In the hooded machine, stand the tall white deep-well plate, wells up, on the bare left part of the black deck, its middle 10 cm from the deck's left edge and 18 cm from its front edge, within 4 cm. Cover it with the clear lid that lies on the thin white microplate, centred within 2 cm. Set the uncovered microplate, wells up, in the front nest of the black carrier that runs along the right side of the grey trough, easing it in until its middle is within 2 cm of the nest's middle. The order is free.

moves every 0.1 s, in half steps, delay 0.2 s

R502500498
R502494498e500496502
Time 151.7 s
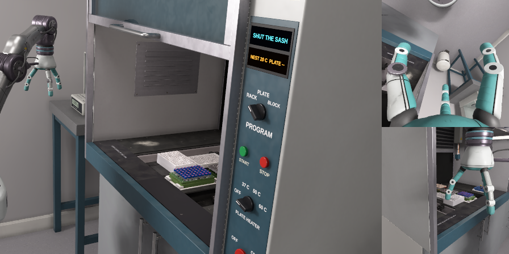C516 R377589648500600499448500585119t500431623i559534623m441534623e362563602

R502482498e500484502
R500466498e498466500
R500452498e501460504
R500440498e500454502
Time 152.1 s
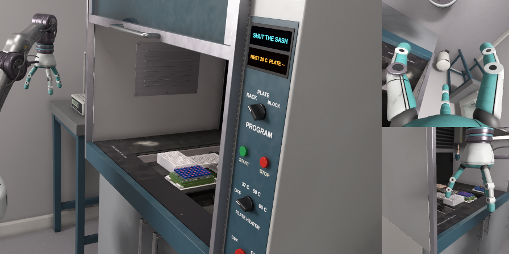C516 R377586648500600499448501585119t500431623i559534623m441534623e362561602

R502442498e500452500
R502446498e500450498
R502450498e500452500
R502452498e500454502
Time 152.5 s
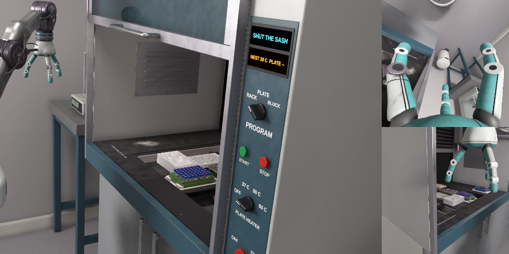C516 R377575648500600500448500585119t500431623i559534623m441534623e362552602

R502464498e500452498
R502480500e498470498
Re498490500
hold
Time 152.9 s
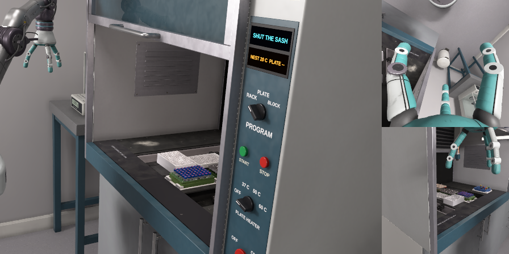C516 R377567648500600499448501585119t500431623i559534623m441534623e362542602

hold
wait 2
Rt500496498i504502498m496502498
Rt500485492i513508492m487508492
Rt500474484i523513484m477513484
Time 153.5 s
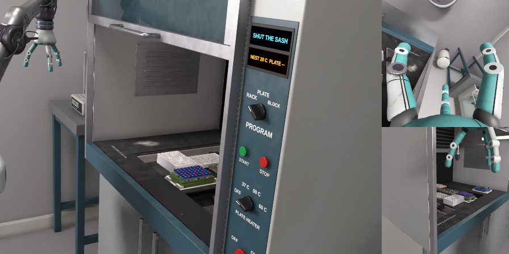C516 R377567648500600499448500585119t500431623i559534623m441534623e362541602

Rt500473479i524514478m476514478
Rt500481483i518510482m482510482
hold
hold
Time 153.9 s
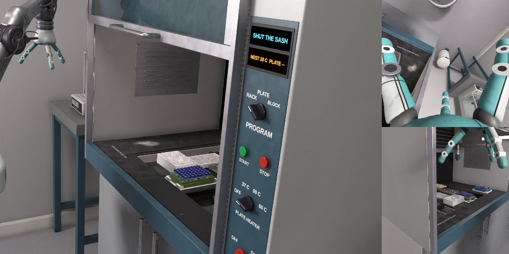C516 R377567648500600499448500585119t500407609i579545610m421545610e362541602

hold
R512508489502510500500t500501501i498499502m502499502
R527520482506524499500t500511509i490494510m510494510
R550538466512546497500t500512510i491495509m509495509
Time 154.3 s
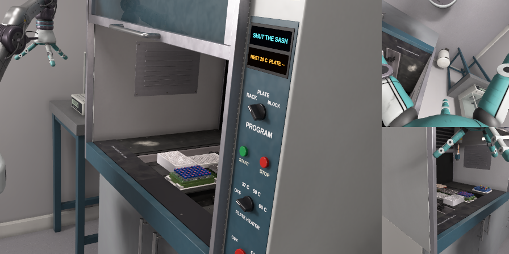C516 R377567648500600499448500585119t500399600i587550601m413550601e362541602

R569552452516564497500t500508505i495497504m505497504
R588564444520578496500i500500499m500500499
R598566444521586495500t500498496i502501497m498501497
R607566446521590495500t500499497i513507486m487507486
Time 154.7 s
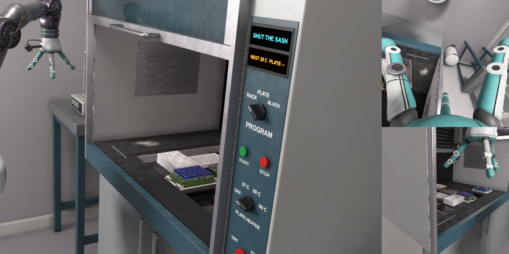C516 R386574643503600505474496596119t500414614i576544613m424544613e361534589

R614562448523590495500t500501500
R621558453523590495500t500507504i505503495m495503495
R623552455525588494500t500501501i499500500m501500500
R628548460527584494500t500501501i495497505m505497505
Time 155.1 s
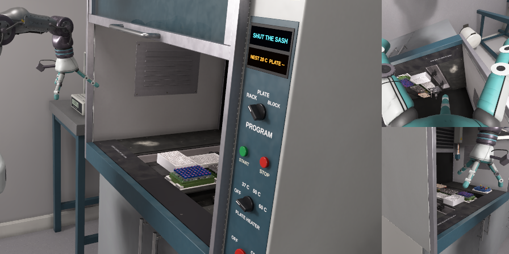C516 R405587633512598515533482593119t500411609i583548606m417548606e362531579

R631542463527582494500t500509505i491495508m509495508
R632538469529578494500t500520509i482490514m518490514
R635534470529574494500t500524510i477486515m523486515
R636530474531570493500t500489494i506504493m494504493
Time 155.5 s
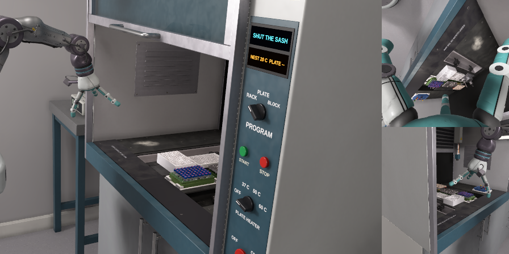C516 R430597626526594521577467554119t500416612i578545611m422545611e370533579

R637526478531566493500i514508488m486508488
R637526480533564493500t500489497i508505493m492505493
R637526478535562492500t500493496i508505492m492505492
R635526479535560492500t500497497
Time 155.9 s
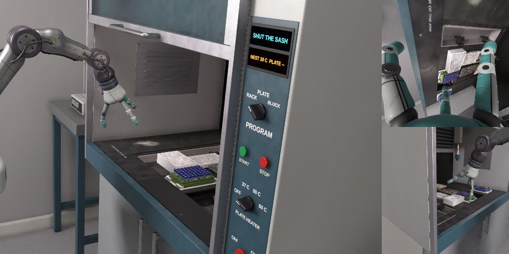C516 R456604622540589522591458504119t500419615i568539619m432539619e384540582

R633524481537556490500
R627524482535552490500
R615522483533546491500
R587516487527534492500
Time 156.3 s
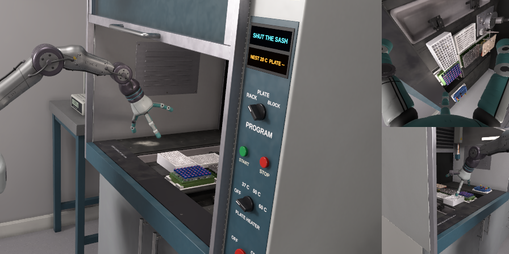C516 R483609619553581523581459458119t500413611i575543613m425543613e400553584

R557510490517522494500
R527502494509510496500
hold
R502498498
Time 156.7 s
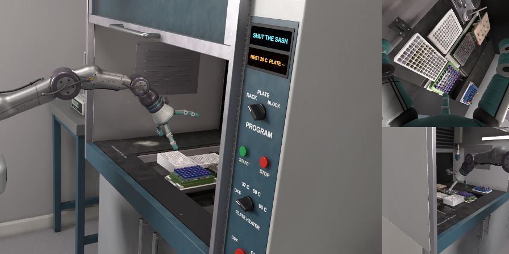C516 R501613617562575522565466433119t500412610i576544611m424544611e411569585

R500498498500500500500
R500500498
hold
hold
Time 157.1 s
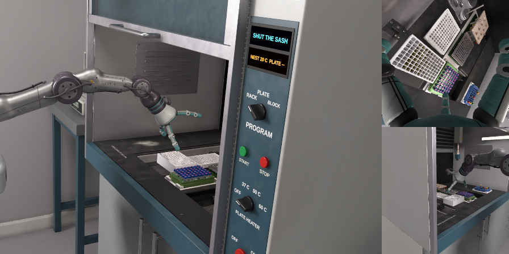C516 R502613617563574522564466431119t500412610i576544611m424544611e412571585

hold
hold
R497498495
hold
hold
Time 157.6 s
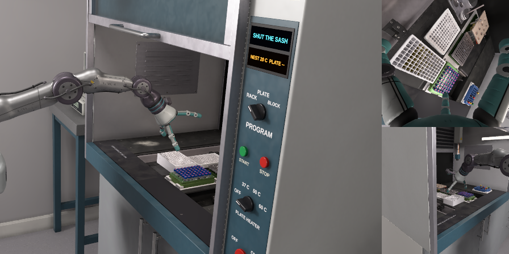C516 R502613617563574522564466431119t500412610i576544611m424544611e412572585

hold
R500498498
hold
hold
hold
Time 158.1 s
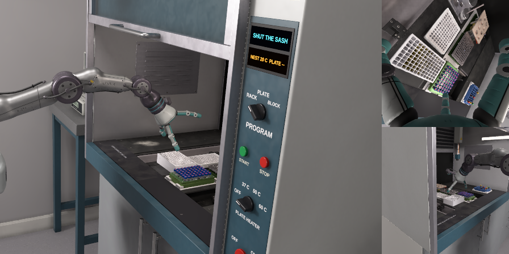C516 R502613617563574522564466431119t500412610i576544611m424544611e412571585

R506512501502500498500
R515526503503500495500
R522542507503500493500
R524548509503500493500
R518548506
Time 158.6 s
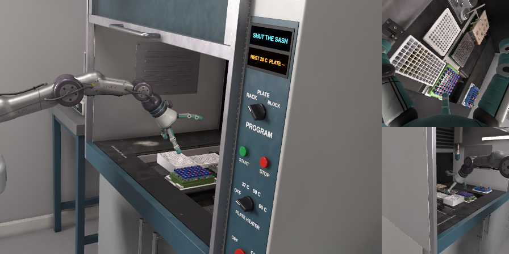C516 R504616617565573523563466431119t500412610i576544611m424544611e413573585

R511542502501500496500
R504536499
R500530498
R500518498
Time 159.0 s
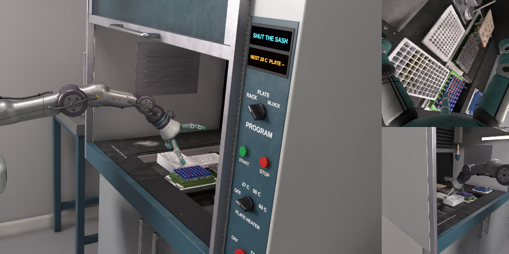C516 R508626619567571524562464430119t500412610i576544611m424544611e416581586

hold
hold
hold
R498498498t500511509i491495507m509495507
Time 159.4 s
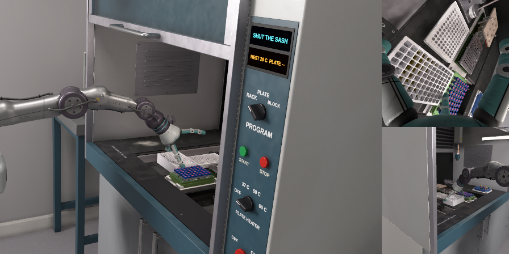C516 R508629619567570524562464430119t500412610i576544611m424544611e416583586

hold
Rt500512509i492495506m508495506
R498500498t500498498i492496505m496503496
Rt500503501i496498502
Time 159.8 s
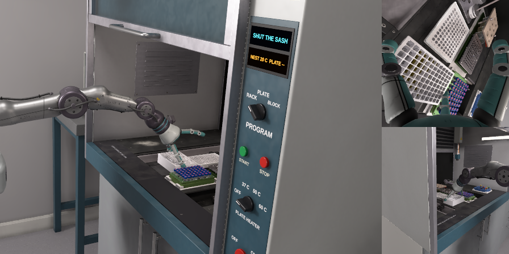C516 R508629619567570524562464430119t500418616i570540617m427542614e416583586

R500500498500500500500t500507503i490494505m504498503
Rt500514506i484491506m514492509
Rt500515507i479488507m521488512
Ri483490504
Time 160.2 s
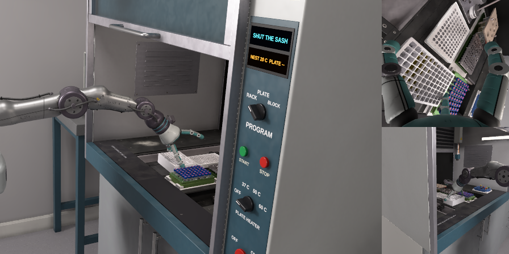C516 R508629619567571524563464430119t500421617i562536621m424544612e416583586

R500500498t500516507i487492503m522488511
Rm522489510
Ri495497501m521489510
Rm520490510
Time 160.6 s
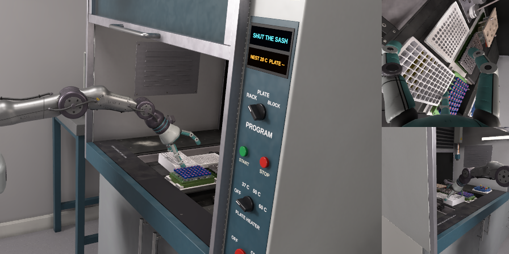C516 R508629619567571524562464431119t500422618i542524627m427542614e416583586

Rt499515506m521490510
Rt499515506m521490510
Rt499515505m521490510
Rt499515505m522490510
R498490498t499515505m522490510
R494480499t499515506m523490510
R475476506502498500500t499515506m523490510
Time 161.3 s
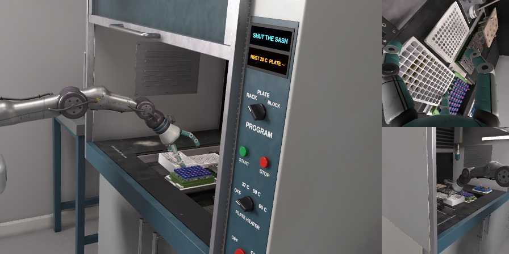C516 R508629619567571524563464431119t500422617i539522628m427542614e416583586

R451482511500496500500t500517506m516491508
R431490513500494500500t500524507i492495498m522487509
R425496514500492500500i492495499
R423500513500492500500t500519503m523487507
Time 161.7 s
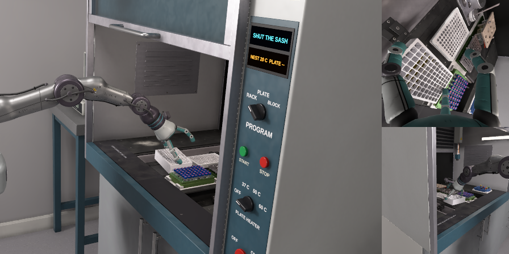C516 R502626620566571525564464432116t500428620i538522628m433539617e413574586

R425502514500492502500t500490498i523513497m496503499
R439502511500494502500t500486497
R466502505
hold
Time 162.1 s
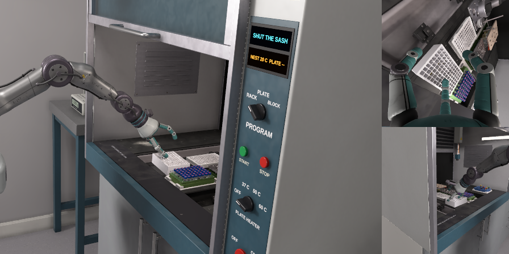C516 R487626624565570529567464435092t500444626i541524627m452527626e404559586

hold
R500498498500500500500
R499498496
Rt500497500i503502500m497502500
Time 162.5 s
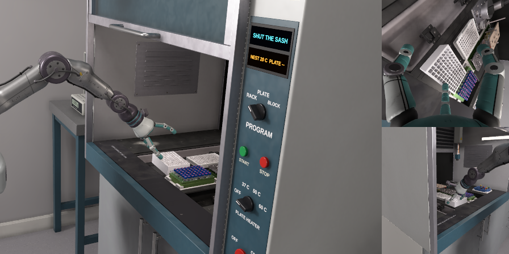C516 R485626624565570529568465436115t500436623i556532624m445532623e402557586

R501490496t500486494i513508493m487508493
R505478495t500478488i519511488m480511488
R520478489499504504500t500480488
R535486482497506507500i510506492
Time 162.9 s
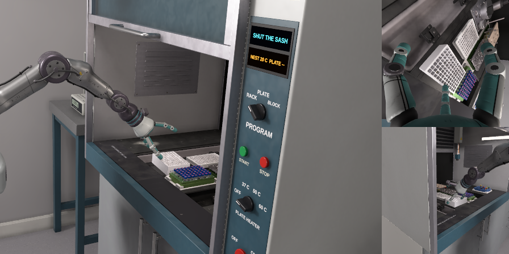C516 R485625624565570529568464436119t500428621i562536621m438536621e402556586

R546494478497506507500t500497497
R550496477497506507500t500500499
R550498477497506507500
R548498477497506507500
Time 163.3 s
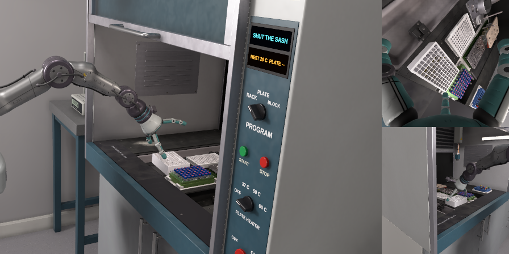C516 R492622621563574526567466434119t500412611i575543612m424544612e405560586

R542498478497506507500
R533498483499504504500
R518496488
R507496492500502500500
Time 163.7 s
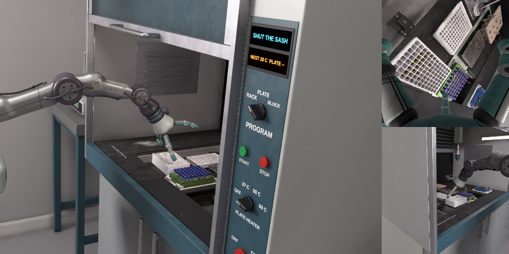C516 R501622617559578521566468432119t500413610i575544612m424544611e412572585

hold
hold
hold
hold
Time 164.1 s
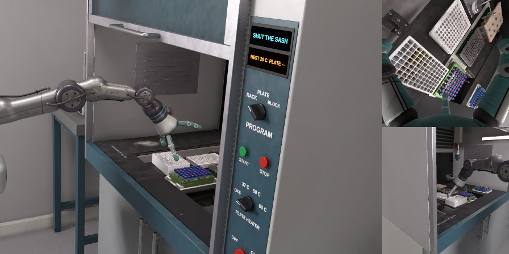C516 R503622616559578521565468431119t500413610i575544612m424544611e415578585

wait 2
R498510500
R498520500
R500530500
R500532498
R500530498
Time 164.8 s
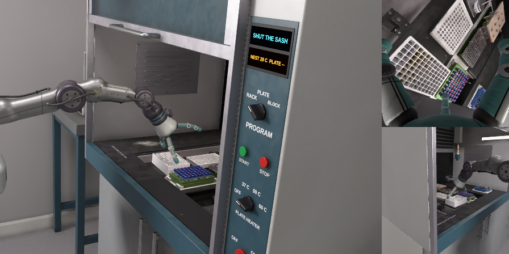C516 R503625617559578521565469431119t500413610i575544612m424544611e415578585

R498524498
R498514498
hold
hold
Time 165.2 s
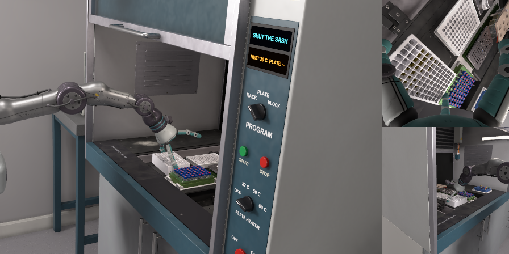C516 R503631617559578521565469431119t500413610i575544612m424544611e415579586

hold
Rt500511508i490494508m510494507
hold
Rt500511508i490494507m509495507
Rt500497498i488493507m497502497
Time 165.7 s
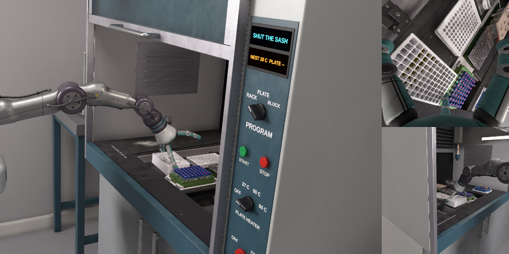C516 R503631617559578521565469431119t500417614i572541615m427542614e415579586

Ri489494505
R499500496t500506503i494497503m510494506
Rt500514506i489494503m518489510
Rt500519508i484490504m524486511
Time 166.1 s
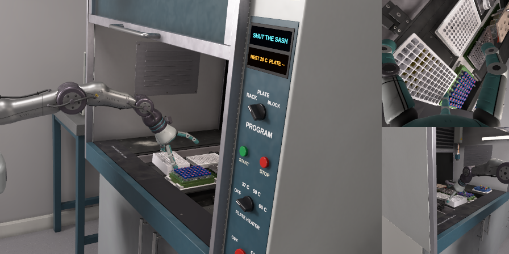C516 R503631617559578521566469431119t500416614i559534622m426543612e415579586

Rm522487510
Ri490494502m521488510
Ri495497501
hold
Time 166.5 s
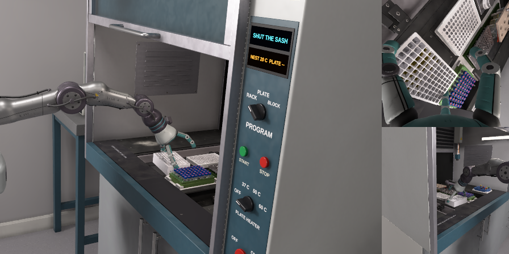C516 R503631617559578521565468431119t500420616i544526626m430540615e415579585

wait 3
R498500500
R498500502
hold
hold
R494494499
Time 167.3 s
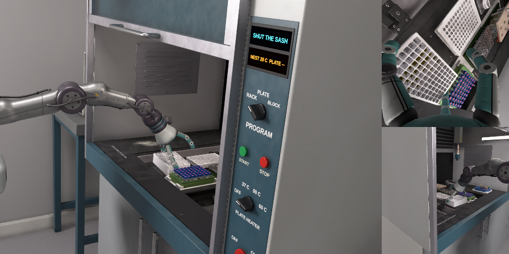C516 R503631617559578521566468431119t500420616i541524627m429541615e415579585

R487490495
R469490488
R450494478
R437496473
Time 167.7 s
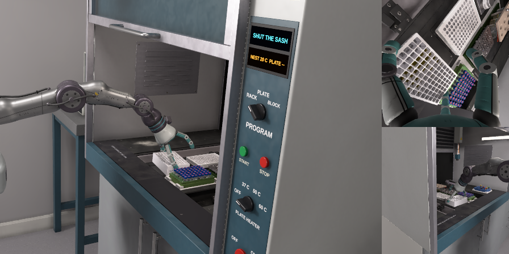C516 R502630616559578521566469431119t500421616i541524627m429541615e414577585

R436498471
R437500475
R436502481
R434500490500498502500
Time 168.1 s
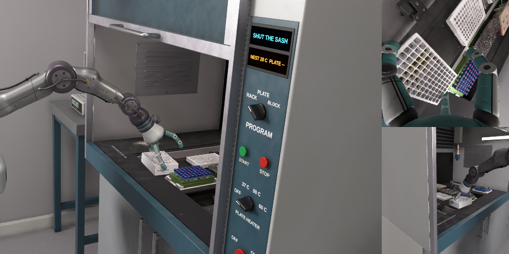C516 R491629612560577521565468431119t500421616i541524627m429541615e407561583

R434500500500496502500
R435500512500492500500
R439500522500490500500
R443500531500488502500
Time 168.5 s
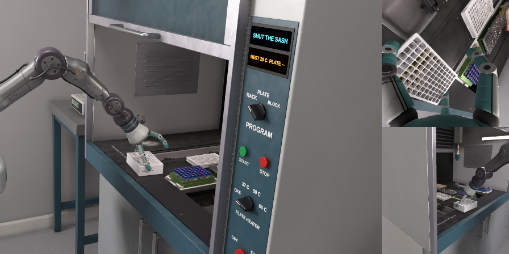C516 R478630610560577522566468432119t500421616i541524627m429541615e400552581

R449500540500488502500
R455500547500486502500
R458500550500486500500
R460498552500484500500
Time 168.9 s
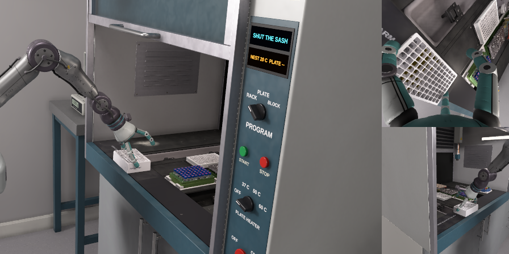C516 R467630616558577526571468437119t500421616i541524627m429541615e395547583

R462500549500486500500
R470504539500488502500
R479506527500492502500
R488504513
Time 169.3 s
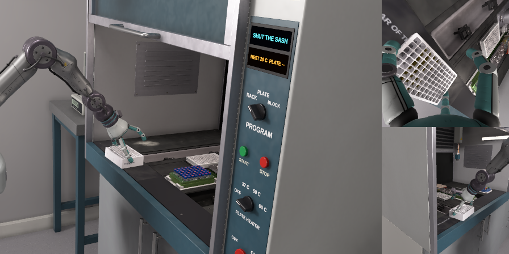C516 R459630626555577532577468445119t500421616i541524627m429541615e391546587

hold
R497502503
hold
hold
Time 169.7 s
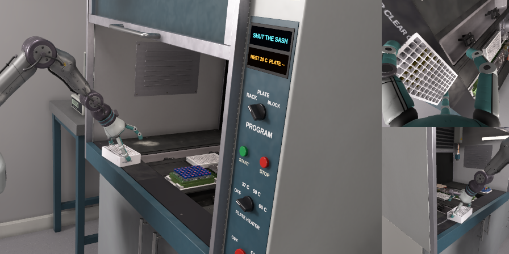C516 R456631630553578533579468448119t500421616i541524627m429541614e391547588

Rt500507504m511494506
R498500502t500500501m500500501
R498498502t500498500i502501501m498501499
Rt500497498i504502501m497502498
R498496500t500492493i517510496m492505493
R498494498t500489489i529517487m485509484
R498488498t500494494i527516486
R500480498t500500499i519511488m495503495
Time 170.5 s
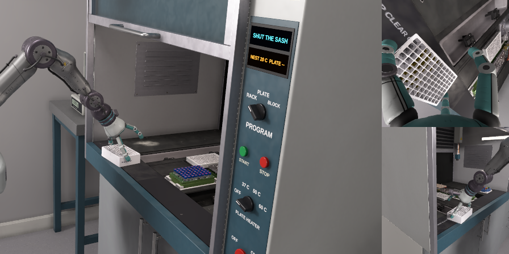C516 R456631630553578533579468448119t500416613i546527627m424544611e390546588

R500466498t500502502i510506493m504498505
R500456498i505503495m508496508
R499460496i503502498m510495509
R499472496t500501501
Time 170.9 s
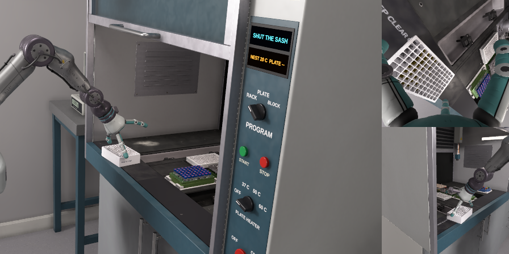C516 R456627630553578533579469447119t500411608i573542614m414550602e389545587

R501486496
R502494498
hold
hold
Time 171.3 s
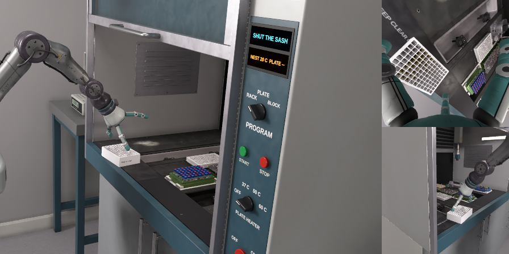C516 R456621630553578533579469447119t500413610i576544612m423544611e386542586

hold
hold
hold
R501500496
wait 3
R498500498490488500500t500511508i492495505m511494508
R494502499478476501500t500511509i492495506
R488504501464458502500t500511508i492495505
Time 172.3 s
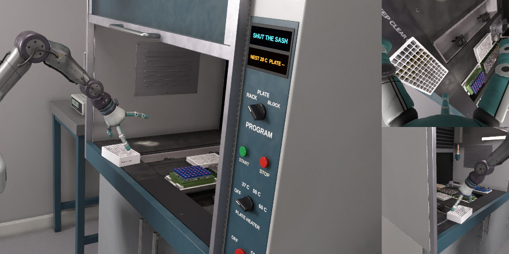C516 R456621630553578533579469447119t500413610i576544612m424544611e386542586

R486506501456442504500t500511506i489494507m510494507
R484508503452432504500t500501500i495497503m504498502
R482508504452430506500t500505501i490494505m509495504
R482508502455428510500t500500501i497498502m504498502
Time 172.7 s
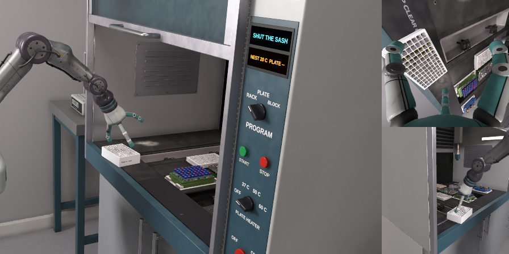C516 R454622630544585528589461478119t500426620i567539618m435538619e387544587

R482506502459426511500t500501501m501499502
R484508503462424512500t500501501i499500501m500500501
R484510503467422516500t500501500i496498502m503498502
R482510502469420517500t500503501i499499501m501500500
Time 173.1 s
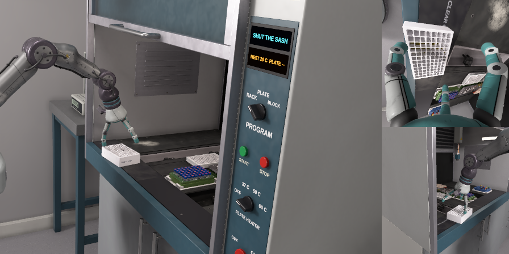C516 R450624631527595518588469536119t500428621i561535622m440535622e391548591

R482510502474422520500t500502501
R484518501480432519500
R490528500485448516500t500501501
R494536499492470510500
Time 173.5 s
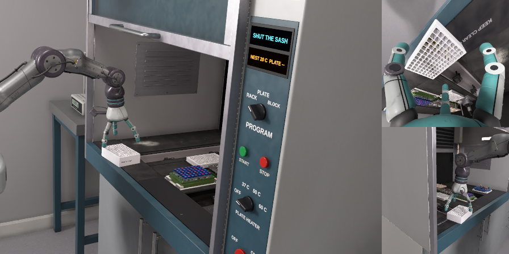C516 R446626632508599506557490582119t500430622i559534623m441534623e396556596

R497538497
R497534497500498500500
R499528496
R500516498
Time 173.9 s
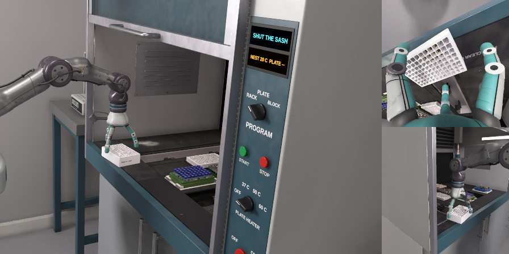C516 R445633632500600500535500594119t500431623i560534623m440534623e399562599

hold
R500500498
hold
hold
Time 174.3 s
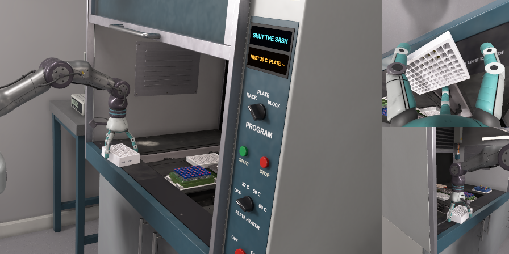C516 R445637632500600500535500594119t500431623i560534623m440534623e400563599

R497498497t500511500i489494500m511494500
Rt500512500
R495498497t500511500i490494500m510494500
R495498497t500507500i490495500m510494500
R495498497t500506500i490494500m511494500
R495498497500498500500t500496500i490494500m499500500
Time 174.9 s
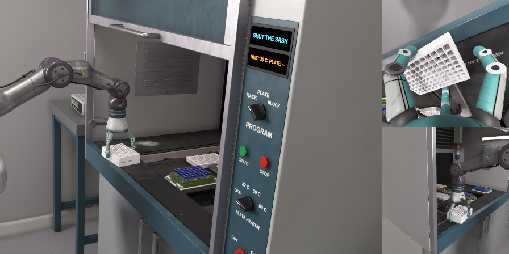C516 R444637632500600500535500593100t500443623i549528623m451528623e400563599

Rt500494500i490494500
Rt500502501i498499500m505497501
Rt500512501i491495499m516491500
Rt500521500i484491497m524486498
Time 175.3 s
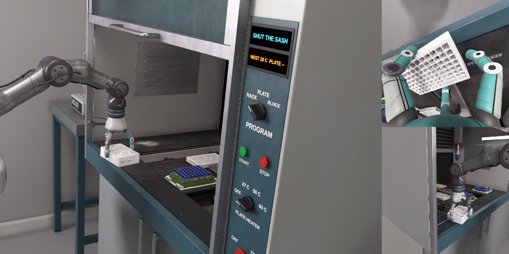C516 R444637632500600500535500594092t500441623i538522623m452527623e399562599

Rt500520500i482490496m525486497
Ri487493497
Rt500519500
hold
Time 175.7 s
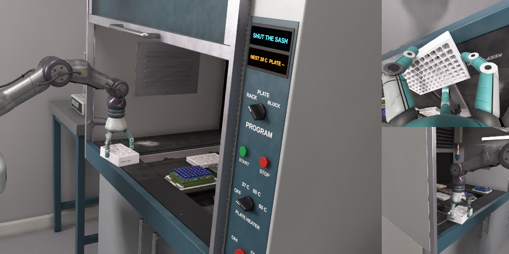C516 R444637632500600500535500594082t500444623i531518623m455526623e399562599

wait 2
R502490498500512500500
R508484500500530500500
R517486502502556500500
R523492503502580500500
R527494502502594500500
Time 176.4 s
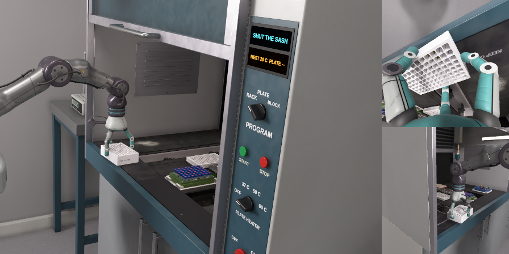C516 R444635632500600500543500590082t500444623i531518623m455526623e399563599

R529496500502596500500i488494497m523485497
R528498496502598500500m523485497
R527498492502598500500m523485497
R526498488502598500500i488494497m523484497
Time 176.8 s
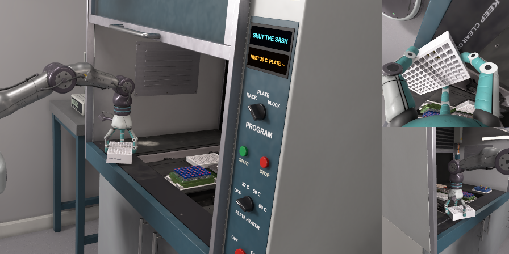C516 R449634633501600500587499550082t500444623i531518623m455526623e403568600

R524500487504592499500i488494497m523484497
R516508488502566500500i488494497m523484497
R509514494502536500500i488494497m523484497
Ri488494497m523484497
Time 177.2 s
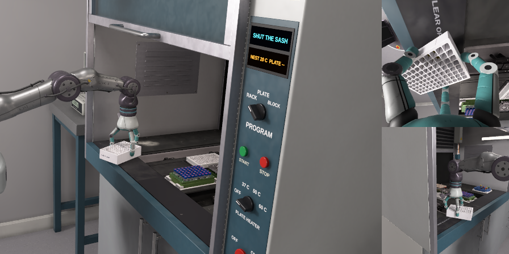C516 R455634632501600501599499485082t500444623i531518623m455526623e406574600

Ri488494497m523484497
Ri488494497m523484497
Ri488494497m523484497
R499500496i488494497m523484497
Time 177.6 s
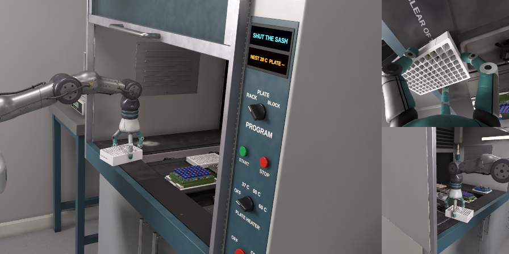C516 R456636631502600501595499470082t500444623i531518623m455526623e407575599

Ri488495497m523483497
Ri488495497m522483497
Rt500510501i494497499m511491500
R500498498t500501500i499500500m500500501
R500496498t500498500i502501500m498501500
Rt500496500i504502500m497502500
R499494496503502495500t500491500i515509500m492505500
R497494495510504488500t500488499i524514500m484509498
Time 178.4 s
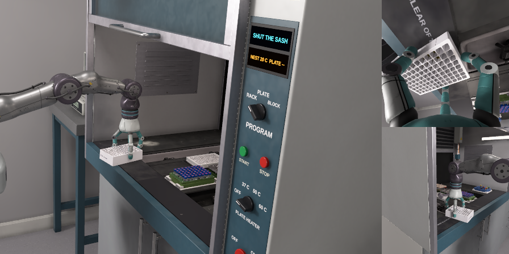C516 R456636631502600501595499470087t500442623i532519623m453527623e407576599

R494492493516506478500t500492500m490506500
R492490492520508469500t500498500m498501500
R492488490523508466500t500502501
R492492490525508466500t500504501
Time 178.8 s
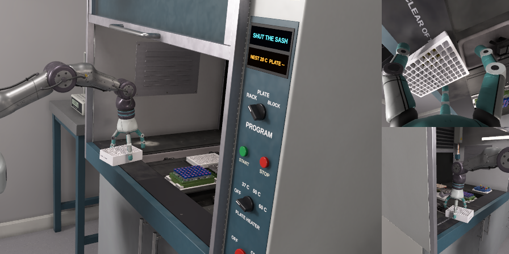C516 R456635631512599508594491467119t500430622i554531623m440535623e403566597

R492496490525510466500
R490498490527510465500
R490498490526508468500
R492498490521506473500
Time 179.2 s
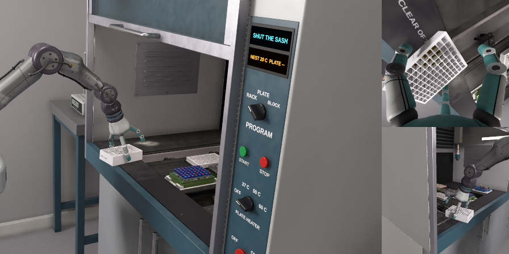C516 R455634630536590523587476458118t500434623i557533623m443533623e395551591

R496498493515504482500
R499500494
R500500498502500498500
hold
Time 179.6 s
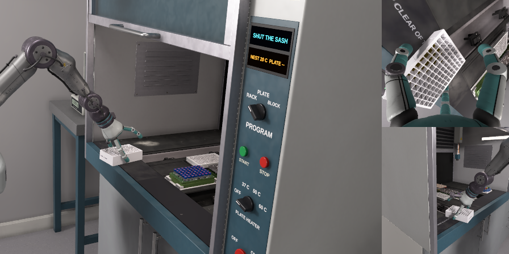C516 R454633629551580532581468451117t500434623i557533623m443533623e391547589

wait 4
R501498496t500511500i489494500m510494500
R501496496
Rt500510499i489494500m509495499
Rt500503500i489494500m505497500
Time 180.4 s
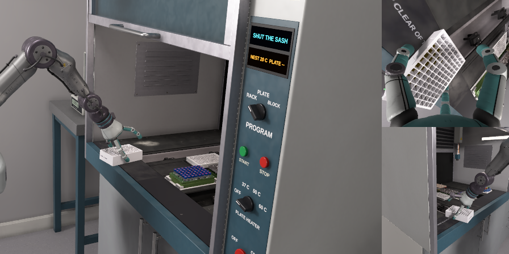C516 R454633629551580532581468451106t500440624i552530623m448530624e391547589

Rt500493500i489494500m498501500
Ri489494500
Rt500501501i497499501m506497501
Rt500514501i491495499m517490500
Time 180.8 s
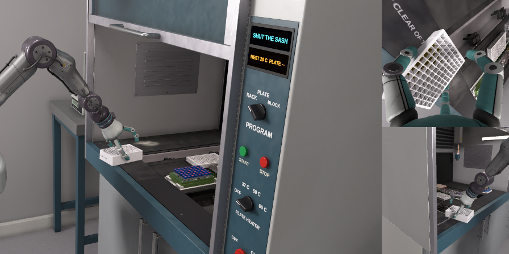C516 R454633629551580532581468451094t500440623i539522623m451528623e390546588

Rt500521501i484491497m525486499
Rt500520500i482490496m524486498
Ri488493497
Ri495497499
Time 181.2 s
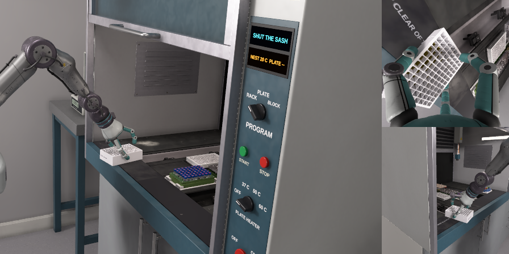C516 R454633629551580532581468451080t500443624i527515622m455526623e390546588

hold
hold
R500484498
R503468503
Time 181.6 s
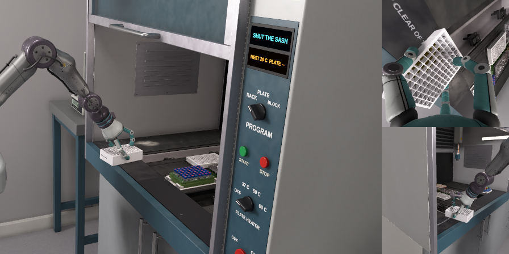C516 R454633629551580532581468451073t500444623i519511620m455526623e390546588

R512460528502496500500
R525462558502492500500
R535476584502490500500
R542490599502488498500
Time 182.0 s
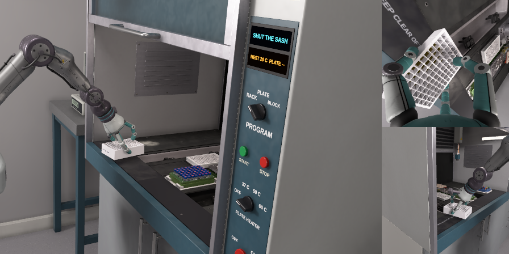C516 R456627632551579533582468452073t500444623i519511620m455526623e389545588

R546500607503488497500
R546502607503490497500
R541504602504490499500
R537506592503492497500
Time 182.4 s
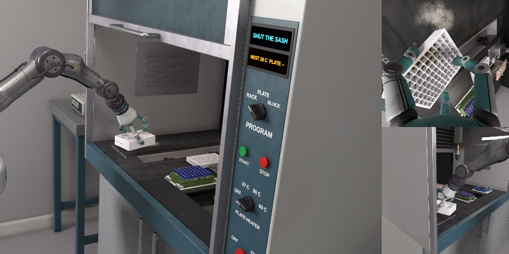C516 R465626653549579538585468458073t500444623i519511620m455526623e394555597

R527516568503494497500m524487497
R517528541m524488497
R508532519m524488497
R503528505m524488497
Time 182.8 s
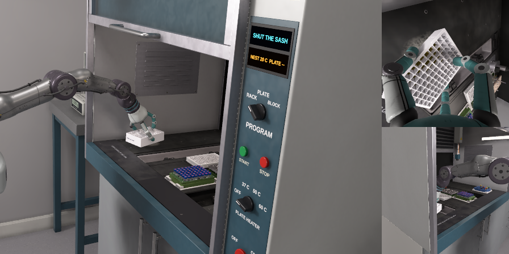C516 R471628669547578541587467462073t500444623i519511620m455526623e401575607

R500518498m525488498
Rm525488498
Rm525488498
R500498498500500500500m525488498
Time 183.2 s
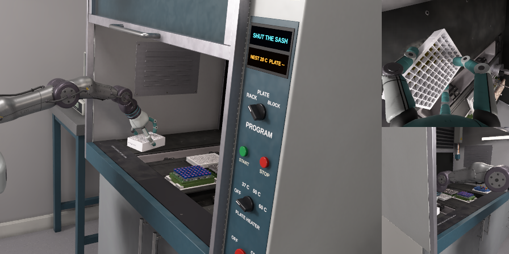C516 R472634671548577542587467462073t500444623i519511620m455526623e402582609

Rm525488498
Rm525488498
Rm525488498
Rt500510501m515493500
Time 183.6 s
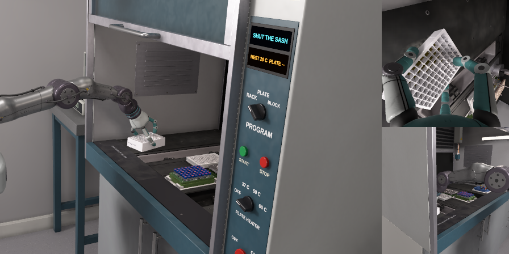C516 R472634671547578542587467462074t500444623i519511620m454526623e402582609

Rt500502500m503499500
R499496496t500498500i502501500m498501500
Rt500497500i504502500m497502500
R499494496t500494499i511506501m494504500
Rt500484498i532519503m483510497
R499492496t500489499i533519503m487508498
R497486497t500497500i526515501m494503500
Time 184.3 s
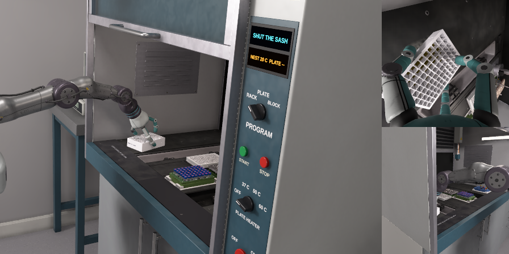C516 R472633671547578542587467462086t500438623i525514621m449529623e402582609

R497474497t500505502m504498502
R497462495t500505501m505497502
R497456495
R499462494
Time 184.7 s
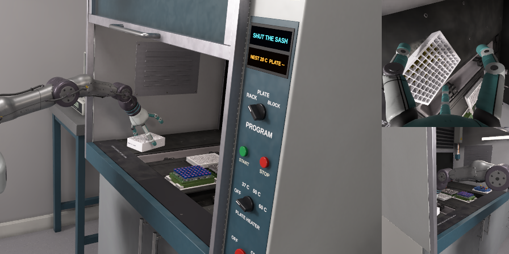C516 R472630671547578542587467462119t500432623i555532624m441534623e402581609

R499474494
hold
hold
hold
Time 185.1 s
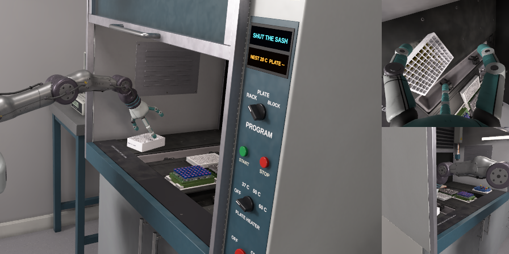C516 R472623671547578542587467462117t500434623i556532624m443533623e401579609

R508498488502502498500
R521498475505506495500
R543498454510510488500
R562498435513514483500
R578498419516518480500
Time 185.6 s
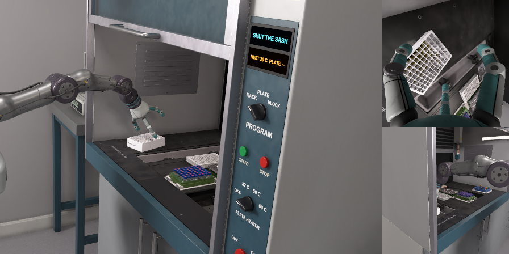C516 R473623669549576542585467460117t500434623i556532624m443533623e402577607

R587498413518520478500
R591498410517520474500
R590498408515520474500
R590500408515520474500
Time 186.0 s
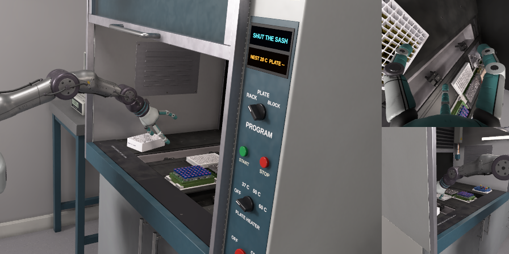C516 R488623655564565542575461447117t500434623i556532623m443533623e405573600

R589504409514520472500
R584508414512518473500
R575510422509516477500
R555510443506512482500
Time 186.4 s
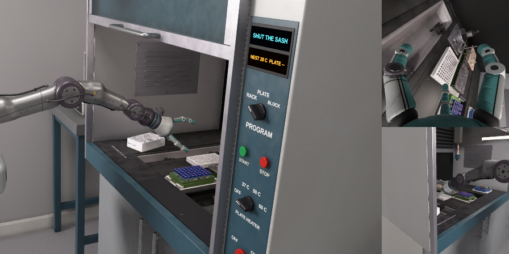C516 R507623638579547538559455433117t500434623i556532623m443533623e412578592

R535506462506508489500
R516502480503504493500
hold
hold
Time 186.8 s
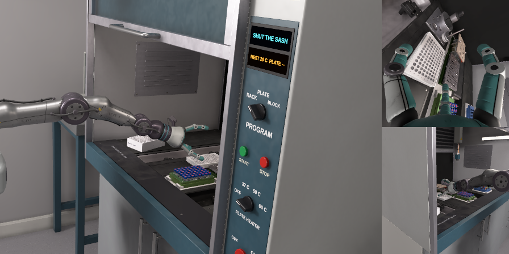C516 R519625627588535533547452426117t500434623i556532623m443533623e417589588

hold
hold
R499498496
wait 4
R498506498
R498516498
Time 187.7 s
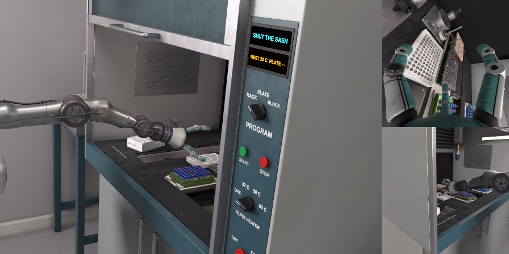C516 R520625626588534533546451426117t500434623i556532623m443533623e417590587

R498524498
R500526498
R500524498
R500520498
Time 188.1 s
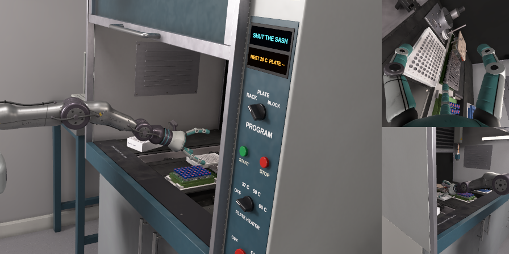C516 R519628626588534533546451426117t500434623i556532623m443533623e417592588

R498510498
R498504498
hold
hold
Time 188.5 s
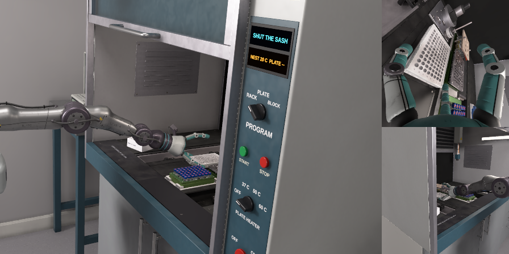C516 R520632626588534533546451426117t500434623i556532623m443533623e418595588

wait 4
R497496497
hold
hold
hold
R500502498t500506500i496497500m505497500
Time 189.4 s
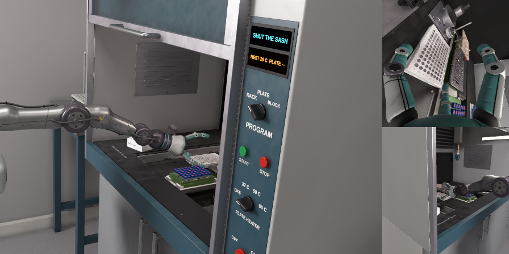C516 R519632626588534533546451426117t500434623i556532623m443533623e418595588

R498504498t500512500i490494500m510494500
R498504498t500512500m510494500
R498502498t500509500i491495500m510494500
R500504498t500497501i491495500m499501500
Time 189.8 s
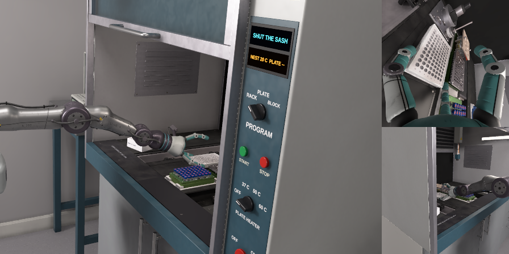C516 R519632626588534533546451426102t500442623i549529624m450529623e418595588

R500504498t500493500i491495499
Ri491495499
Rt500501500i500500499m502499500
Rt500512501i493496500m512493501
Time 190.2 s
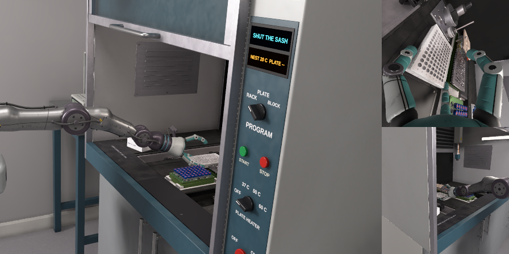C516 R519633626588534533546451426095t500440623i539523623m450529623e418596588

Rt500519500i486492498m521488500
Rt500522500i481489497m524486499
hold
Rt500522499i490494497m524486497
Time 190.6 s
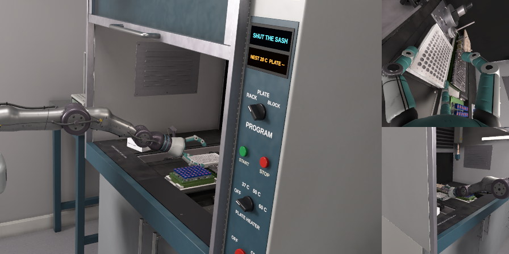C516 R519633626588534533547451426082t500443623i529517622m455526624e418596588

hold
Ri498499499
hold
hold
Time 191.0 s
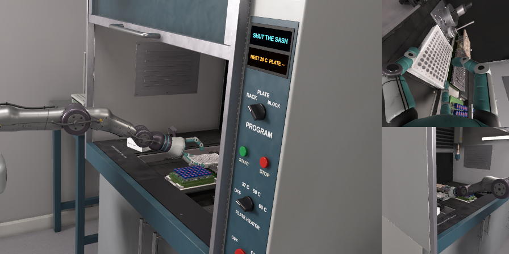C516 R519633626588534533546451426072t500445623i517510619m454527623e418596588

R497494497
R497490497
R500484498
R500482498
R497480497
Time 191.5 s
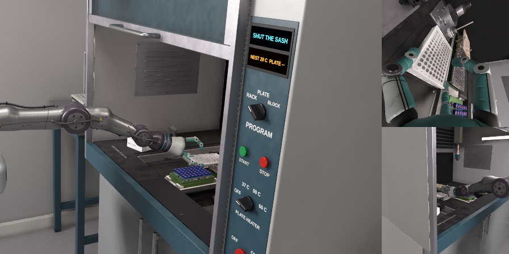C516 R519633626588534533546451426072t500446623i517510619m453527623e418595588

R497480497t500519500i500500501m526487498
R500484498m526487498
Rm526487498
Rm527487498
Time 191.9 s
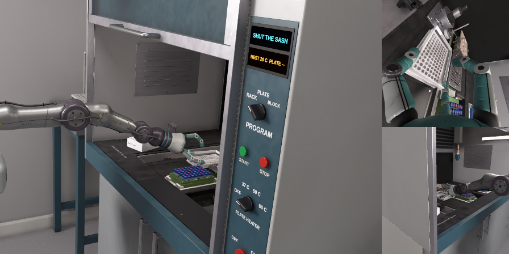C516 R519629626588534533546451426072t500446623i517510619m453527623e417593588

Rm527487498
Rm527487498
R495492497m527488498
R494480499m527488498
R481468508500498500500m527488498
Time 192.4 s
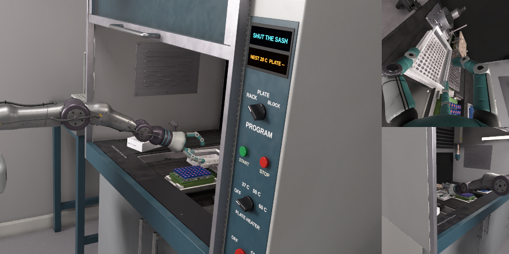C516 R519628626588534533546451426072t500446623i517510620m453527623e417593588

R458460524500494500500m527488498
R430468538500490500500m527488498
R414482548500488500500m527489498
R407494553500486502500m527489498
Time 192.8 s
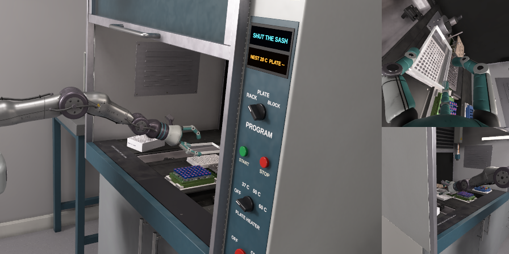C516 R514622629587534535548451427072t500446623i517510620m453527623e415584589

R406498557500484502500m527489498
R406500557500484500500m528489498
R404500558500482500500t499519500m528489498
R404500558500482500500t499519500m528489498
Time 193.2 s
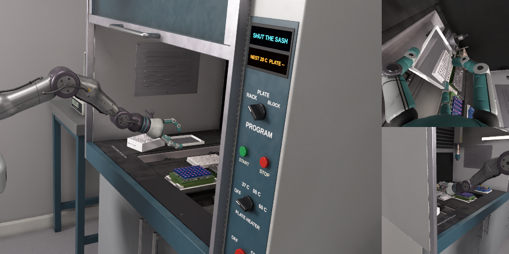C516 R496621640583534544556452433072t500446623i517510620m453527623e408569592

R404500558500482502500t499519500m528490498
R408500555500482500500t499519500m528490498
R413498552500482500500t499519500m528490497
R428498545500484500500t499519500m528490497
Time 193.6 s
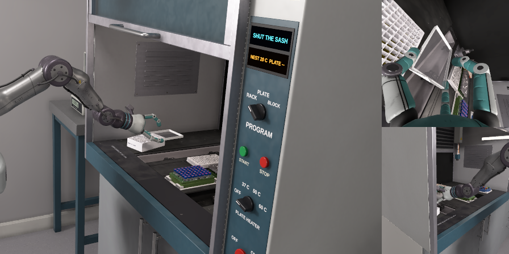C516 R477621652577534554564452440072t500446623i517510620m453527623e400561597

R448498532502488502500t499519500m528490497
R469500517t499519500m528491498
Rt499519500m528491498
R496498501500498500500t499519500m528491498
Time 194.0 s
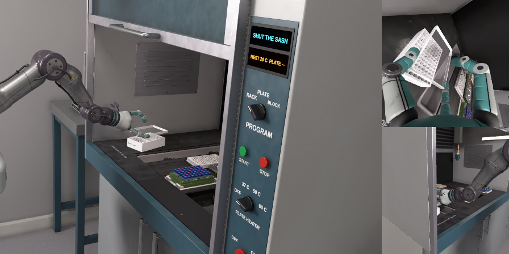C516 R464621660572534561569452446072t500446623i517510620m453527623e394558600

Rt499519500m529491498
Rt499519500m529491498
Rt499519500m529491498
Rt499519500m529492498
Rt499519500m529492498
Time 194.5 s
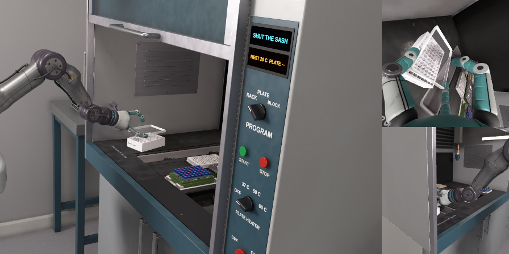C516 R463621661571534561569452446072t500446623i517510620m453527623e394558601

Rt499519500m529492498
Rt499519500m529492498
Rt499519500m529492498
Rt499519500m529493498
Rt499519500m529493498
Rt499519500m530493498
Rt499519500m530493498
R501498496500500500500t499519500m530493497
Rt499519500m530493497
Rt499519500m530493497
Rt499519500m530494497
Rt499519500m530494497
Rt499519500m530494498
R499504496502500498500t499519500m530494498
R497510495503500495500t499519500m530494498
R496520493505500495500t499519500m530494497
R494526493505500495500t499518500m530494497
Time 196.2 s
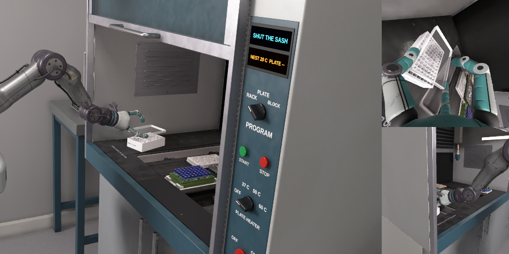C516 R463622661571533562569452446072t500446623i517510620m453527622e394558601

R497526495503500495500t499518500m530494497
R499520496t499518500m530495497
R499512496t499518501m530495498
R499504496t499518501m530495498
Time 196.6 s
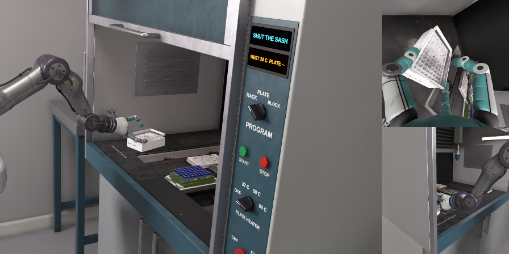C516 R462626660572529562567451445072t500445623i517510620m454527622e396562603

Rt498518501m530495498
Rt498519500m530495498
Rt498519500m530495498
Rt499514501m522493500
Rt499505501m508499501
R500496498t500499500i501501500m499501500
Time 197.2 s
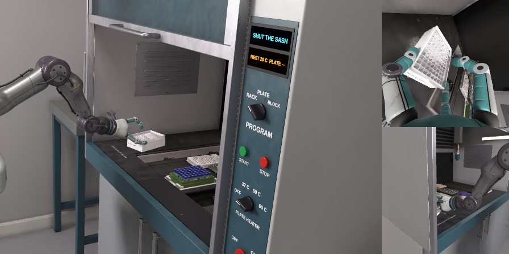C516 R462628660572529562567451445072t500445623i517510620m454527622e396563603

R500494498t500497500i503502500m498501500
R500494498t500495500i505503501m496502500
R499494496t500487499i526515503m487507500
R499492496t500487499i532519504m485509498
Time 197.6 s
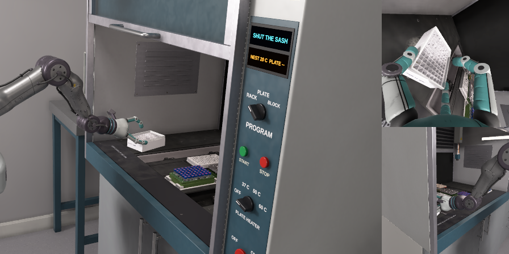C516 R462627660572529562567451445077t500442623i519511620m451528622e396563603

R501484496t500495500i529517502m492505500
R501476496t500502501i519511499m501499501
R499470496m505497502
R499472496i505503499
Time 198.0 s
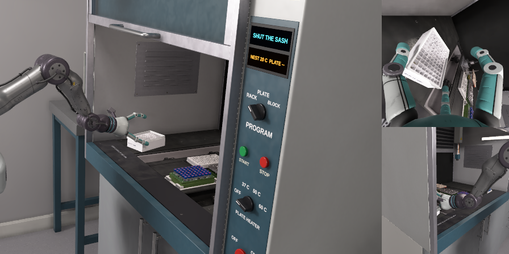C516 R462625660572529562567451445119t500431622i550529624m438536622e396561603

R500482498t500501500
hold
hold
R499498496
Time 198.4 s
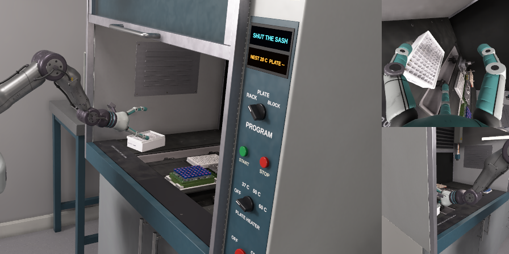C516 R462621660572529562567451445118t500434623i556532623m443533623e394558601

hold
R507498492t500503501i497498501m503498501
R517500486500504500500t500508502i490494503m510494503
R539502473500508502500t500503501i496498501m503498501
R564502457500514502500t500508501i490494502m510494502
R588504444500518502500t500499499i501501499m499501499
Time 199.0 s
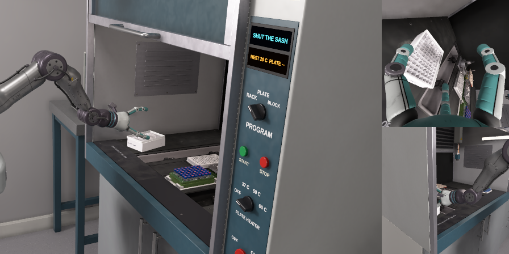C516 R463621659573529562567450444112t500437624i554531624m446531624e394558601

R602504435500520500500t500505501i494496501m507496501
R608504431500522500500t500495499i507504498m494503498
R609504429500522502500t500496499
R609506429500520502500
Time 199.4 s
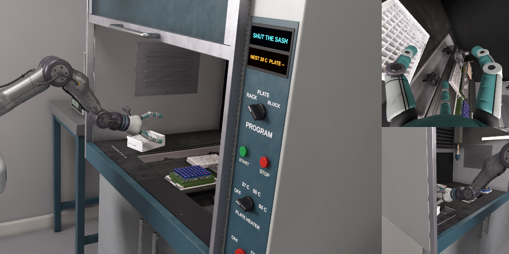C516 R479622650579530553561451437101t500441624i548528625m451528625e401563597

R609506427500520500500
R605508430500518500500
R598510433502516500500
R580510446502514500500
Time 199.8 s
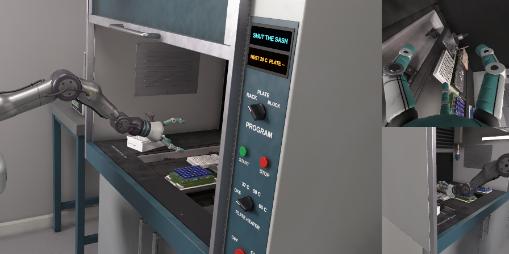C516 R501623637585531542552452429111t500437623i554531624m446531624e410573592

R555506459500510500500
R529502475
R512500487
hold
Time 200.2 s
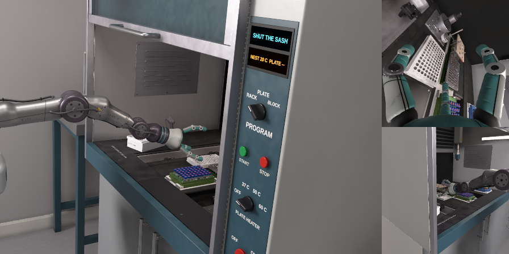C516 R518625627589532534546453425112t500437623i554531623m446531624e416588588

hold
hold
hold
hold
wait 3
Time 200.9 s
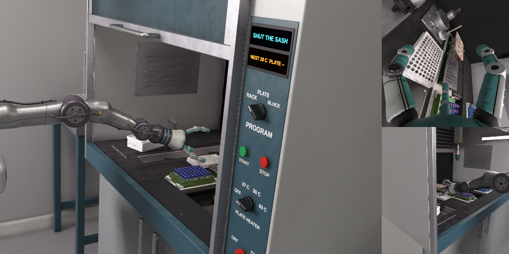C516 R520626625589532533545452424112t500437623i554531623m446531624e417590587

hold
R500512500501500504500
R500526500499500506500
R500532500
R498530498
R497518497
hold
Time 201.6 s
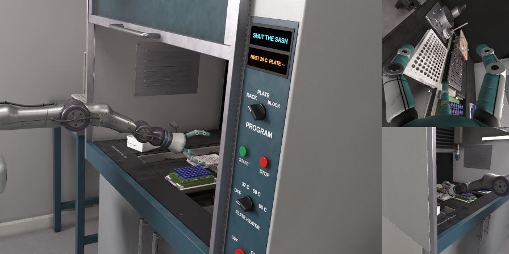C516 R520630626588534533546453425112t500437623i554531623m446531624e418594588

hold
hold
R500500498t500513500i490494500m509495500
R500502498
R498502498i491495500m509495500
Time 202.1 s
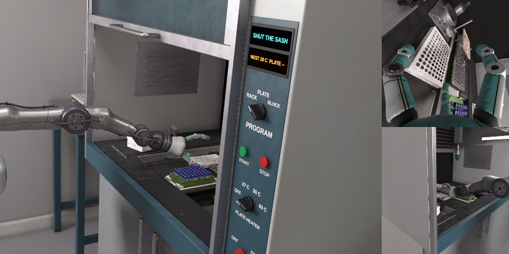C516 R520632626588534533546453425112t500437623i554531623m446531624e418596588

R497502497t500502500i491495499m498501499
R497502497t500493500i491495500
R497504497i490494500
Rt500501500i497498500m506497501
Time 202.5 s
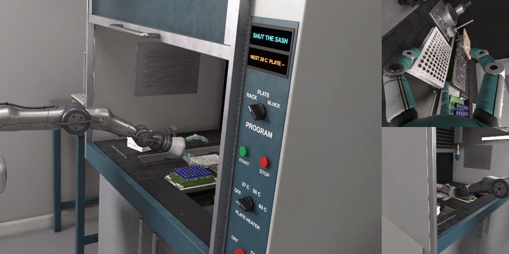C516 R520633626588534533546453425092t500447623i544525623m452528623e418596588

Rt500514501i489494499m517490501
Rt500522499i481489495m527485498
Rt500522499i479488495m527485497
Rt500524498i483490495m528484496
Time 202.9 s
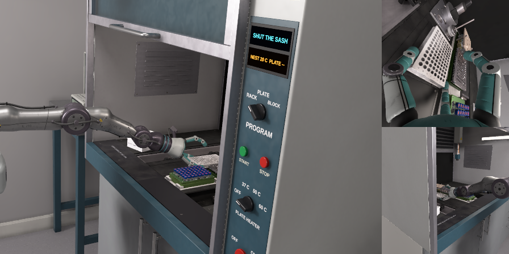C516 R519634625588534533546453425085t500446624i535520623m454526624e418596588

R499494496i492495498
R499488496i497498499
R492480492
R480474484
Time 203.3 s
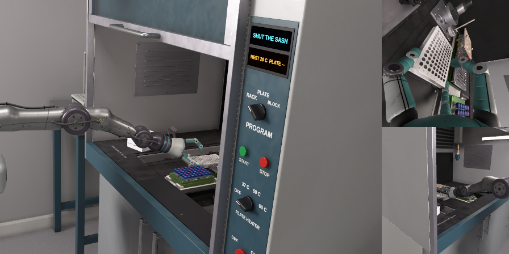C516 R519634626588534533546453425067t500448623i514508618m455526623e418596588

R459478474
R437488465498500500500
R421498458496500501500
R416500455
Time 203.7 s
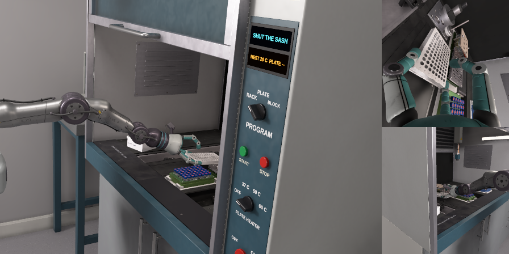C516 R516630623588534532546453425066t500448623i513508618m455526623e416585587

R416502455498502500500
R420502454498502500500
R432502460
R450502470498502500500
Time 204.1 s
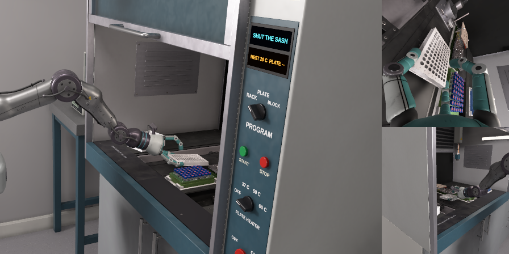C516 R499629615588535531545452425066t500448623i513508618m455526623e411568584

R471502482
R488500490
hold
R500498498
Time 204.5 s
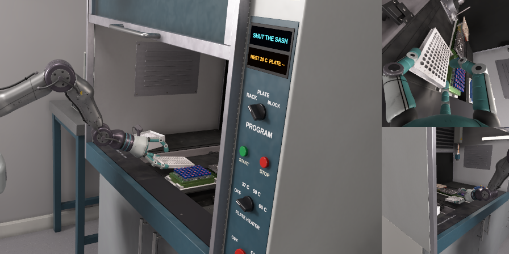C516 R489630609589535530545451425066t500448623i513508618m455526623e408562582

hold
hold
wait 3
R495510497505500495500
R493520497510502490500
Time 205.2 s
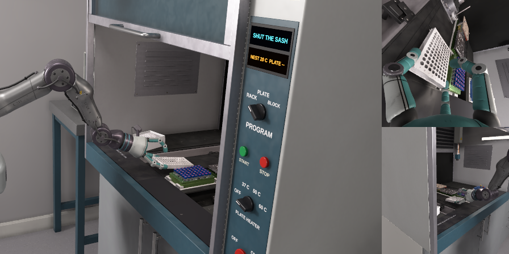C516 R488630609589535530545451425066t500448623i513508618m455526623e408561582

R495524497508502492500
R497520497
R500512498502500498500
hold
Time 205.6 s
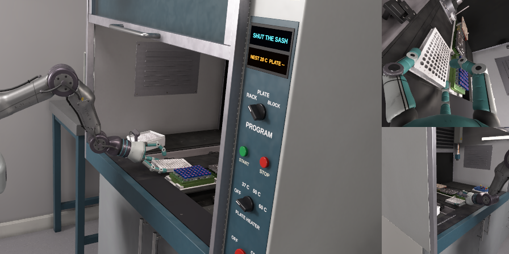C516 R488633609590530530542452423066t500448623i513508618m455526623e410565583

hold
Rm529485496
Rm529485496
Rt500511500m515492500
R500498498t500499500m501500500
R499496496t500498500i502501500m498501500
R499496496t500496500i504502501m497502501
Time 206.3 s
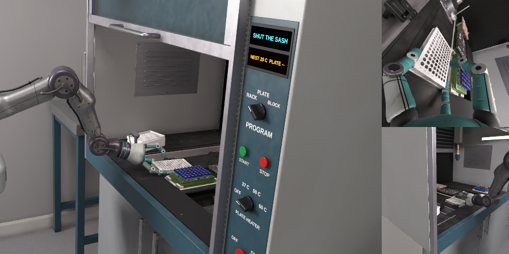C516 R488634609591529531541452423067t500448623i513508618m454526623e410567583

R500496498t500491499i516509503m492505500
R500494498t500480498i537521506m482510496
R500488498t500491501i533519505m488507498
R500478498t500497500i527516501
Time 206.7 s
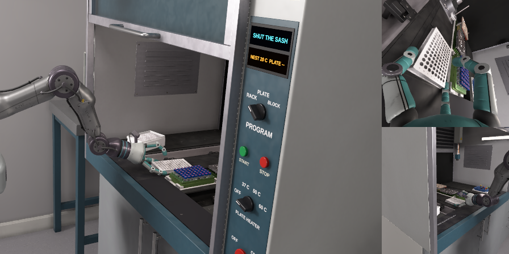C516 R488634609591529531542452423083t500441623i522513620m448530624e410566583

R495462497
R489442494i507504499m504498502
R468438486t500502500i503502499m506496502
R442448478
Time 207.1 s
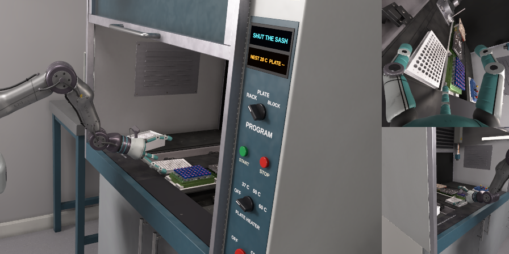C516 R487629609591529531542452423119t500434623i554531624m438536621e408563582

R422460472
R411468468
R411474468
R413476468
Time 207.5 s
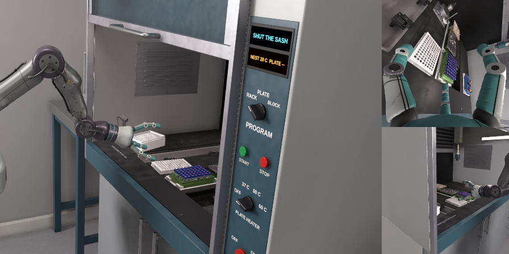C516 R475618605591529531542452423116t500435623i555532623m444533623e400552580

R428480473
R449486481
R471492488
hold
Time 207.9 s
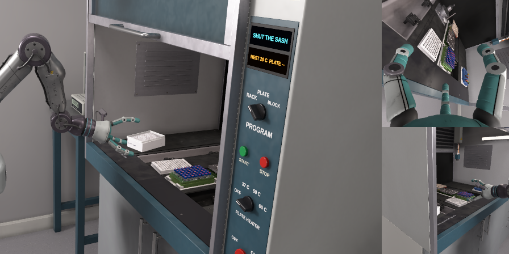C516 R459614600591529531541452423116t500436623i556532623m444532623e392543577

hold
hold
hold
hold
R502502498
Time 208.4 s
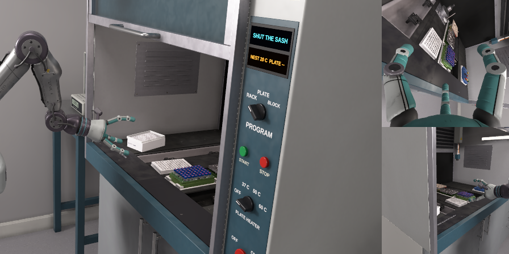C516 R457613599591529531541452423116t500436623i556532623m444532623e390541576

hold
hold
hold
hold
hold
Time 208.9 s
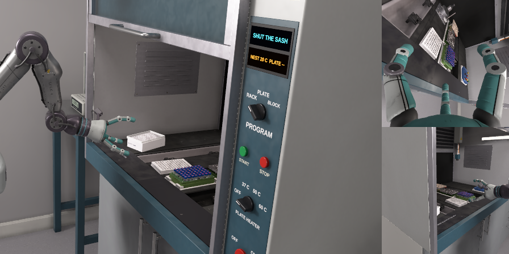C516 R457614599591529531541452423116t500436623i556532623m444532623e390542576

hold
hold
hold
hold
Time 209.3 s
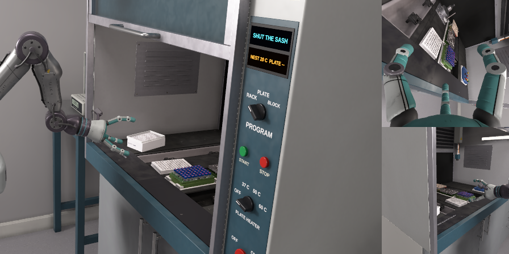C516 R457614599591529531541452423116t500436623i556532623m444532623e390542576

hold
hold
hold
hold
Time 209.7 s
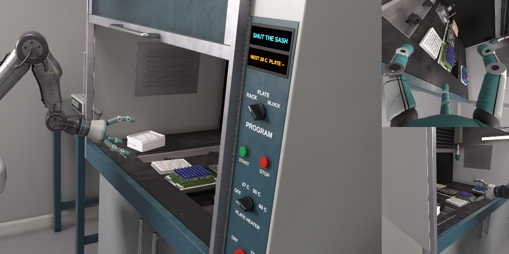C516 R457614599591529531541452423116t500436623i556532623m444532623e390542576

done
